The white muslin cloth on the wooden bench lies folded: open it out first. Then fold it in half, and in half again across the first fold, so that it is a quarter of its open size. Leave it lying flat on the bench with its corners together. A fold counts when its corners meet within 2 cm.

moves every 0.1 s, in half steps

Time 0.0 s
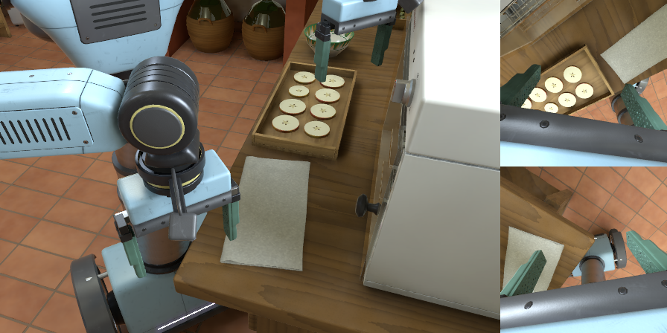C541 R479607331500600500412500453110e404555334 L540589413500600501411500454110e557508481

R500500500500500500483 L500500500500500500483
R512504508496490496500 L498500502
R531512519492474488472 L492500502500500500466
R549520530487460481500 L488500504
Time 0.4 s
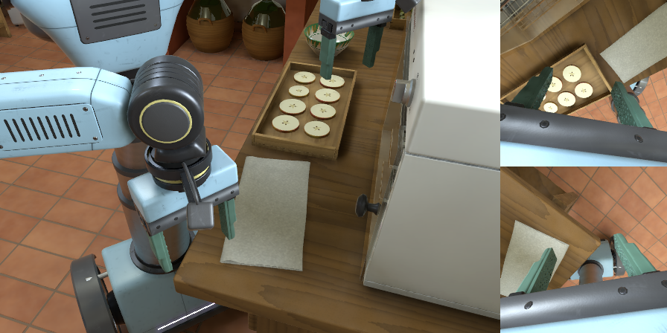C541 R483609334507600496419503442075e404555334 L539589413500600501411500454075e557508481

R561526536485452477479 L484500505500500500478
R570528543483446475500 L482500505
R574530545481442473480 L482500505500500500480
R572528545481442473500 L482500505
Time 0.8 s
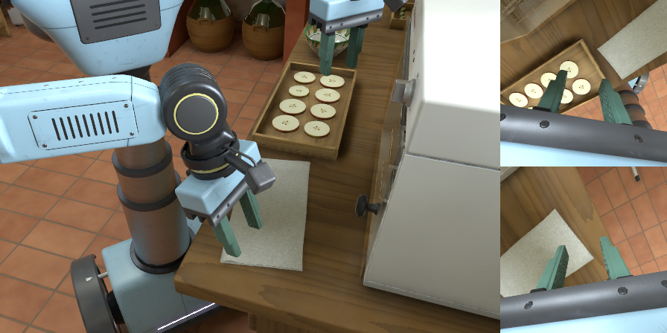C541 R497615342526596490446506416044e409560336 L536589414500600501411500454044e556507481

R567528541481444473480 L482500505500500500480
R561524536485450475500 L484500503
R549520530489462482500 L488500504
R531512517492476488500 L492500502
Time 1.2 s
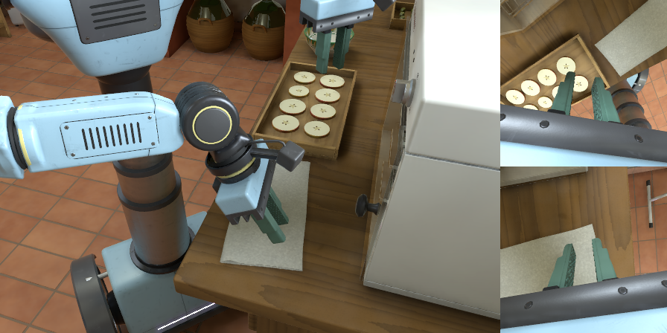C541 R511620351546588493483501401024e412565338 L532589415500600501411500454024e556506480

R512506508496490494500
hold
hold
R500500498
L502500502
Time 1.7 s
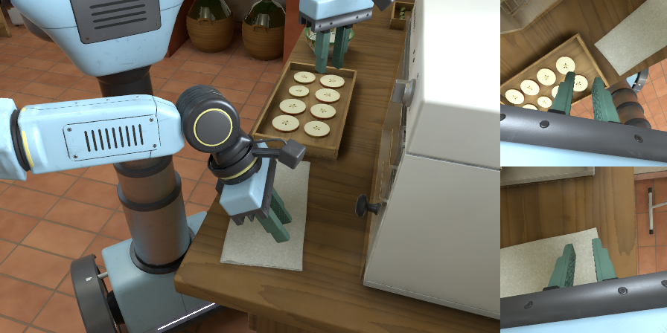C541 R511621351548588493485500401024e412566339 L532589415500600501411500454024e555506480

L506500504500496500500
L514502509498490500500
L521506515498482500500
L525510521500476500500
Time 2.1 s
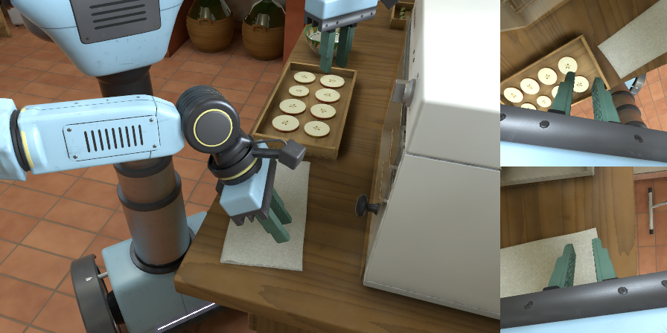C541 R511621351548588493485500401024e412566339 L534589416500600500414500449024e556509484

L529514525500470498500e507532536
L529518527500466500500e510544546
L527526529498464502500e508554542
L523534529500462502500e510564542
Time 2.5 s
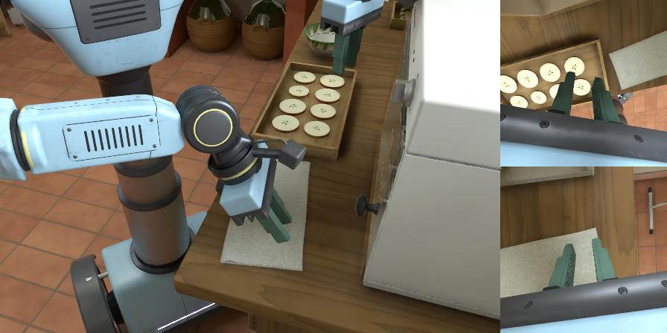C541 R512621351548588493485500401024e412566339 L541593423499600499431499428024e558518493

L515540527500460504500e511576538
L507544520502460504500e513584529
L496550512502462504500e512584512
L486554501502466506500e512594504
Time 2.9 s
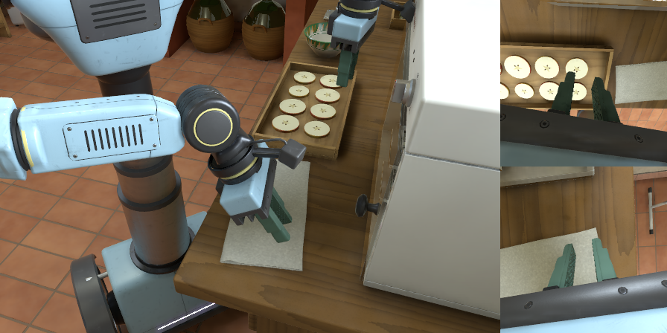C541 R512621351548588493485500401024e412566339 L543603427496600499456497410024e560536500

L476552491504470506500
L469550481504476502500e515592471
L463548475504480500500e512584458
L457538466502482498500e510574448
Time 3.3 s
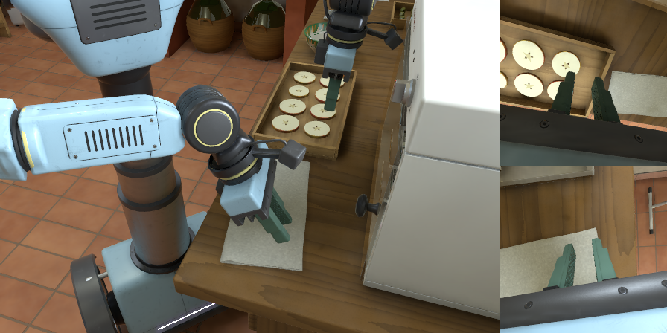C541 R511621351548588493485500401024e412566339 L536614424494600500475499403024e563556494

L457532462502486496500e508564438
L458526458502490492500e509554428
L462520459500494488500e505542424
L465514461499496486500e503530426
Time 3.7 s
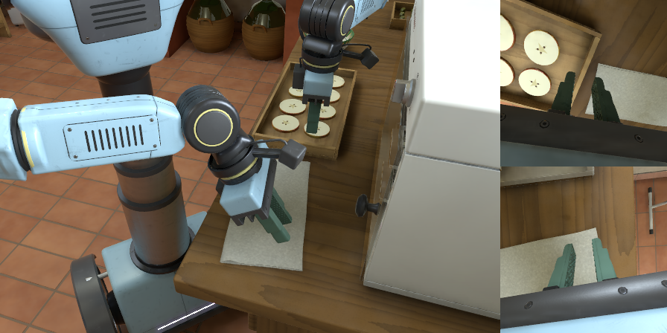C541 R512621351548588493485500401024e412566339 L527620415499600501483501402024e565569478

L469508465499496486500e503520430
L473504469496496488500e498512436
L479500473496498488500e498506446
L485498477496500488500e498502454
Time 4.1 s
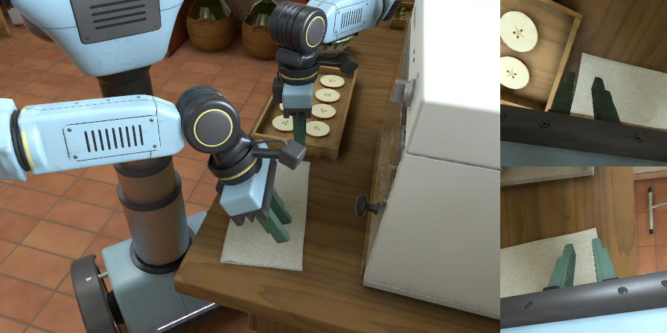C541 R511621351548588493485500401024e412566339 L521622408510600499485501401024e565572464

L489498484496500490500e497500464
L492500490498500494500e499500478
L498500496
L500500498
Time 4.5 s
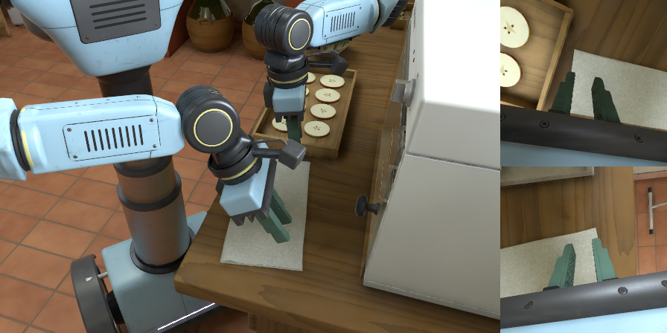C541 R511621351548588493485500401024e412566339 L520621405515599498486500401024e564572459

hold
hold
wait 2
Re502498502 L500502500e500494502
R500502500e502494502 Le498490502
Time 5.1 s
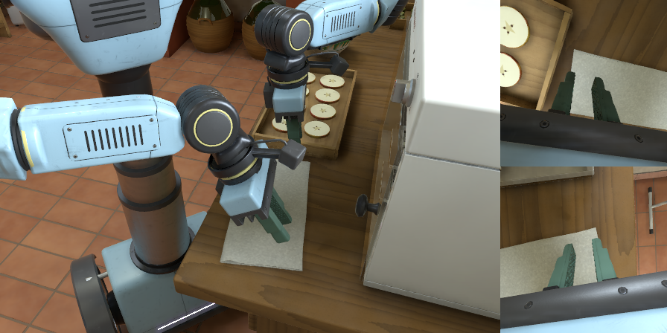C541 R512621351548588493485500401024e412566339 L520622405515599498485500401024e564571459

Re502490504 Le498488504
Re502490504 Le498486504
Re502488504 Le498482504
Re502486506 Le496482504
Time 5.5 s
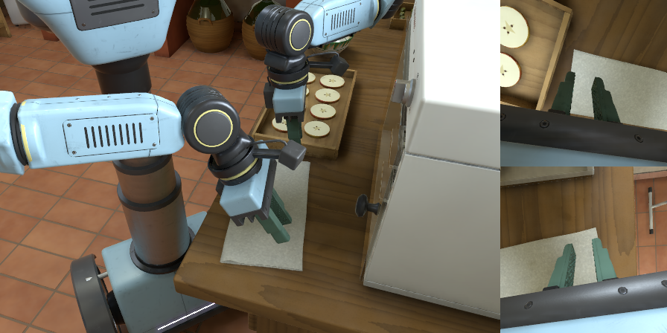C541 R512621351548588493485500401024e413563340 L520622405515599498486500401024e564568459

Re502484508 Le496480506
Re502482508 L500502500e494476506
Re502482508 Le494474504
Re504482508 Le494474504
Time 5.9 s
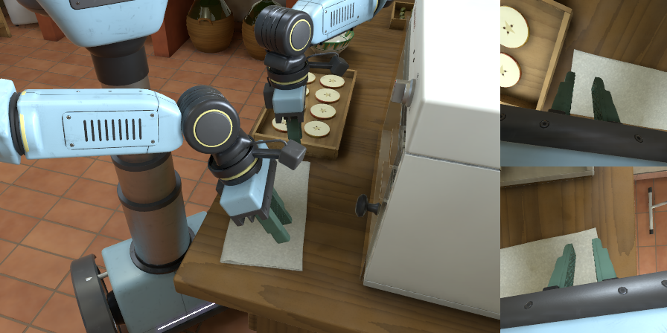C541 R512621351548588493485500401024e413559341 L520622405515599498486500401024e562563460

Re504480510 Le494476504
Re504480510 Le494474502
Re504482510 Le494474502
Re504480510 Le494476502
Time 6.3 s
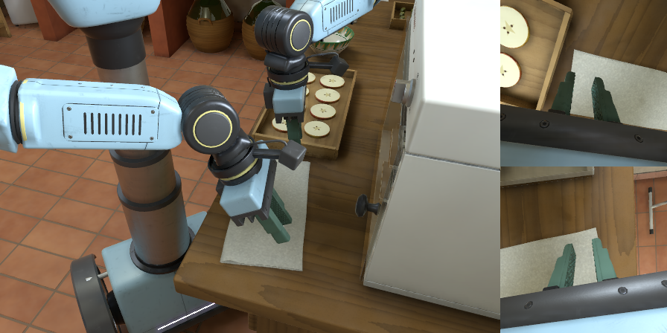C541 R512621351548588493485500401024e414555344 L520622405515599498486500401024e561557461

Re504480510 Le494476502
Re504482512 Le494476502
Re504480512 Le492476502
Re506478512 Le492474500
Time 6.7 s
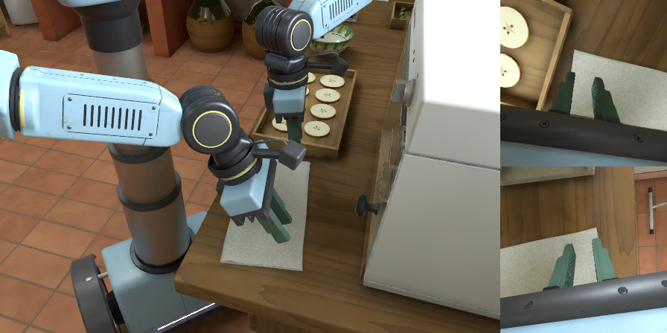C541 R512621351548588493485500401024e415550346 L520622405515599498486500401024e559552461

R498498500e504482512 L498498500e494478500
Re504488510 L500498500e494484500
Re504490508 Le496486500
hold
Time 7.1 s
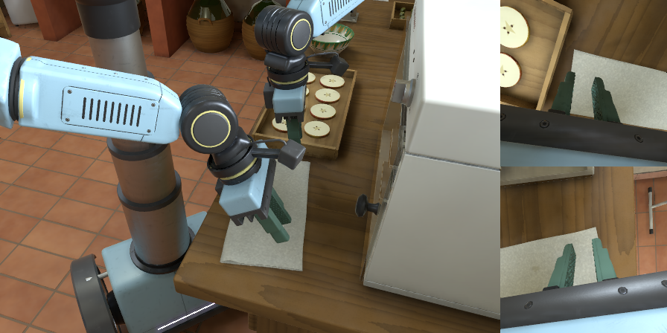C541 R511621351548588493485500401024e415547348 L520622405515599498486500401024e558548461

Re502492504 Le498492500
hold
hold
hold
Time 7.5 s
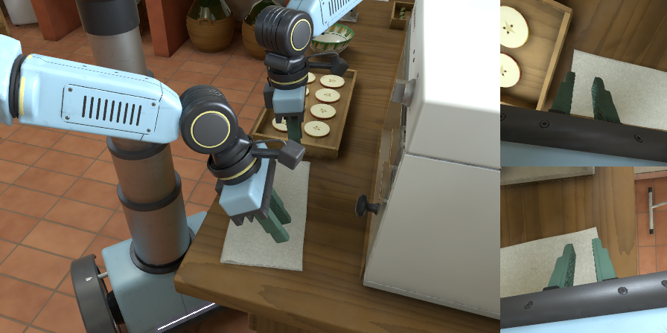C541 R511621351548588493485500401024e416546349 L520622405515599498486500401024e558547461

hold
R514522497500498500500 L512522496
R528546493 L524546493500498500500
R530554495500498500500 L526554493
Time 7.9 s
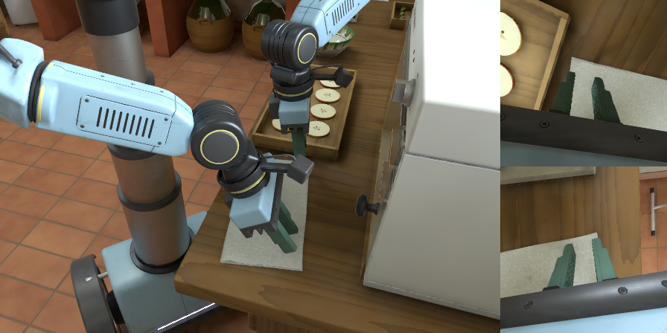C541 R515628350548588494486500401024e420548353 L523628404515599498487500401024e557548461

R524550495 L520550495
R512538496 L510540498
R504526498 L502526500
R500518500 L500516500
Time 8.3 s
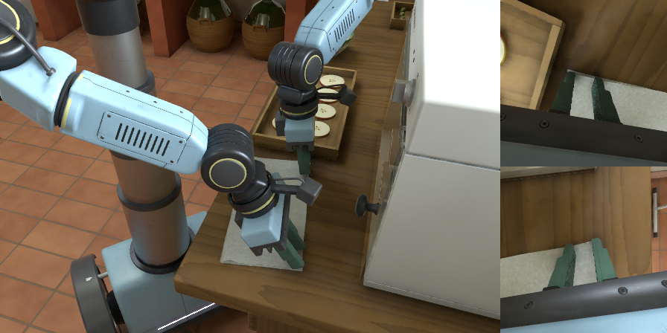C541 R518635350548588494487500401024e426552360 L525636404514599498487500401024e555551460

R500510500 L500510500
R498508500 L502506500
hold
hold
R500508504500500502492 L500504496500498500492
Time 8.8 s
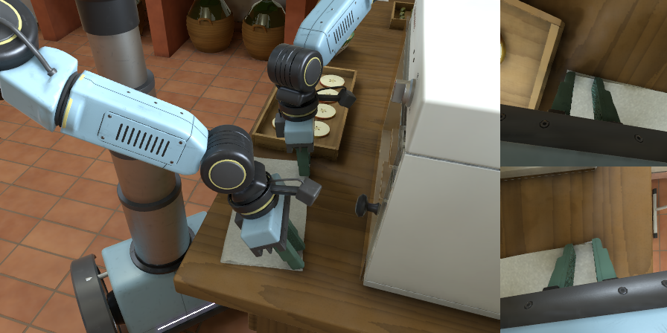C541 R518635350548587494487500401024e426552361 L525637404515599498487500401024e555551460

R500506508500500502490 L500504492500498500490
R500506512500500502490 L500504490500500500490
R500504510500500502493 L500504490500500500493
R500504510502500500494 L498502490498500500494
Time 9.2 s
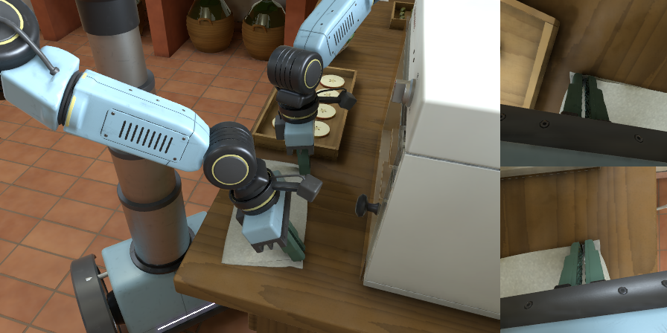C541 R518635351548588493487499401006e426552361 L525637402515599499487500401006e555552459

R500504508502500500500 L498502492
R500504506500500502495
R498500504 L500500498
R492484504 L496484500
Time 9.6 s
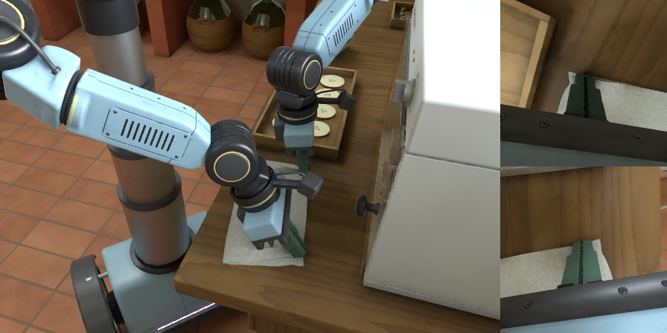C541 R518635352548588493487499401002e426552361 L524637401515599498487500401002e554552458

R486464501 L490464500
R484448501 L482448501
R482446501 L482446503
R490466502 L490466502
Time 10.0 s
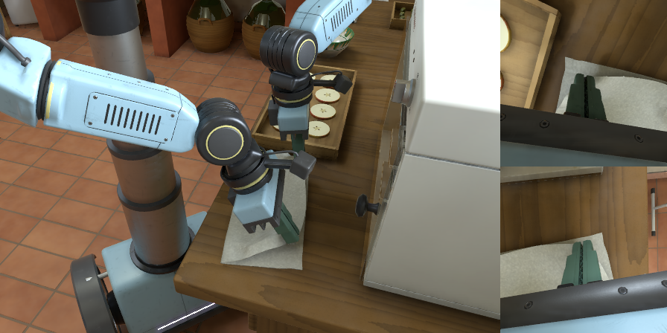C541 R515627353547588493487499401002e420548353 L522628401515599498487499401002e556549459

R498488500 L498488500
R500500500
hold
hold
R498496500 L498496500502500500500
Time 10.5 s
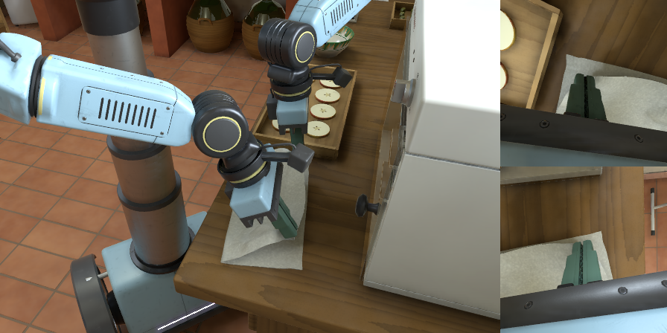C541 R514624353547588493487500401002e419547352 L521625402515599498487500401002e557549459

R488472502502500502500 L492472500504502504500
R478442503504502504500 L482444499506504510500
R468418505506504506500e465464461 L476420501509506514500
R462408507506504506500 L472408503511506516500
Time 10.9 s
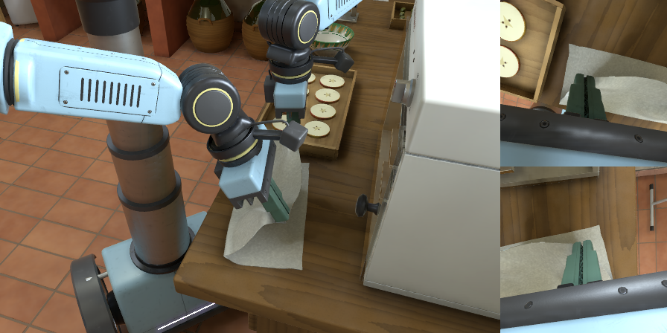C541 R510613354545589495485502401002e414542346 L518614402508600502484503401002e559545457

R458404506506504508500 L468404503511506516500
R456404506508506508500 L464406503511506516500
R450412506506506508500 L460414503511508516500
R444418508506506508500 L456420504509508516500
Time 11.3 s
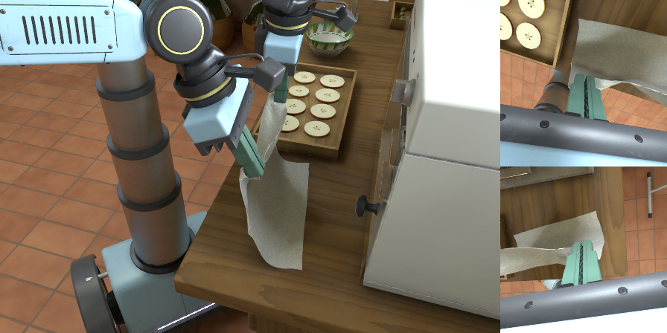C541 R501594355541591496481505402002e406531338 L511596402497600509479508403002e561539453

R434422510506506510500 L446424506509508516500
R424422511506508510500 L436426506509508518500
R420430511504508510500 L432432505507508516500
R424438511504508508500 L434440508505508514500e488488452
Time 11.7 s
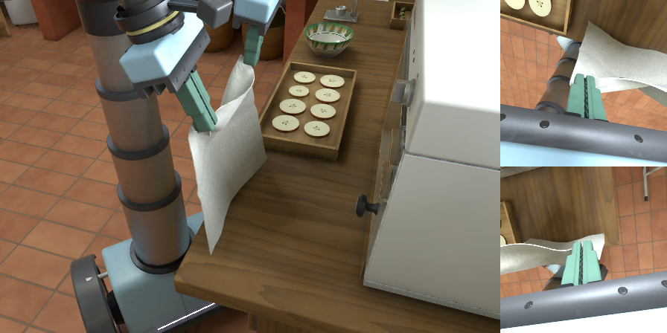C541 R483575357534594497475506403002e395521333 L497577404484597516471511405002e559537444

R438456510504506506500 L446456508504506510500
R454472508 L458472508502502508500
R468484509 L470486507502500504500
R478492507500500502500 L480494505
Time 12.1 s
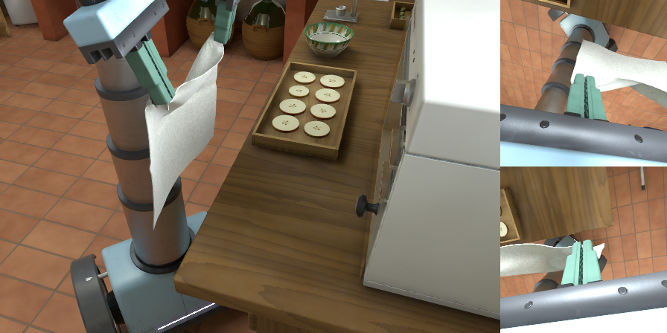C541 R472568359531595498473507404002e386516331 L487570405479596519468511406002e557535437

R488504504 L488502504
R496516502 L494516502
R502544502 L502546500
R508570500 L508572500
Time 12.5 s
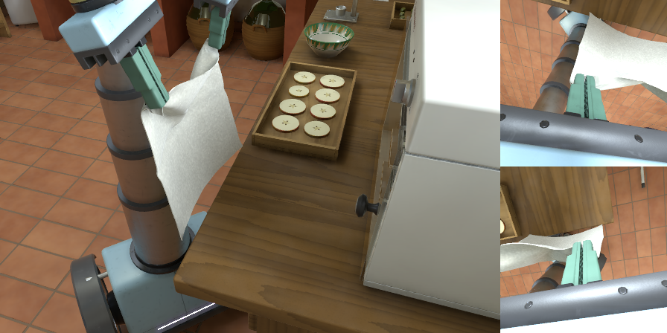C541 R471573360530595498473507404002e385518331 L485574406479596519468512406002e556538437

R516576499500502498500 L516574501498500498500
R526570497498502496500 L528568497496500492500
R546562492494500490500 L550560492491500482500
R569556487493500484500 L571554487485500471500
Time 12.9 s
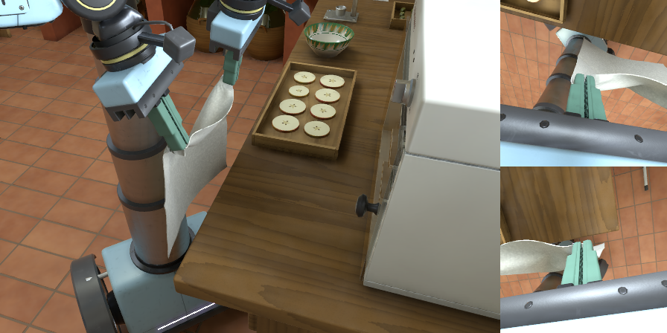C541 R477588359534594496473506404002e390528333 L492590405486598516469511406002e556542444

R587554483491502478500 L587552481483500465500
R597554480489502476500 L597552480481500461500
R597552480487502475500 L597550480481500463500
R591552481489502476500 L593550481483500467500
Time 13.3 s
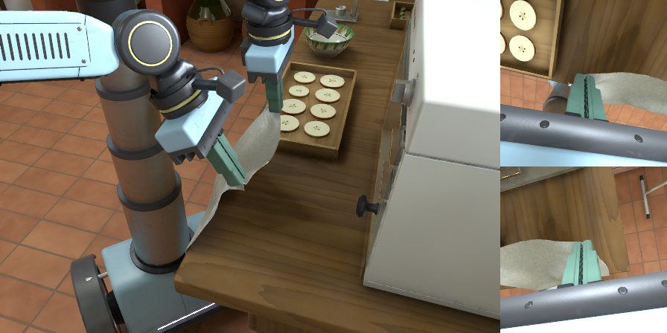C541 R497600355549587489472503404002e401538339 L512601401513599503471506405002e559541450

R583552483491502480500 L585552483487500473500
R579554483493502482500 L579554483489500478500
R579554483493502484500 L577554485491502482500
R579556483493502484500 L577556485491502484500
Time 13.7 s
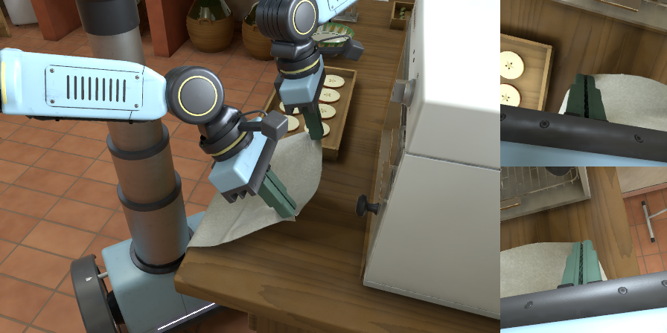C541 R515612351560579484472502404002e412547348 L530614397530595494471503404002e560542455

R577556485493502486500 L575556485491502486500
R569552487492502488500 L569552487492502488500
R556548488494502488500 L556550490494502490500
R542546490496502490500 L542546492494500492500
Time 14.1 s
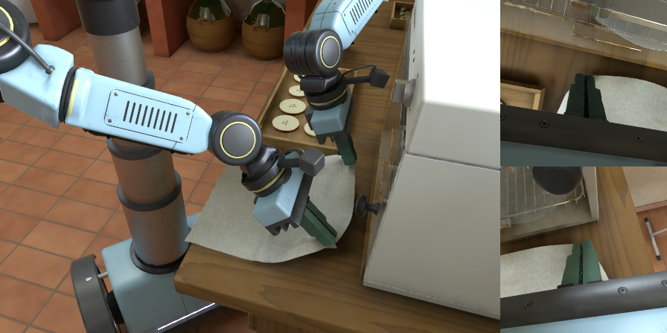C541 R530624348567572480471500404002e426553361 L545626394539591489470501405002e559544458

R524542493 L522540495496500494500
R510536496 L508536498
R502530498 L500532500
R500526500500500500510 L498528500500500500506
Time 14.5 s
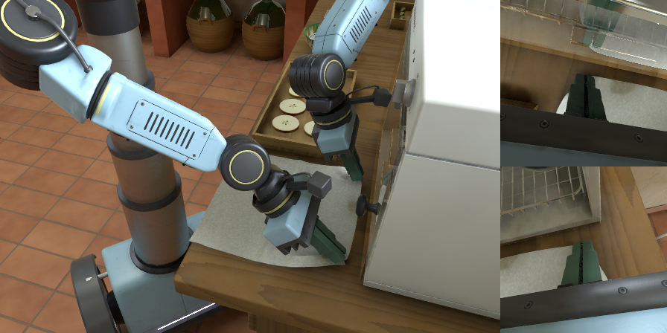C541 R533633348568570479470500404002e433555371 L548634394542590487470500404002e557547457

R498518498500500500506 L498518502
R498508496500500500505 L500508504500500500510
R496502490 L502502508
R495502486500502500512 L503502514500500502510
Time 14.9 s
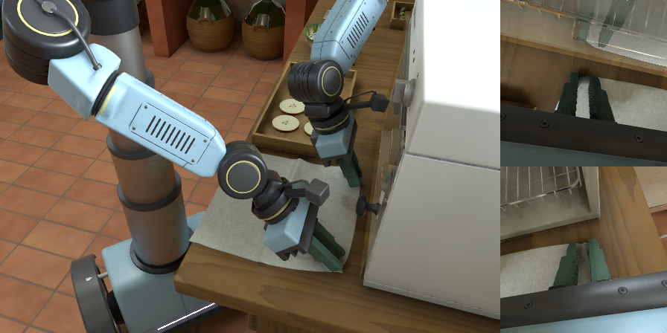C541 R533635347569570479471500404015e435555374 L548636394542590487470500404016e556548457

R495502484 L505504516
R495502486500500500504 L503502516500500500505
R492496490500500502500 L499494514
R486486495 L494484510
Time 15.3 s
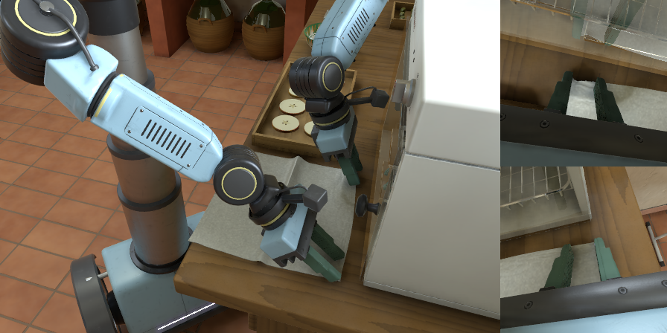C541 R532635344568570479470500405030e434555372 L549636397542590487470500405030e557547459

R478470505 L480468507
R468456509 L468458511
R453460514502500506500 L451462514502500506500
R437474520505500516497 L435474518504500512497
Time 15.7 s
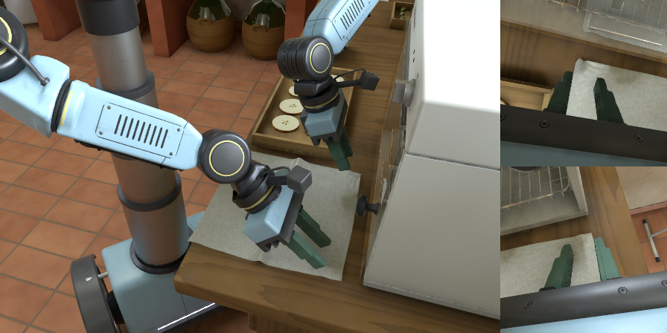C541 R524627346567571479470500405030e421555359 L542628400540591487470500405030e559545461

R421484527511500530500 L419482523507500522500
R405486532514500545500 L403486526511500530500
R395490538518498555500 L391488530513500538500
R388492540520498561500 L387488532514500543500
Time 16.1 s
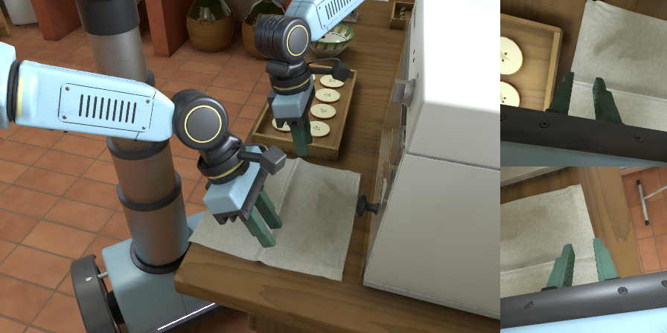C541 R504623352542589486470499405027e413546348 L521624405519598494470500405027e558546461

R391492538520498561500 L389490530514500543500
R397494536520500559497 L395492526512500542497
R411494533518500551500 L411494525511500536500
R429494527514500541500 L429494519509500528500
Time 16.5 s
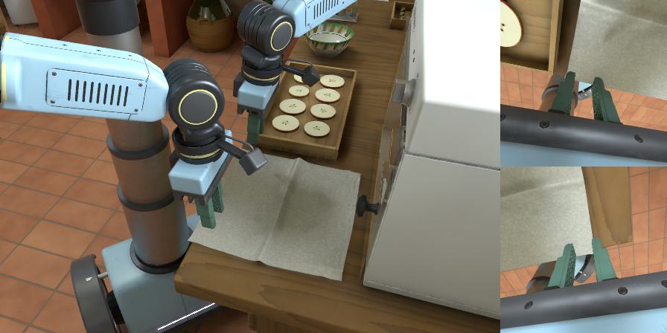C541 R482622359502600499470499405024e413540344 L498622412489599504470500404024e556549460

R457498516509500526500 L458496510505500516500
R486500507 L484498503502500506500
hold
hold
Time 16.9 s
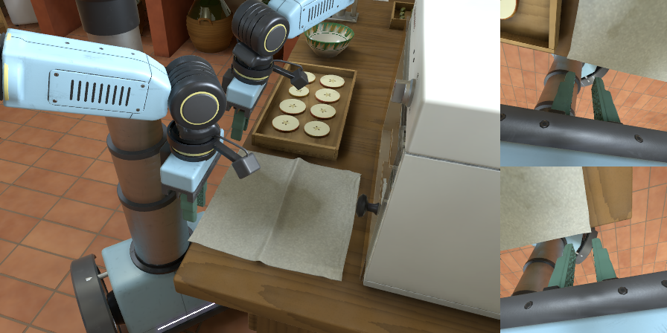C541 R477621362491600502470500405024e413540344 L492622413481598506470500404024e555551459

hold
hold
R498528506 L500528504e498504498
R494554512 L496554510
R493558514 L494558512500502500500
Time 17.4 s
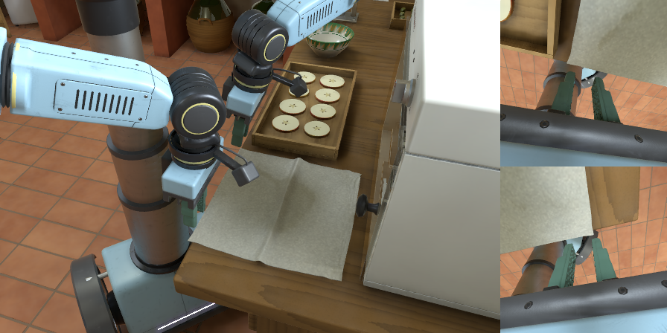C541 R476626362491600503470500405024e414543346 L492626414481598506470500404024e554552459

R494548510 L496548508
R496538506 L498536504
R500524502 L500524502
R502514500 L500514502
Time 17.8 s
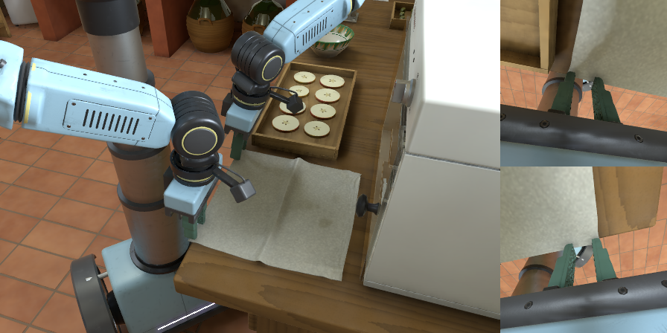C541 R475636364491600503470500405024e415547349 L491636415481598506470500405024e552555460

R500508500500500500492 L500508498500500500491
R500504502 L498504496
R502502506500500500490 L498504494500500500490
R502502508500502500493 L498504492500500500493
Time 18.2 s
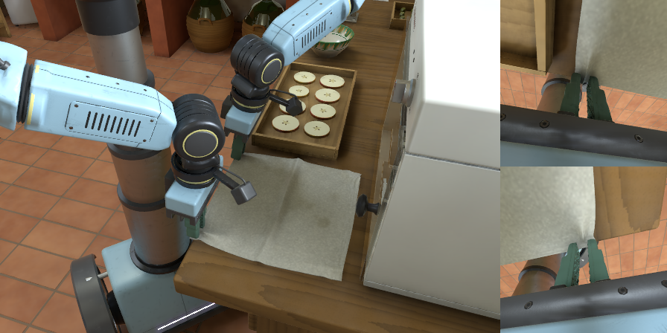C541 R476637365491600503470500405013e415548350 L491637415481598506470500405011e552556459

R502502510500500500493 L496504488500500500495
R502502510 L496504490
R502502508502500502495 L498504492500500500495
hold
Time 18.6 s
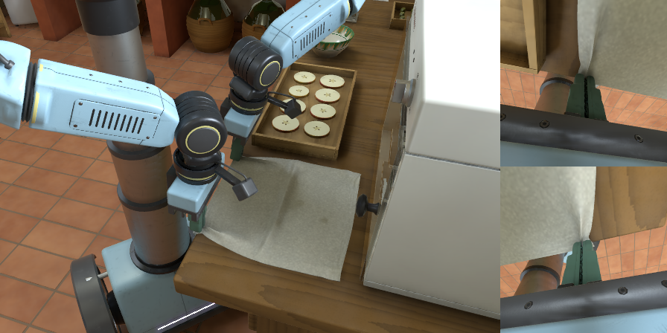C541 R476637366491600503470500405001e416548350 L490637413481598506469500405002e551556457

R502500502500500500500 L502500498
R506484500 L506484498
R512464496 L512464494
R516448495 L516448495
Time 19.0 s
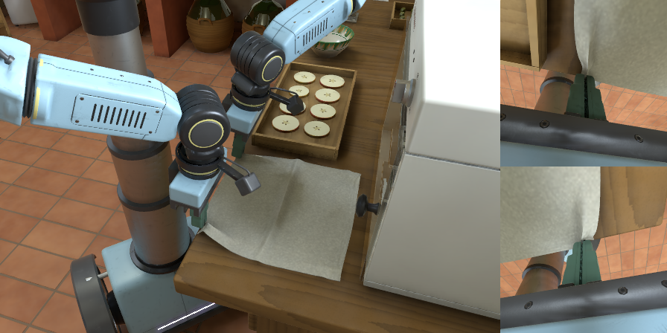C541 R477634367490600503470500405001e417546349 L491634412481598506469500405002e553555458

R518444495 L518446495
R512464496 L510466496
hold
R500500500 L500500502
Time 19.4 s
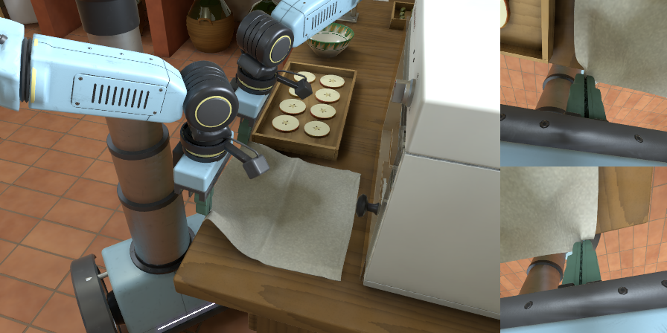C541 R480625366490600503470500405001e417542348 L494625411481598506469500405002e555551458

hold
hold
R500468498502500498500 L498468498504500500500
R498432496504500496500 L498432494508500502500
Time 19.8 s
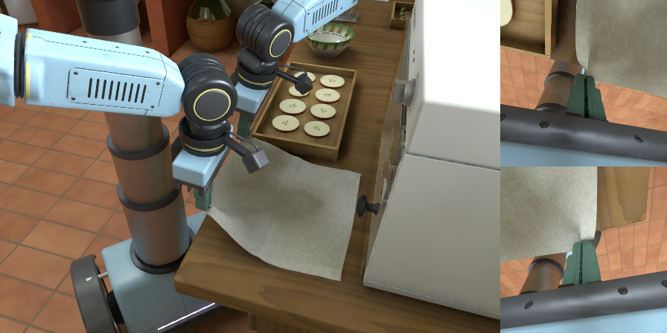C541 R480620365492600504470501405001e417541347 L494620411481598508469502405002e556550458

R498410492504500494500 L498408490510502502500
R498400494504500494500 L498398492512502502500
R498396494504500494500 L496394494512502500500
R496396494504502494500 L494396494510502500500
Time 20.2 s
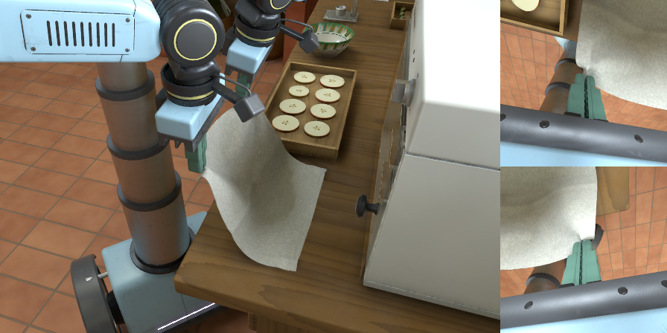C541 R479598364497600507470505405001e411530340 L493598410480597516468509406002e559543452

R492402494 L492402494
R490410496502500500500 L490408494504500502500
R490412496 L486412493504500502500
R488418494 L486418493e501466462
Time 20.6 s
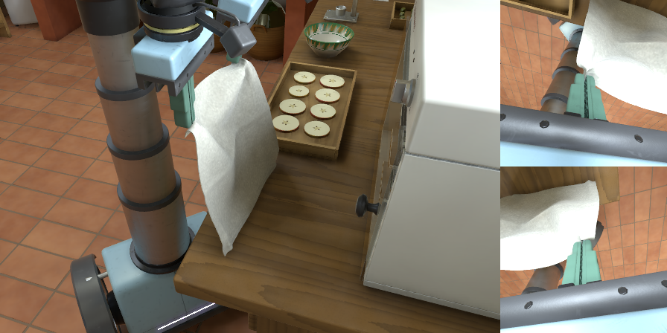C541 R477578363498600508470506405001e408519336 L491578408479596518468511406002e560536445

R488438494 L488438494502500500500e501470468
R494464496 L494464498
R508502496500498498500 L506502498500500496500
R522536497498498496500 L520536497496500492500
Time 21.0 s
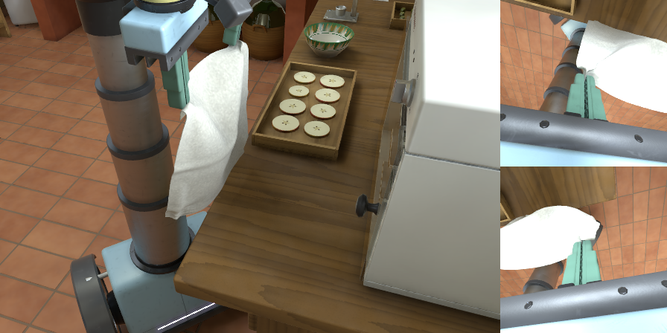C541 R477573362499600507471507405001e406515335 L491573407481597518468511406002e560532441

R532560495496500494500 L532560495494500490500
R542570494496500492500 L542570494492498490500
R550570492496500492500 L552570490492498490500
R560566490494500492500 L562566488490500488500
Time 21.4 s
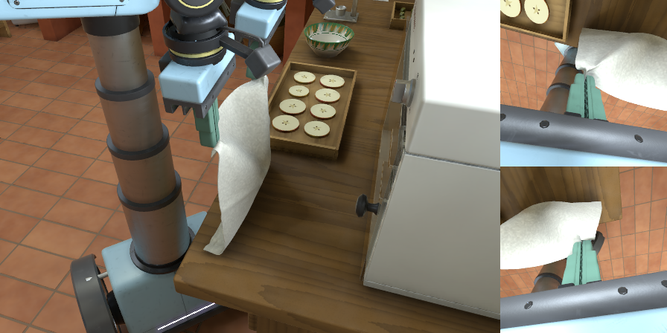C541 R487588360504600505471505405001e412523338 L501588405489599513469509405002e561535448

R571566485492500494500 L573566487490500488500
R579566483492502494500 L579566485490500490500
R579566483494502494500 L577566485490500490500
R571562485494500494500 L569562485490500490500
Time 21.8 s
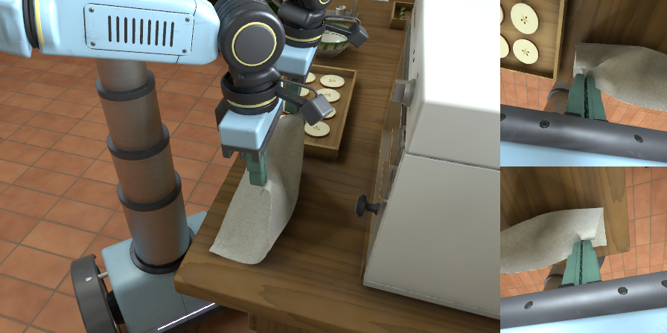C541 R504602357507600500470502405001e425530347 L518603402497600506470504405002e563536458

R548554488 L550554490492500492500
R524546495 L524544495496500498500
R484538507500500504500 L484538505500498508500
R449534516500500510500 L447534516503500518500
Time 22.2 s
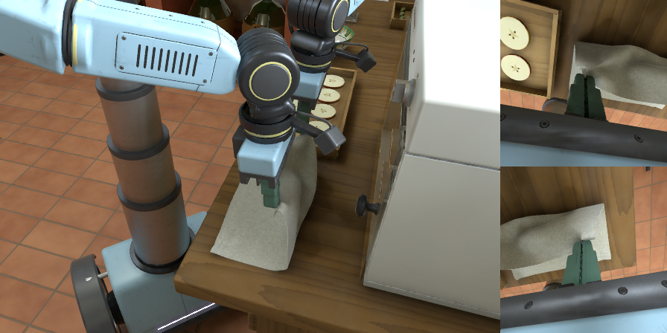C541 R505612357506600499470501404001e431535353 L519613402494600504471502404002e562539461

R433528520502500512500 L431526519503500524500
R435520520503500514500 L433520520503500524500
R460512512 L460512512503500514500
R488504504
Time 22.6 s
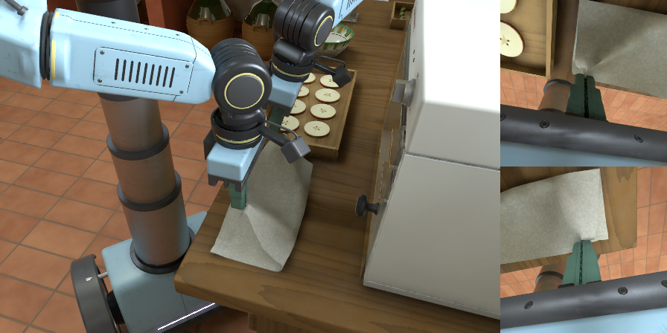C541 R494616360499600500470500404001e425537350 L508616406481598506470500405002e560543461

hold
hold
hold
hold
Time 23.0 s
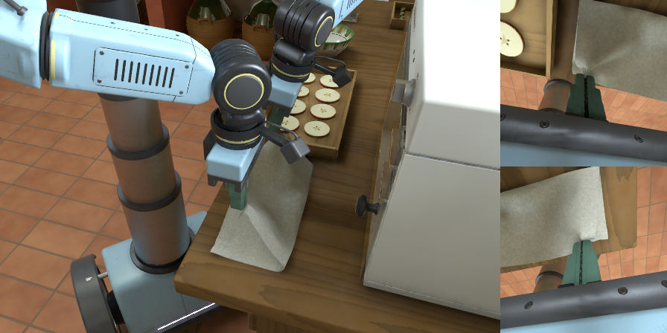C541 R494616360498600501470500404001e425537350 L508616406481598506470500405002e560543461

hold
hold
hold
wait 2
R482526493500498500500 L476526497500496500500
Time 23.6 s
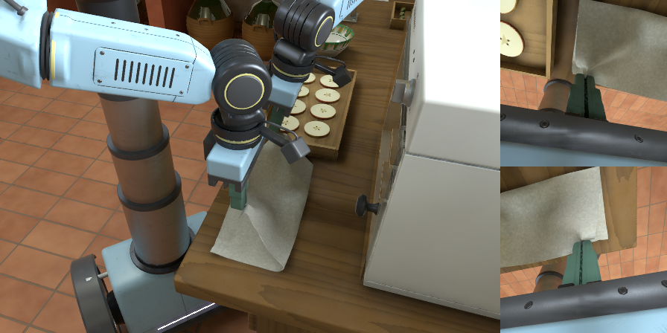C541 R494616360498600501470500404001e425537350 L508616405481598506470500405002e560543461

R464552489500494500500 L454552494500494500500
R456566486500492500500 L446564490500492500500
R460564491500494500500 L450564490498492500500
R476554497500496500500 L468554493
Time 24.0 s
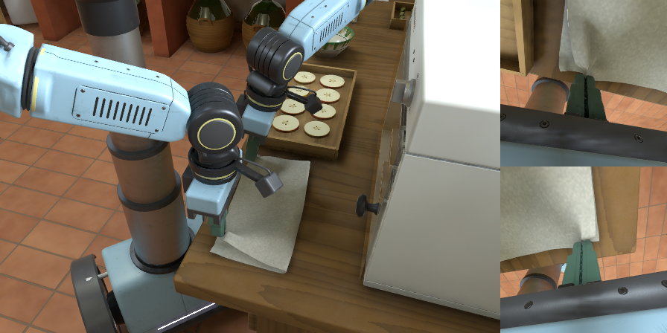C541 R485631358498600500475500403001e419543349 L497631404481598505476500403002e554553455

R494540506500498500500 L486540491
R504532508 L498530490
R504524506500500500510 L502522492500500500510
R502512502500500500508 L502514500500500500507
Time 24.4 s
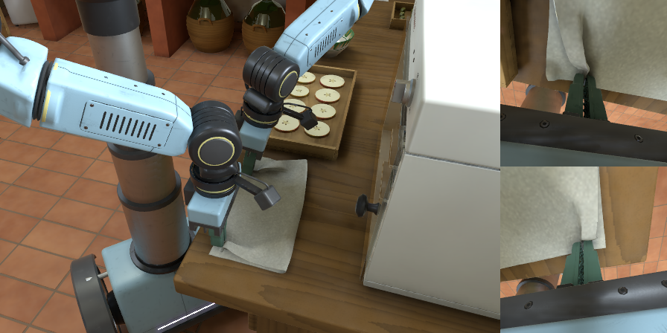C541 R486636359498600500476500403009e420547352 L496636402481598504476500403009e551556453

R500504494500500500515 L502506508500500500514
R497504486 L505504516
R493504476500500500518 L505504522502500500512
R493504476 L505504524
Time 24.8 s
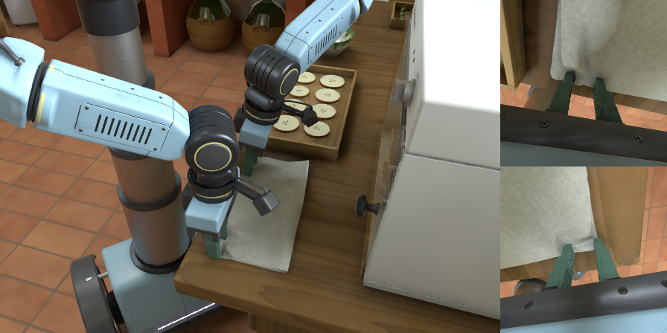C541 R485637356499600501476500403028e420547352 L497636405481598505476500403028e551556455

R493500480 L505502522
R495486484 L505486514
R498468494498500500505 L506468504500500500505
R502454510496500488500e469482473 L521454485496500494500e516472495
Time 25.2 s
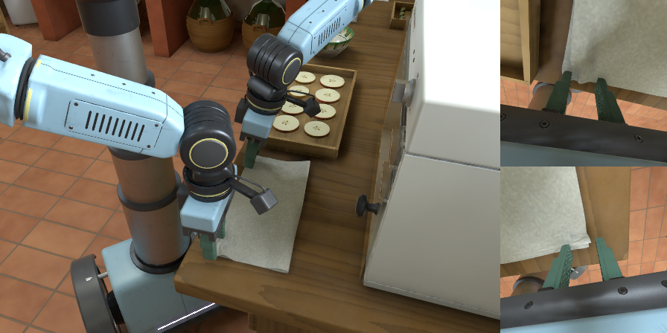C541 R484633353499600500476500403033e418545349 L498633407481598505476500403033e553554458

R501450522493502474504e447484464 L539450469497500486504
R505458540489500460500e437494468 L556456446497500482500
R506468560488500454506e435510480 L565468426497500482506
R511480582490500456500 L555482414496500488500
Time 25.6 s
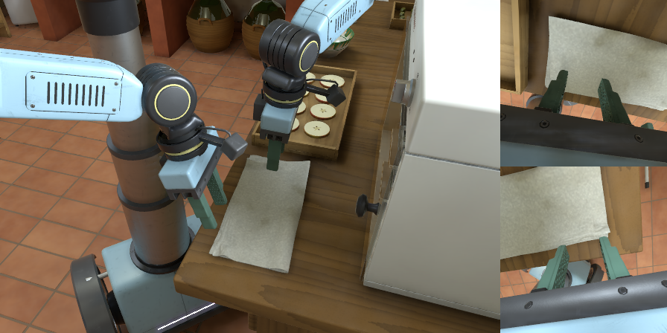C541 R485623364530595491475499403043e405544343 L511624394494600502476500403043e556548452

R514492595493500464505 L537494409498500496505
R515498593495500470500 L527498415
R515498579495500478500 L519498431
R510498546496500488500 L509498460
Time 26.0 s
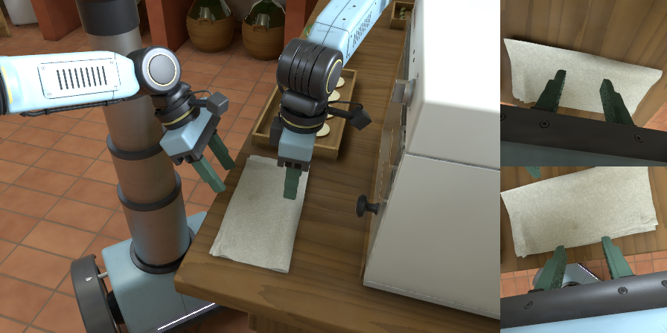C541 R488622383548587488475500403048e403553348 L516623377495600501476500403048e552548440

R503498514 L504500488
hold
hold
hold
hold
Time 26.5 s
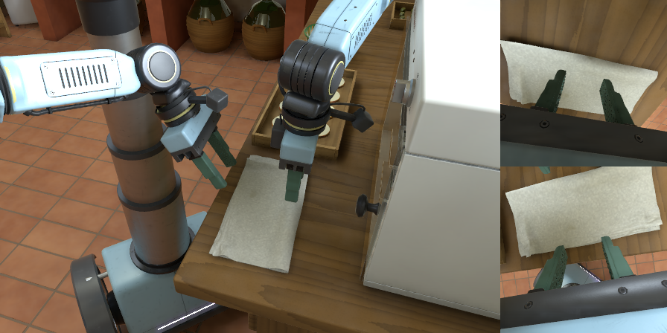C541 R488622383549586488475500403048e403554349 L517623376495600501476500403048e552548439

R518524495 L496524502
R534546491 L494548504
R532550493 L494554504500502500500
R520542497 L498544502
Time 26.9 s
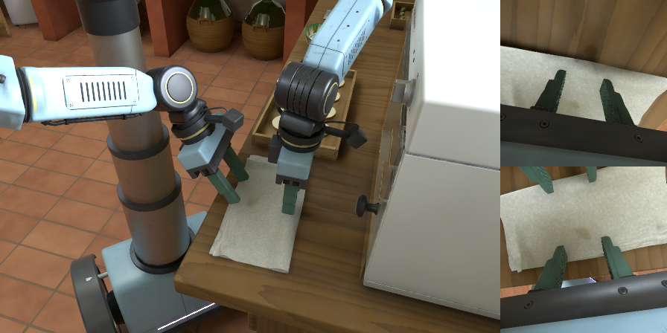C541 R495631382549587488475500403048e407557352 L516632377495600501475500403048e549551439

R508534498500502498500 L498536502
R502524498498502498497 L500526500500500500497
R500514500 L500516500
R500508502 L500508500
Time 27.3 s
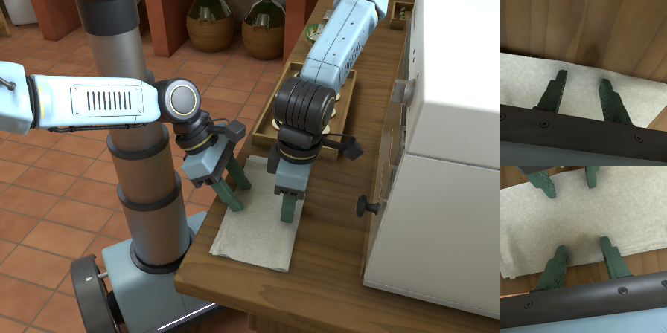C541 R495635382549586487474500403045e408559355 L515637377495600501475500403045e547553438

R500508500
hold
R500508500502500502490 L500506502500500500490
R500508500502500502490 L500506502500500500490
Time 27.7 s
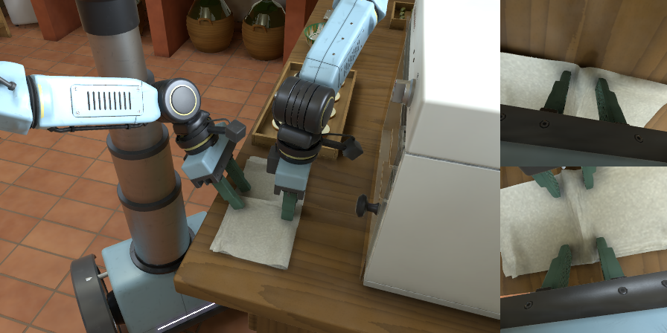C541 R495635382549586487475500403035e408559355 L515637377495600501475500403035e547553438

R498508498500500502497 L500506502500500500497
hold
hold
hold
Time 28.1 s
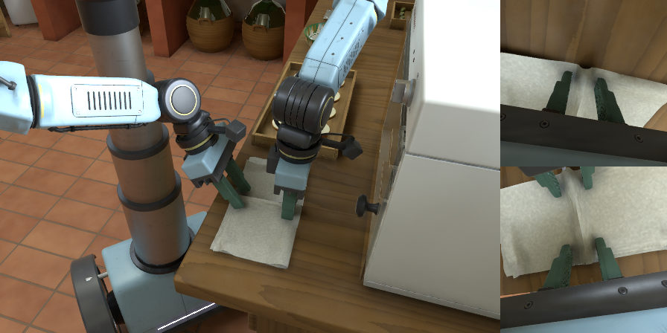C541 R495635382549586487475500403032e408559355 L515637377496600501475500403032e547553438

R498508498500500502490 L500506502502500500490
R498508498500500502490
R498508498500500502497 L500506500500500502497
hold
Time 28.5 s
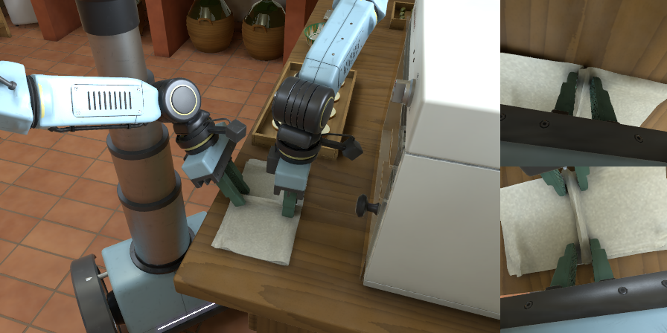C541 R495635382549586487475500403020e408559355 L515637377495600501475500403020e547553438

hold
R498508498500500500490 L500506502502500500490
hold
R498508498500502502497 L500506502500500500500
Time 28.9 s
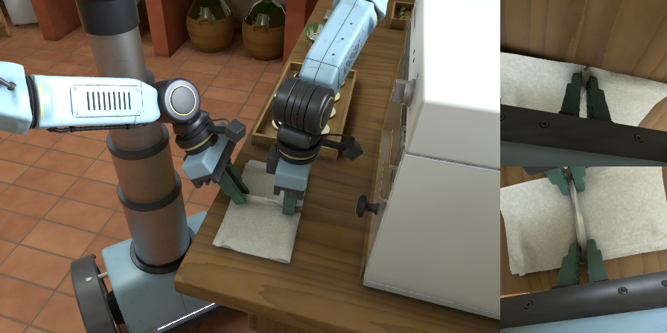C541 R495635382550586487475500403010e408559355 L515637377495600501475500403010e547553438

hold
R498508498500500502495 L502506502500500500495
R498508498500500502495 L500506502502500500495
hold
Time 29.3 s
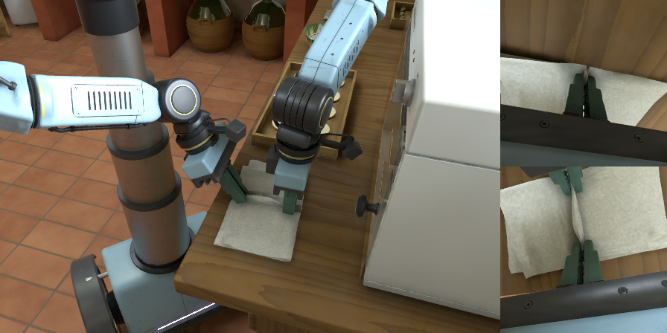C541 R495635382550586487475500403004e408559355 L515637377496600501475500403004e547553438

hold
hold
R498508498502500502490 L502506502500500502490
hold
hold
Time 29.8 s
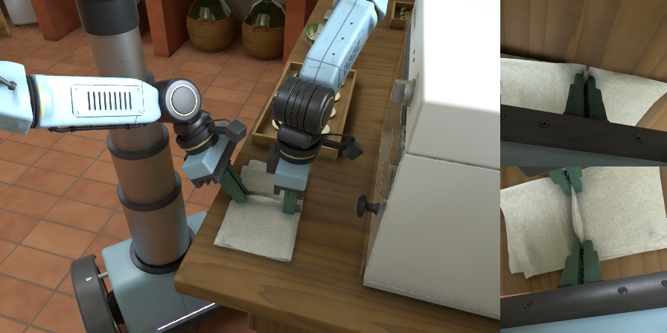C541 R495635382549586487475500403004e408559355 L515637377495600501475499403003e547553438

R498506498 L502504502
hold
R498490500 L502488504
R500464502 L502462504
R504440506 L502438504
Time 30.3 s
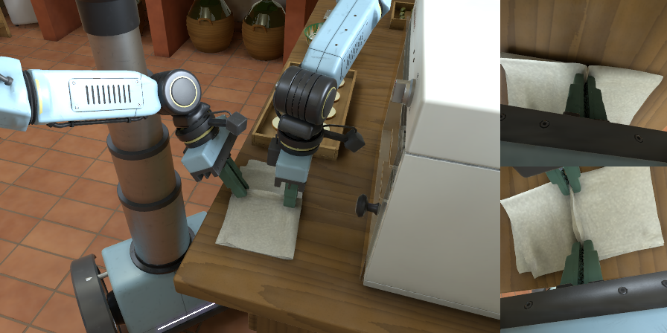C541 R496630382549586487475500403004e408558354 L515631377495600501475499403003e549552439

R504428512 L502428508
R501422524e506480488 L501422520
R501418538498502500500 L499418536502502500500
R500424548498504500500 L498424546
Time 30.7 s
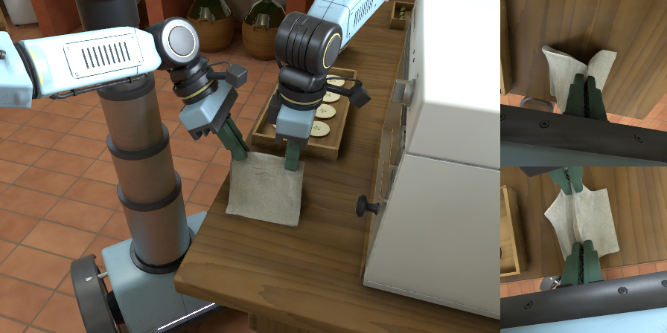C541 R496612389549586486474500404004e410553351 L515614383495600501474500404003e555544444

R500434548 L498434548500502500500
R499454534500502500500 L499454536500502500500
R499480516 L499480516
R500496502
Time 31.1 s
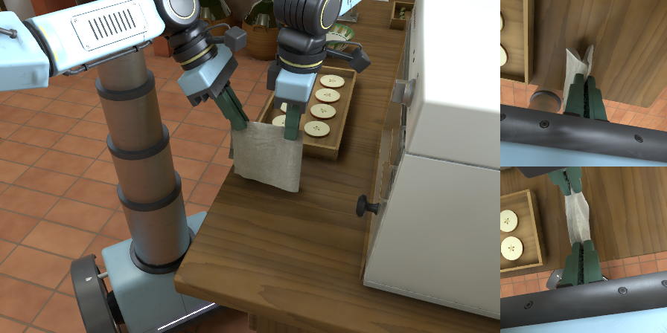C541 R496604395549586486472500404004e415551351 L515606390495600501473500404003e559540449

hold
hold
hold
hold
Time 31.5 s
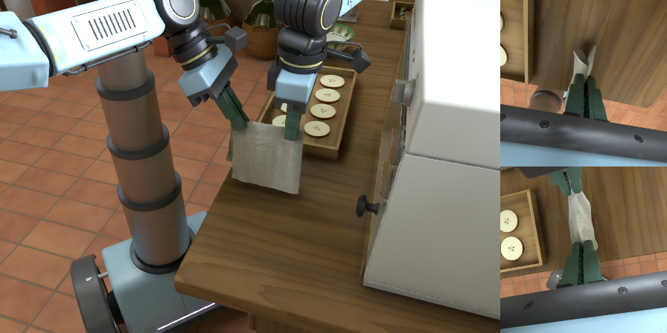C541 R496604395549586486473500404004e415551351 L515606390495600501473500404003e559540449

hold
hold
hold
hold
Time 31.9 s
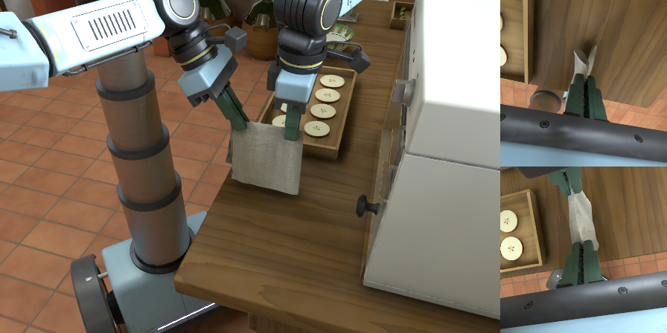C541 R496604395549586486473500404004e414551351 L515606390495600501473500404003e559540449

hold
hold
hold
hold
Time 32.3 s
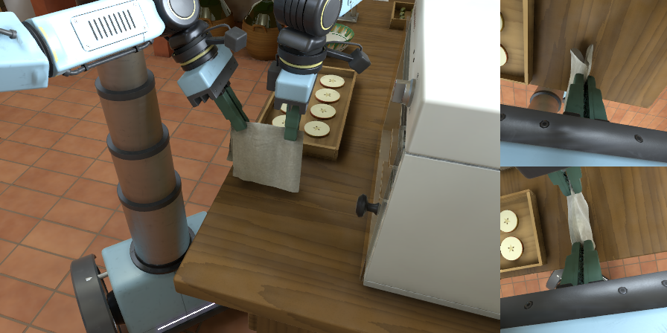C541 R496604395549586486473500404004e414551351 L515606390495600501473500404003e559540449

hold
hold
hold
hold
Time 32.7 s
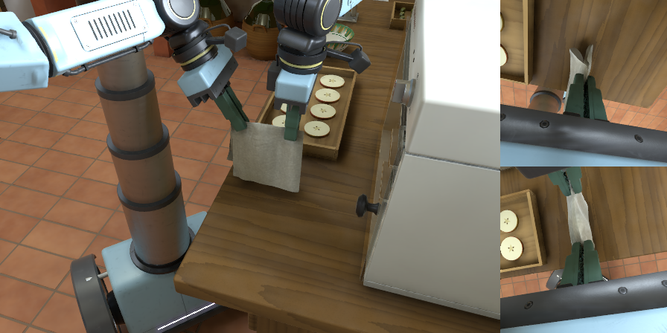C541 R496604395549586486473500404004e414551351 L515606389495600501473500404003e559540449

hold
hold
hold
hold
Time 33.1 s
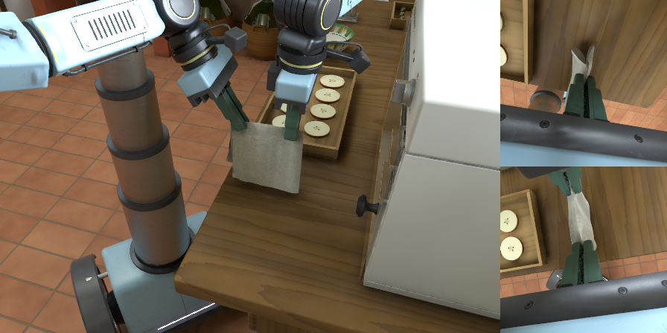C541 R496604395549586486473500404004e414551351 L515606389495600501473500404003e559540449

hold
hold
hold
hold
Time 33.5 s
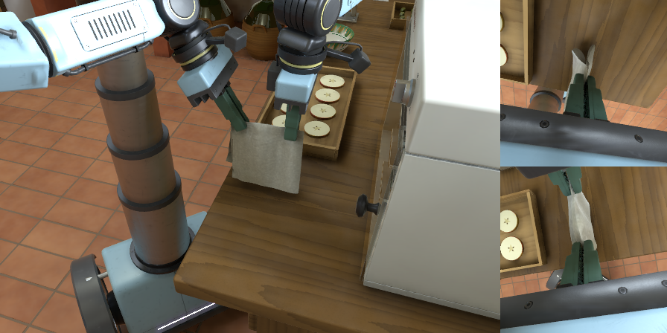C541 R496604395549586486473500404004e414551351 L515606389495600501473500404003e559540449

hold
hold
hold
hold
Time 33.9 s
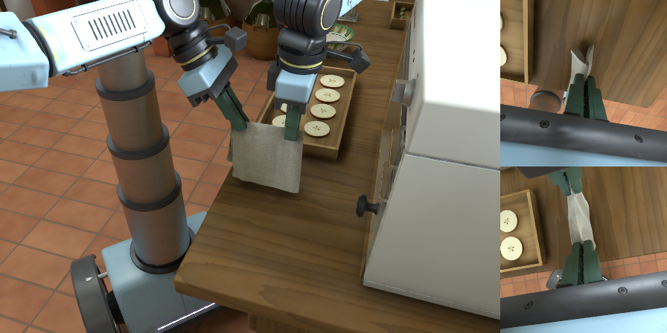C541 R496604395549586486473500404004e414551351 L515606389495600501473500404003e559540449

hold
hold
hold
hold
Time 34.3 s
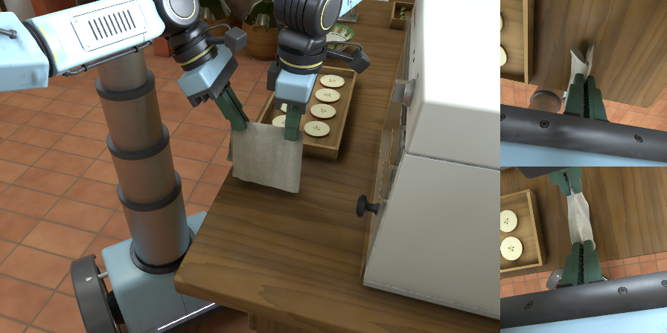C541 R496604395549586486473500404004e414551351 L515606389495600501473500404003e559540449

R495522484500502500500 L493520480500502500500
R487540464500504500500 L487540460500504500500
R482538445500504500500 L482540443500504500500
R478528433 L478528433
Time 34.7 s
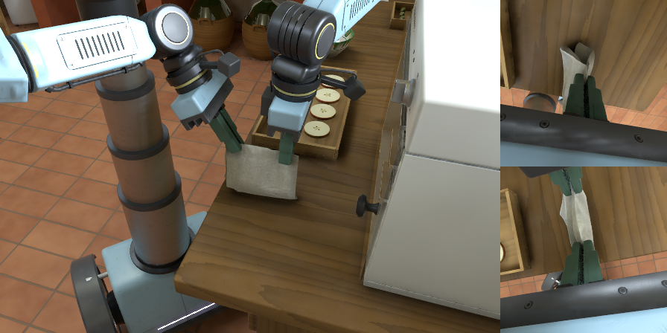C541 R493611386548586485470500405004e409551349 L512613380495600502471500404003e555544442

R477520425 L477518425
R475518419 L475518419
R475528423 L475526423
R478540435 L478540435
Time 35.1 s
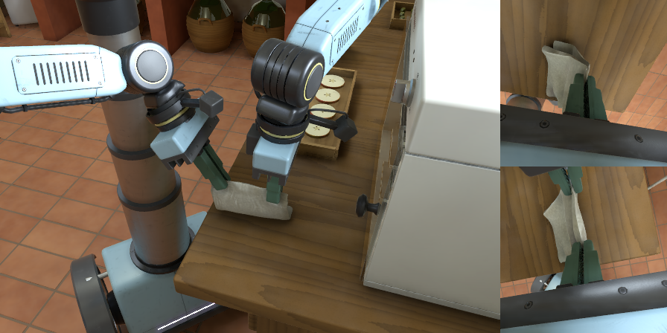C541 R488617369548586485470500404004e399548344 L507619363495600502470500404003e546547427

R482552445 L484552447
R486560453 L486560455
R486562459 L488562460
R487556466500500500510 L489556466500500498510
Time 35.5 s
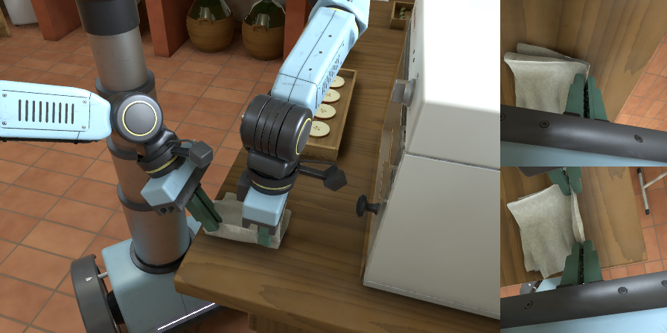C541 R484630359548586485470500404005e394550344 L504632353495600502471500404003e534552418

R493534478500500500508 L493534478500500498508
R496512490500500500512 L496512488498500500519
R498502490 L498502490
R497500486500500500508 L497500486500500500517
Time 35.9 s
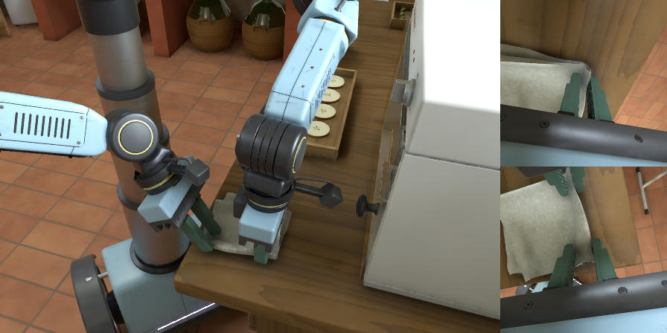C541 R483633356548586485471500404028e393551344 L503635350495600501470500404011e529553415

R493496480 L493496478
R491494476 L491494476
R493498480 L493496482
R497502486 L496502488
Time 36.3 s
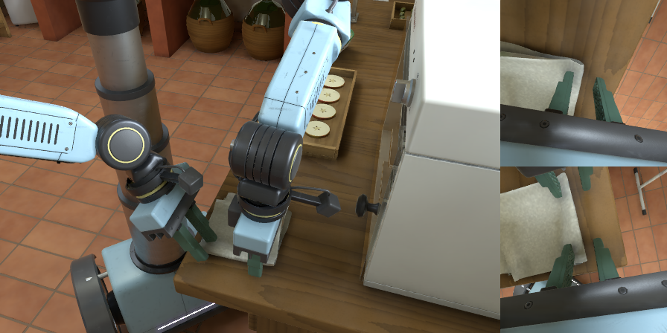C541 R482633351548586485471500404028e392549343 L501634345495600502471500404028e525552411

R498510492 L498510492
R500516496 L500514496
R500512500 L498512498
hold
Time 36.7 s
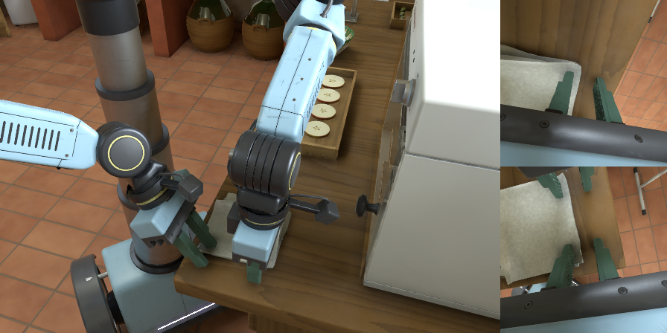C541 R482635350548586485471500404028e392550343 L501636344495600502471500404028e522553410

hold
hold
R500480498 L502478500
R498458500500500500509 L500456500500500500509
R496446508 L502442506
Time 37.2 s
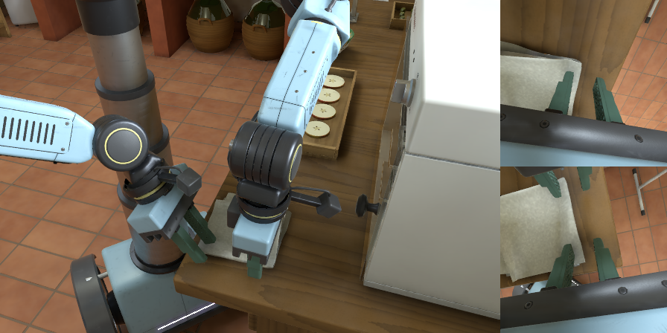C541 R482632350548586485471500404028e391548342 L501633344495600501471500404028e525551410

R491446522500500500515 L501434516500500500515
R483444539 L503426532
R474446555500500500512 L504424544500500500511
R474452555 L504430546
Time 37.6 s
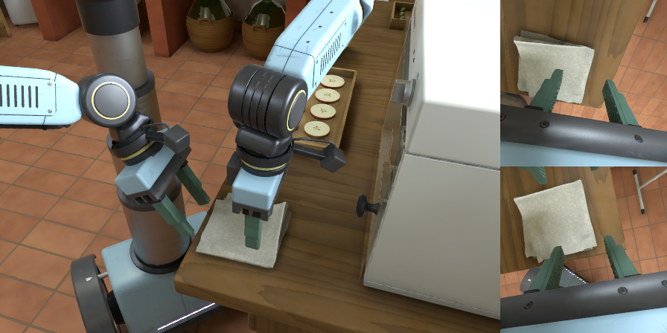C541 R478618359549586485471500404060e386544339 L502616351496600501470500404060e537546416

R478462547 L503444540
R487478528 L503470524
L502492506
hold
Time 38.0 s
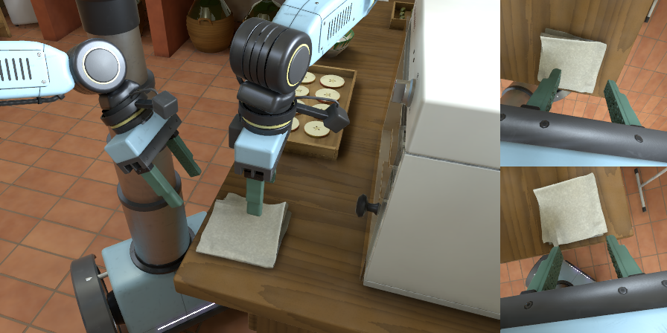C541 R474613365549586485471500404060e385543339 L502608357496600501470500404060e542543419

hold
R523530519500500500482 L500500500
R547560538500500500464
R552570544
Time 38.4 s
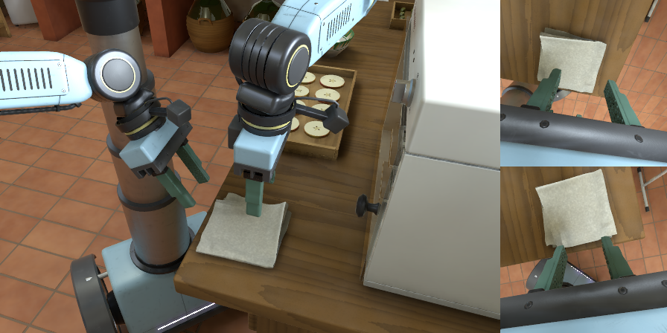C541 R479619369548586485471500404041e391548342 L502608356496600501470500405060e542543419

R547562538
R527538523
hold
hold
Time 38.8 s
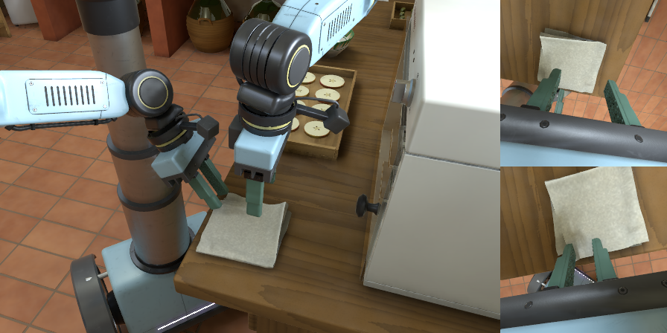C541 R486628374549586485471500404024e398555348 L502608356496600501470500405060e542543419

hold
hold
R502510500
R504522498
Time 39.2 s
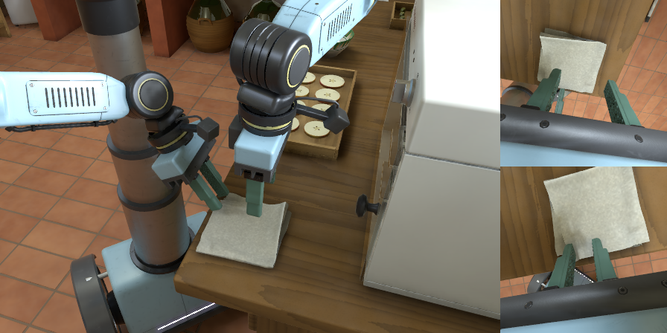C541 R486630374549586485470500404024e398555348 L502608356496600501470500405060e542543419

R504530498
R504530498500500500497
R504520500
R502510500500500500493
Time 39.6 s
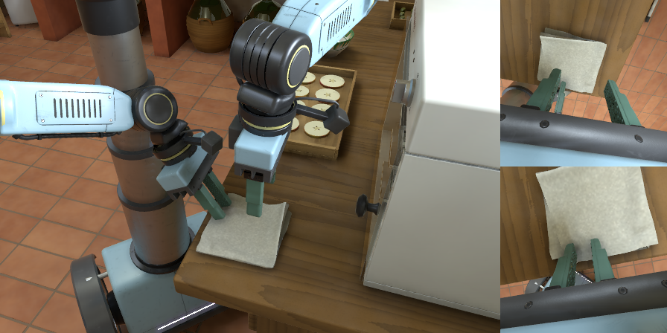C541 R487635374549586485470500404015e399557350 L502608357496600501470500405060e542543419

R500506496
R496504492500500502494
R494504488
R496504488500500500495
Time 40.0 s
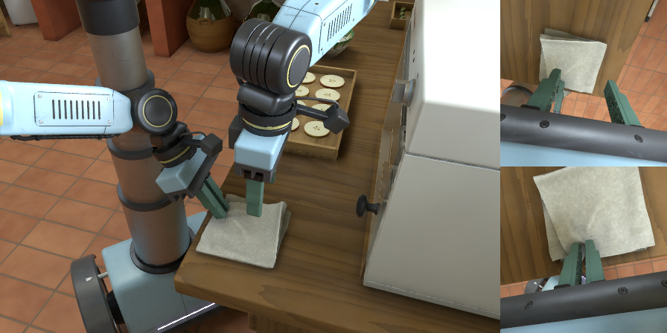C541 R487635373548586485471500404007e399557350 L502608357496600501470500405060e542543419

R496504490
R496504492
hold
R498502496
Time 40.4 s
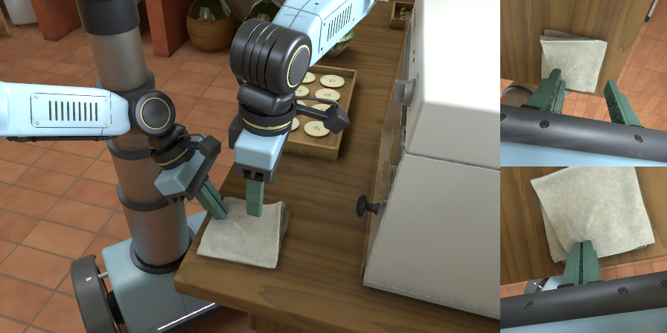C541 R487635371549586485471500404002e398557350 L502608357496600501470500405060e542543419

R502496500
R508488504
R514482507
R512482506
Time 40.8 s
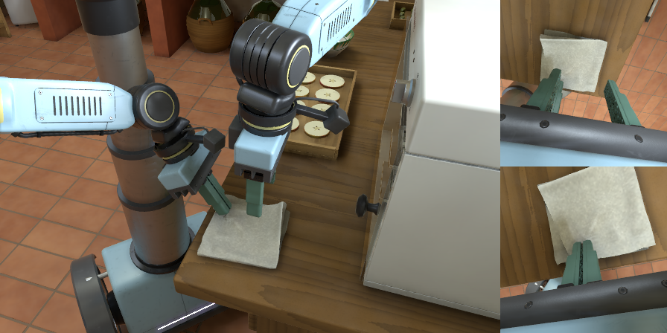C541 R488632372549586485471500404002e400556349 L502608356496600501470500405060e542543419

R506490506
R502496502
hold
hold
R500508496
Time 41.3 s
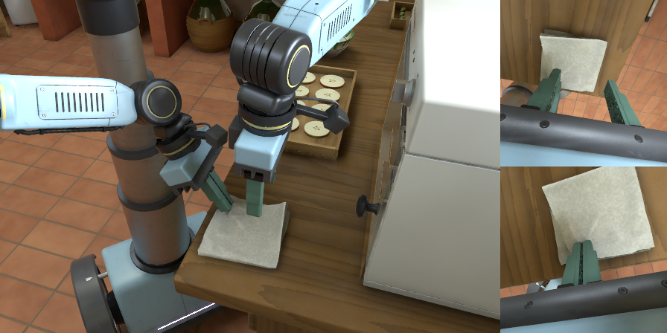C541 R489631373548586485471500404002e401555349 L502608356496600501470500405060e542543419

R498516494
R496520494
R498518496500500500510
R500510498500500500507
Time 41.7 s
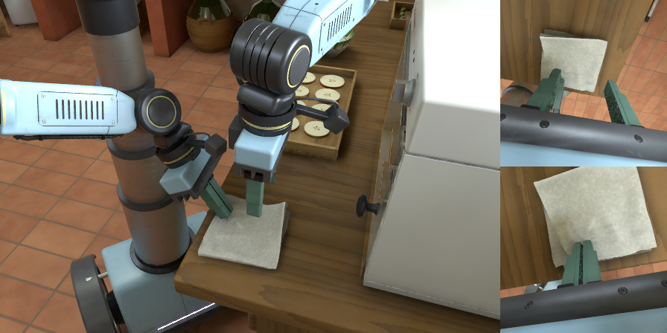C541 R489635372549586485471500404005e401557350 L502608356496600501470500405060e542543419

R500504502500502500512
R500504506 L500500500
R502502512500500502510
R503504514
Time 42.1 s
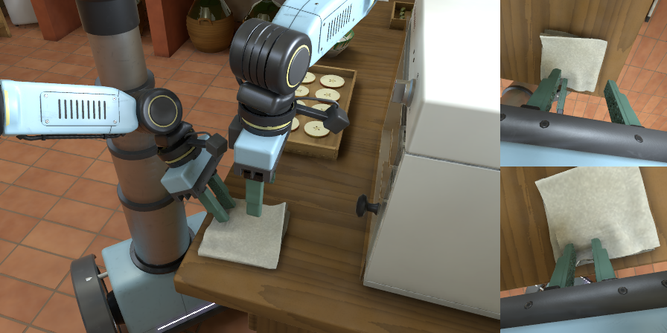C541 R489635373548586484470500405025e401557351 L502608356496600501470500405060e542543419

R504502512500500500505e502510508
R502498510e498508504
R498492506502500500497e498500498
R498478504e496492492
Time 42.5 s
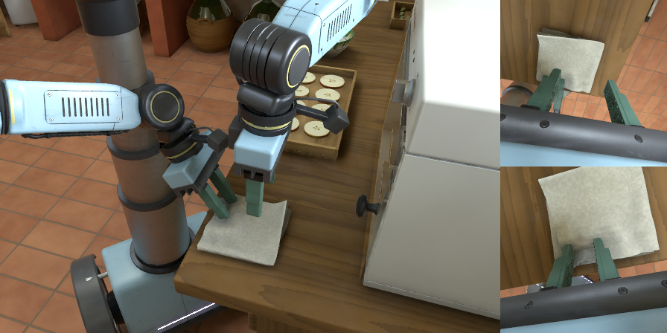C541 R489634375548586485470500405027e401558351 L502608357496600501470500405060e542543419

R498468506500500500497
R502470512
R507478514
R508488510
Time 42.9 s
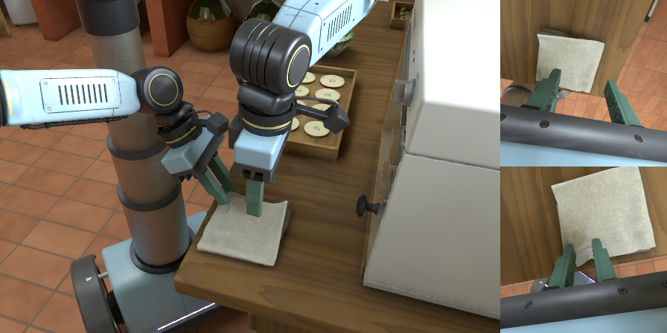C541 R489628377548586485470500405024e402556350 L502608357496600501470500405060e542543419

hold
hold
hold
R502510512494514504495
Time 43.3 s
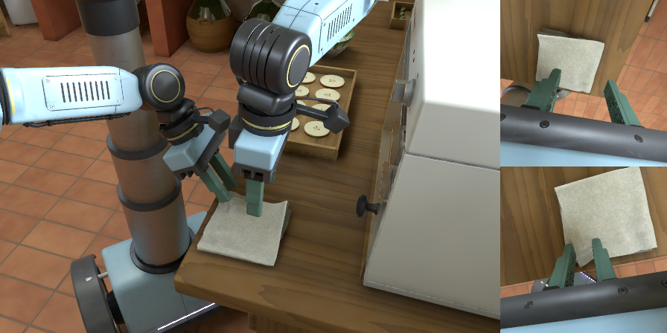C541 R490628377548586483469499405024e402556350 L502608356496600501470500405060e542543419

R503518524488528506490
R503522526488528504500e549516536
R503522518490520504500e553494522
R502522506494512502500e536494513
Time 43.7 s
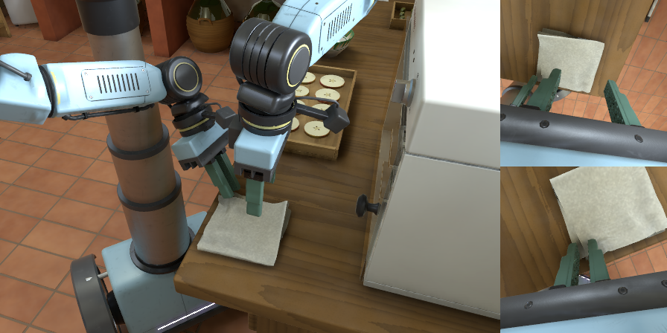C541 R491633382541586469452491413014e411559357 L502608357496600501470500405060e542543419

R502520502e516500509
R500516500e506500504
R500510500500498500495
R500506496
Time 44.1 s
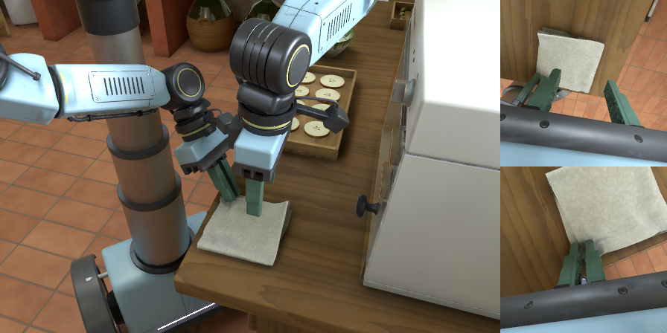C541 R491635382541585468451490413008e414559358 L502608357496600501470500405060e542543419

R498506496500500502495
R496506494
R496506494
R496506494502500500500
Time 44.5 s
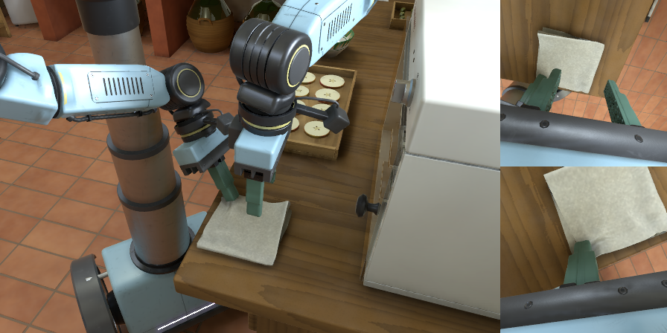C541 R491635381541585468452490413000e413559358 L502608357496600501470500405060e542543419

hold
R496502496
R496498496500500502509
R496496496
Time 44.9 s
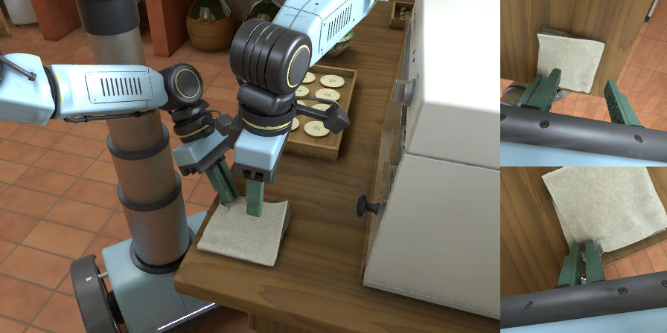C541 R490635381540586468452491413008e413559357 L502608357496600501470500405060e542543419

R498496498500500500506
R500490500
R502482500500498500505
R500478496504492498500
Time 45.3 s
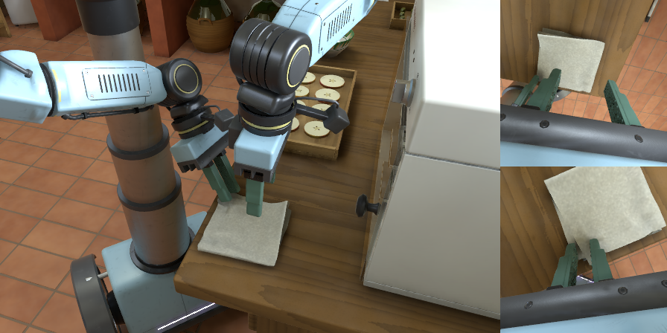C541 R490632381541586469453491412018e413557356 L502608357496600501470500405060e542543419

R498476490508484496506
R497480486510474496500
R497482484512470494500
R496490490508482496500
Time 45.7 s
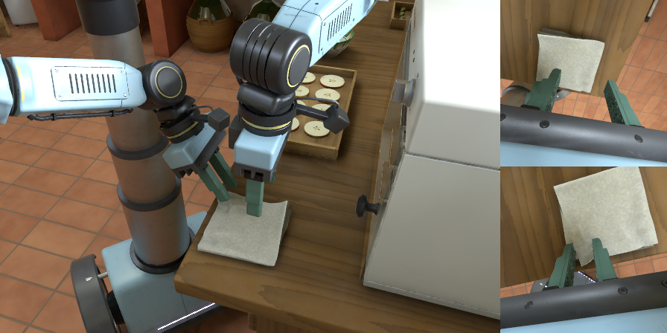C541 R489627377548586484469499405024e407551348 L502608356496600501470500405060e542543419

hold
hold
hold
R496504496505500514493 L508500492
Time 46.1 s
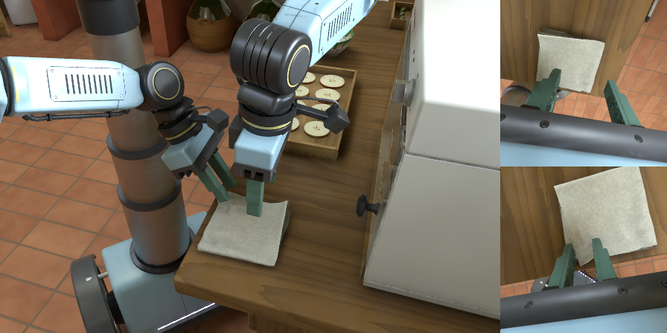C541 R489627378548586484470500405024e406550347 L502608357496600501470500405060e542543419

R492506494509500528486 L517500483
R490506492511500536500 L525500477
R488508492514500543496 L527500475
R488510490513500540500 L525498475
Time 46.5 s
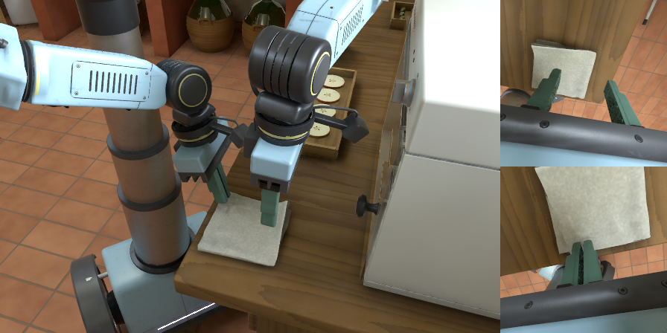C541 R487629376521598493470500405003e415544347 L508608351495600501470500404060e541542417

R490510494511500534495 L521498479
R492512498509500524500 L515500487
R496516502 L506500494
R500518506502500504500
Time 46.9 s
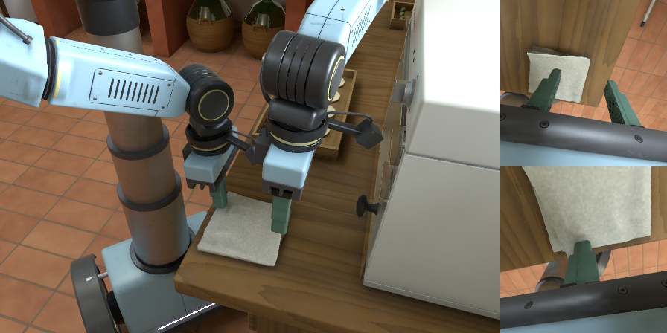C541 R486633375506600498470500405000e421543350 L510608349495600501470500404060e540541416

R502518508
R502516508
R502514508
R502510504
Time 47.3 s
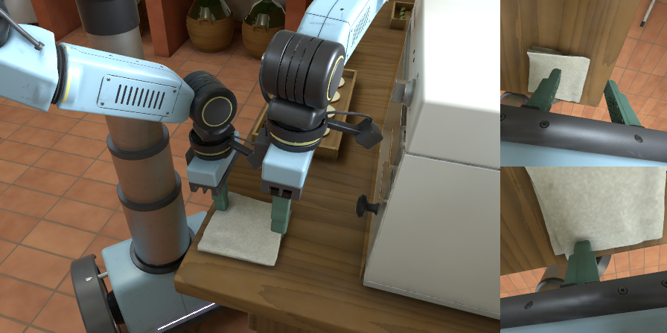C541 R486636377505600499470500405000e422545352 L510608349496600501470500405060e540541416

R502506502498500500510
R500492502500500500509
R500478502500500500521
R504472502
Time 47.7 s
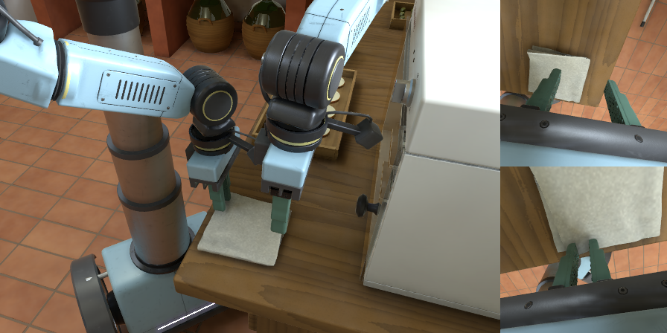C541 R486633377506600498470500405023e422544352 L510608349496600501470500405060e540541416

R508476504500500500524
R510482506
R510484506
R506492504
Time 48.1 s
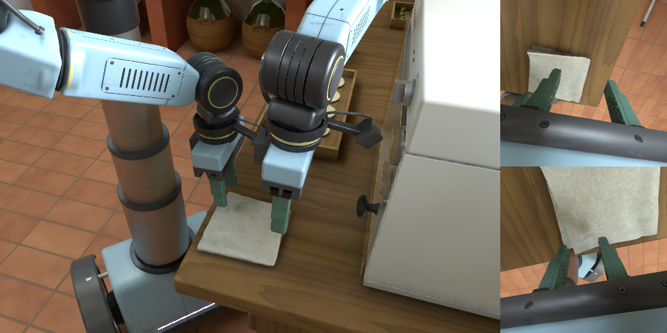C541 R488629379505600498470500405040e424542351 L510608349496600501470500404060e540541416

R502498502
hold
hold
R496506500496516498503
R492512498494530498505
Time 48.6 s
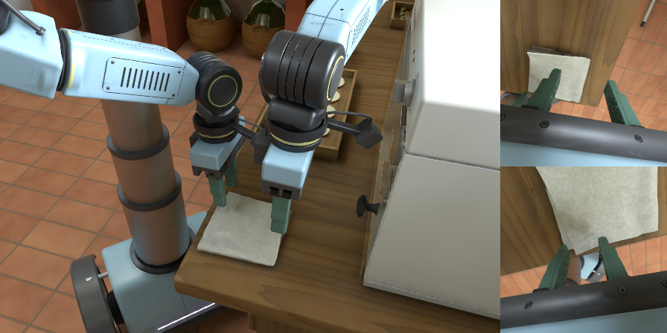C541 R488629379506600497466499406040e424542352 L510608349496600501470500404060e540541416

R488516498492536498500
R490518496492534498500
R494520500496520498500
R498520500498508500500
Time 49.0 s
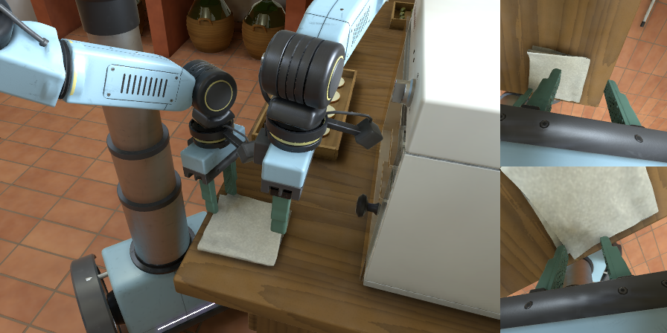C541 R486634378506599491445495417045e423546353 L510608349496600501470500404060e540541416

R500518500
R500516500500500500496
R500510498
R496506496502500500494
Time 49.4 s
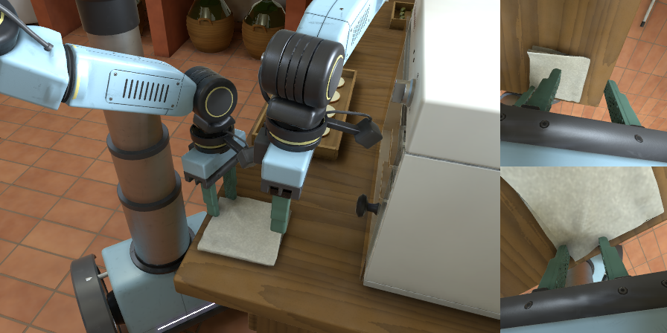C541 R486636378506599491445496417036e423547354 L510608349496600501470500405060e540541416

R494506494
R492504490502500498494
R492504490502500498500
R494504490502500500500
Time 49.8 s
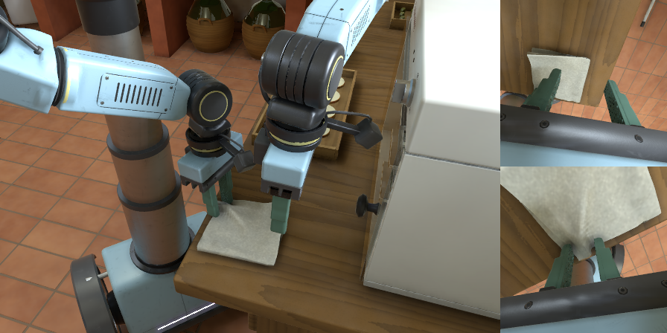C541 R485636377508599493445498417030e421547353 L510608349496600501470500404060e540541416

hold
R498504496500500500500
hold
R496504496500500500497
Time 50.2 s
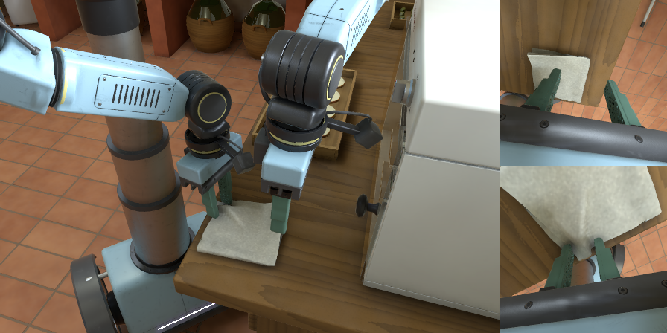C541 R485636377508599493445499417029e420547352 L510608349496600501470500405060e540541416

R498504498500500502508
R498504498
hold
R498496498
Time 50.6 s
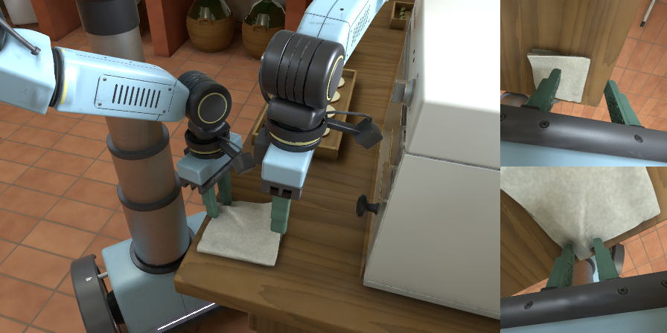C541 R485636376507600493445499417028e420547352 L510608349496600501470500405060e540541416

R498482498
R502472500500496500506
R508470502500492498500
R516472501502486498507
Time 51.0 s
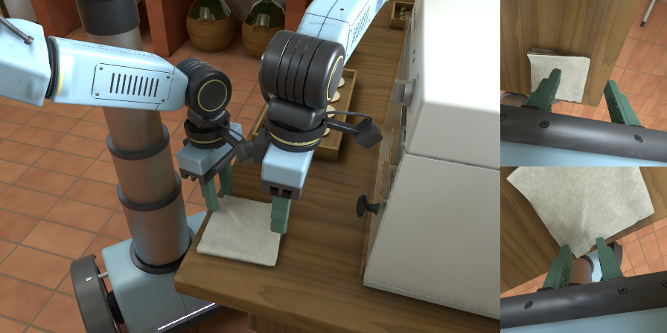C541 R486630377509599494448499414040e420544350 L510608349496600501470500405060e540541416

R522478501502482500500
R520486503500484500500
R510494502500492500500
hold
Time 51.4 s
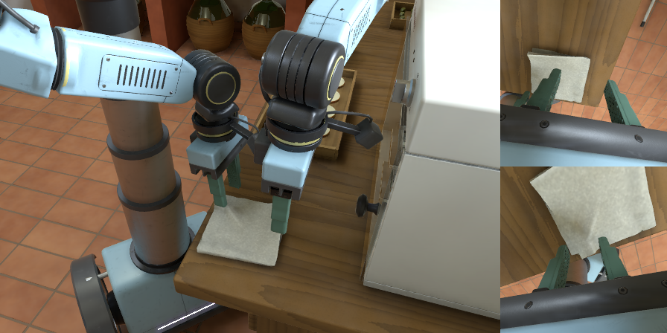C541 R489628377509599495456500410041e423542351 L510608349496600501470500404060e540541416

hold
R486496503496496492504
R472490507493492482510
R464484509491490476500e443502468
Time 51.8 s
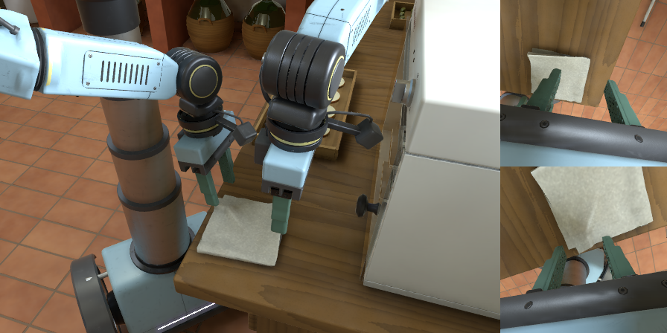C541 R485626378518598492460500408051e419541348 L510608349495600501470500405060e540541416

R458482510489490472504e437504470
R458482512489490472500e435506474
R460482512489488472505
R464486511491490476500
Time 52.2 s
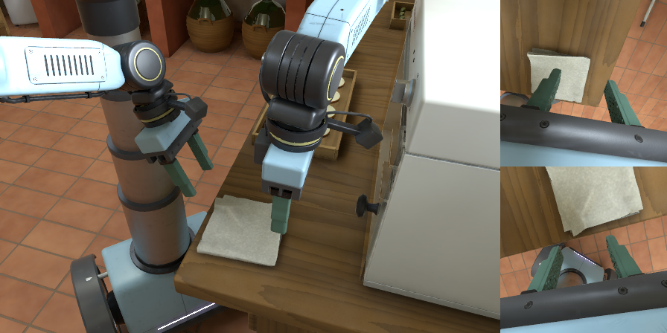C541 R476622380540591487468500405060e405542342 L510608349495600501470500404060e540541416

R472488509493492482500
R486494503496496490500
hold
R500500500
hold
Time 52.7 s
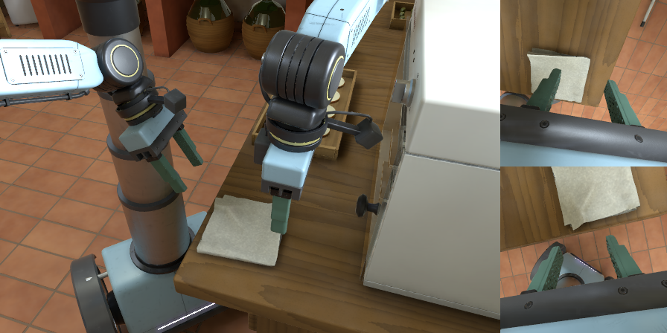C541 R473621381546588486470500405060e398544341 L510608349495600501470500405060e540541416

R502502500500500502491
R512510500502502512500
R524516499501506522484
R534522499503510532500
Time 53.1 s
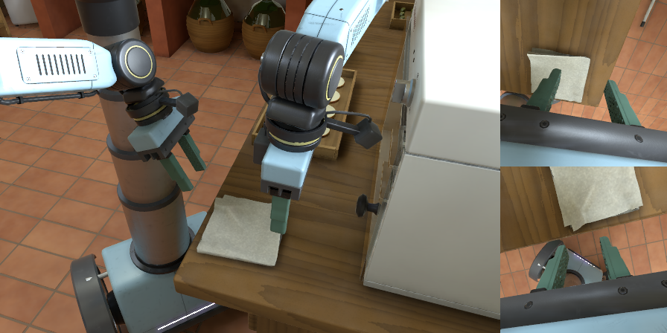C541 R476623381538591485468498405041e405543342 L510608349496600501470500405060e540541416

R538526499505512538491
R538526501505510538500
R536526503503510536491
R528526503503508528500
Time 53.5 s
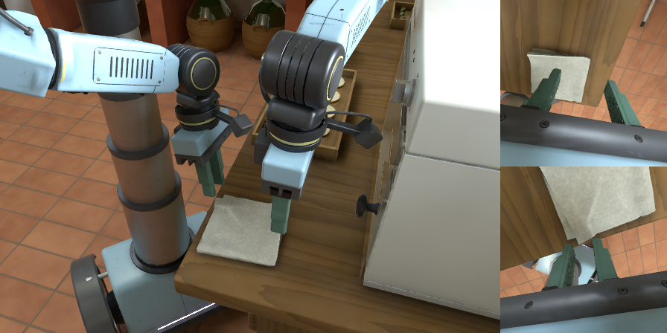C541 R484629381509599486462491408023e423543351 L510608349496600501470500405060e540541416

R520526501503506518500
R510526498
R504524498500500502500
R502522498
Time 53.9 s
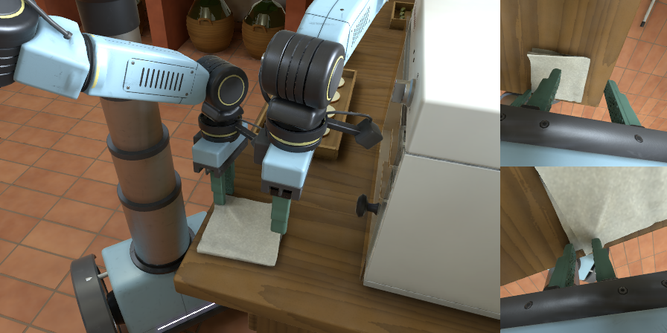C541 R487635381500599488461489409023e428546357 L510608349496600501470500404060e540541416

R500516498500500500492
R498508496
R498504494500500500490
R496504490
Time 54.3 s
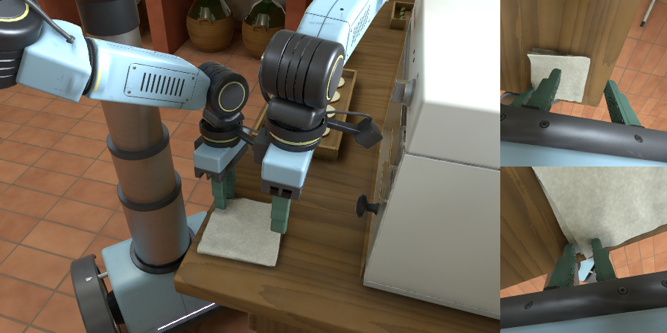C541 R487636381500599488461489409023e428547358 L510608349496600501470500404060e540541416

R494502488
R494502490500500500492
R496502492500500500493
R498504494
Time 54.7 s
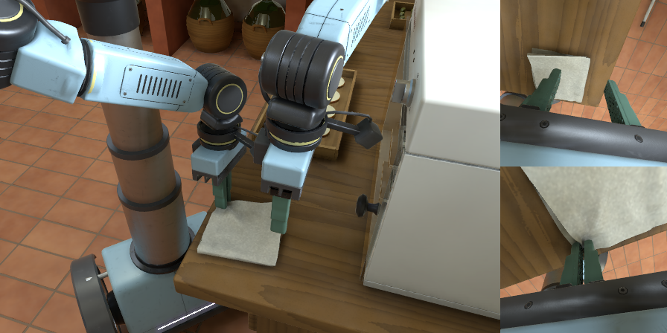C541 R486636379500599488461489409004e427546357 L510608349496600501470500404060e540541416

R498504496
hold
hold
hold
R500504500498500500505
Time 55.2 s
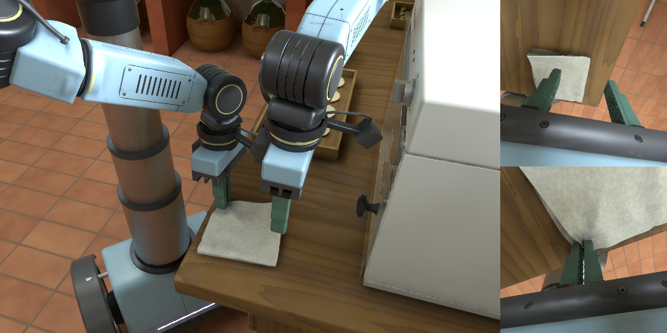C541 R486636379500599488461489409004e427546356 L510608349496600501470500405060e540541416

R500504504498500500511
R502504506
R502502506
R500494504
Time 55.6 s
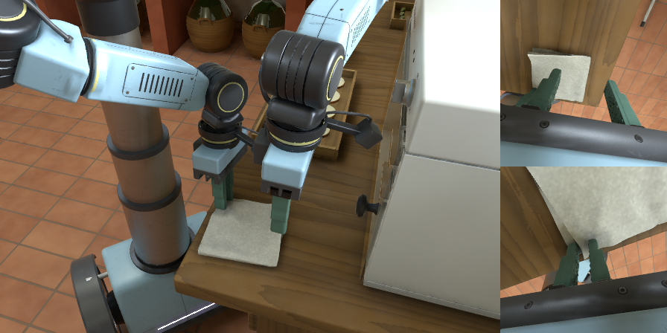C541 R487636380500599487461488409015e428546357 L510608349496600501470500405060e540541416

R500482502502500500510
R502472498502500496500
R504466494504500494515
R507470486510500488500
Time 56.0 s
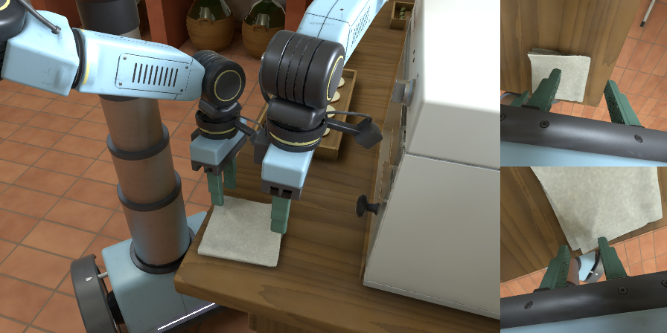C541 R487630379504599490461492408040e426543354 L510608349496600501470500405060e540541416

R511476482513498482500
R506486488509498486500
R502496496
hold
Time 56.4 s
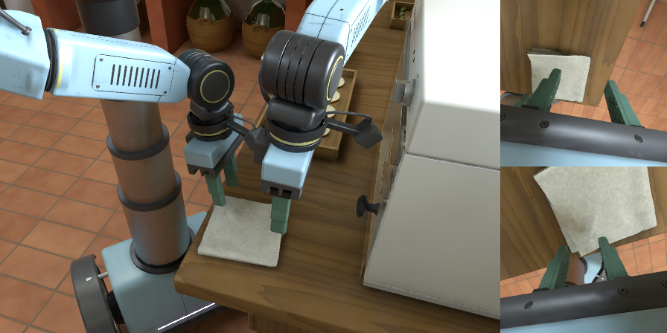C541 R488627377511599495461500408040e421542349 L510608349496600501470500404060e540541416

hold
R488494504496498492507
R474490507495496484515
R464486509493494478500
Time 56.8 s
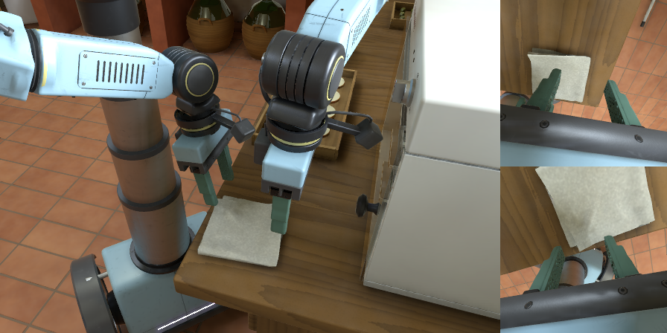C541 R485626378520598492463500407055e417541347 L510608349495600501470500405060e540541416

R460484509489492474507
R460484511489492472500
R460484512491492474508
R466486511493494478500
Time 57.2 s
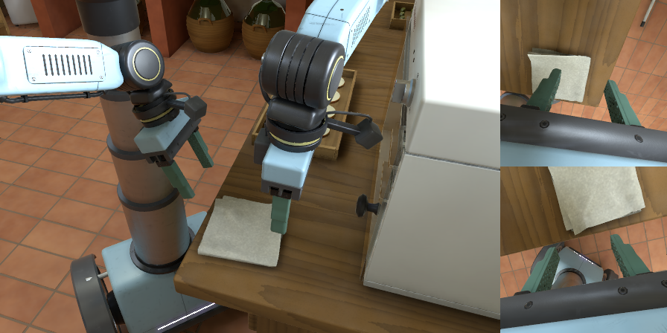C541 R477622380538592487468500405070e404542342 L510608349495600501470500404060e540541416

R474490507495496482500
R486494503496498490500
hold
hold
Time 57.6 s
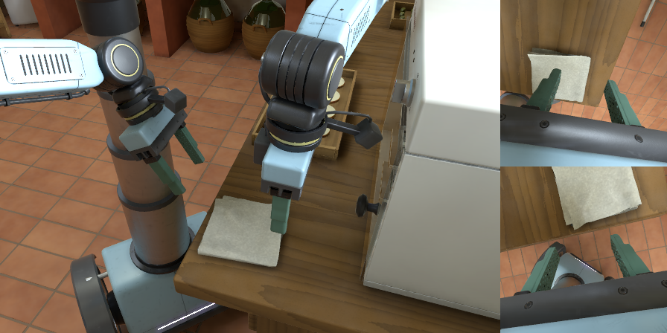C541 R473621381546588486470500405070e398544341 L510608349495600501470500404060e540541416

hold
hold
hold
hold
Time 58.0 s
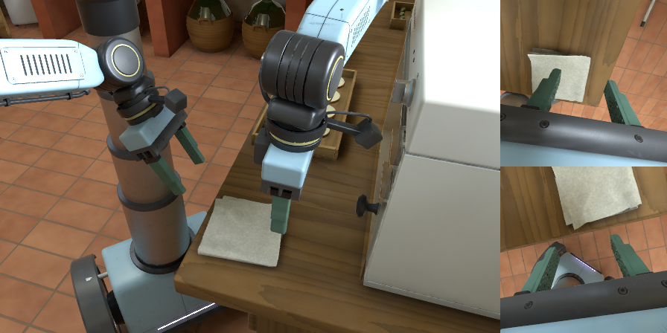C541 R473621381545588486470500405070e398544341 L510608349496600501470500405060e540541416

hold
hold
hold
hold
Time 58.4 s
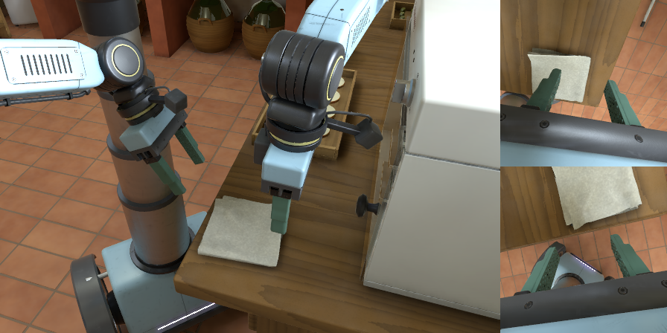C541 R473621381545588486470500405070e398544341 L510608349496600501470500405060e540541416

done
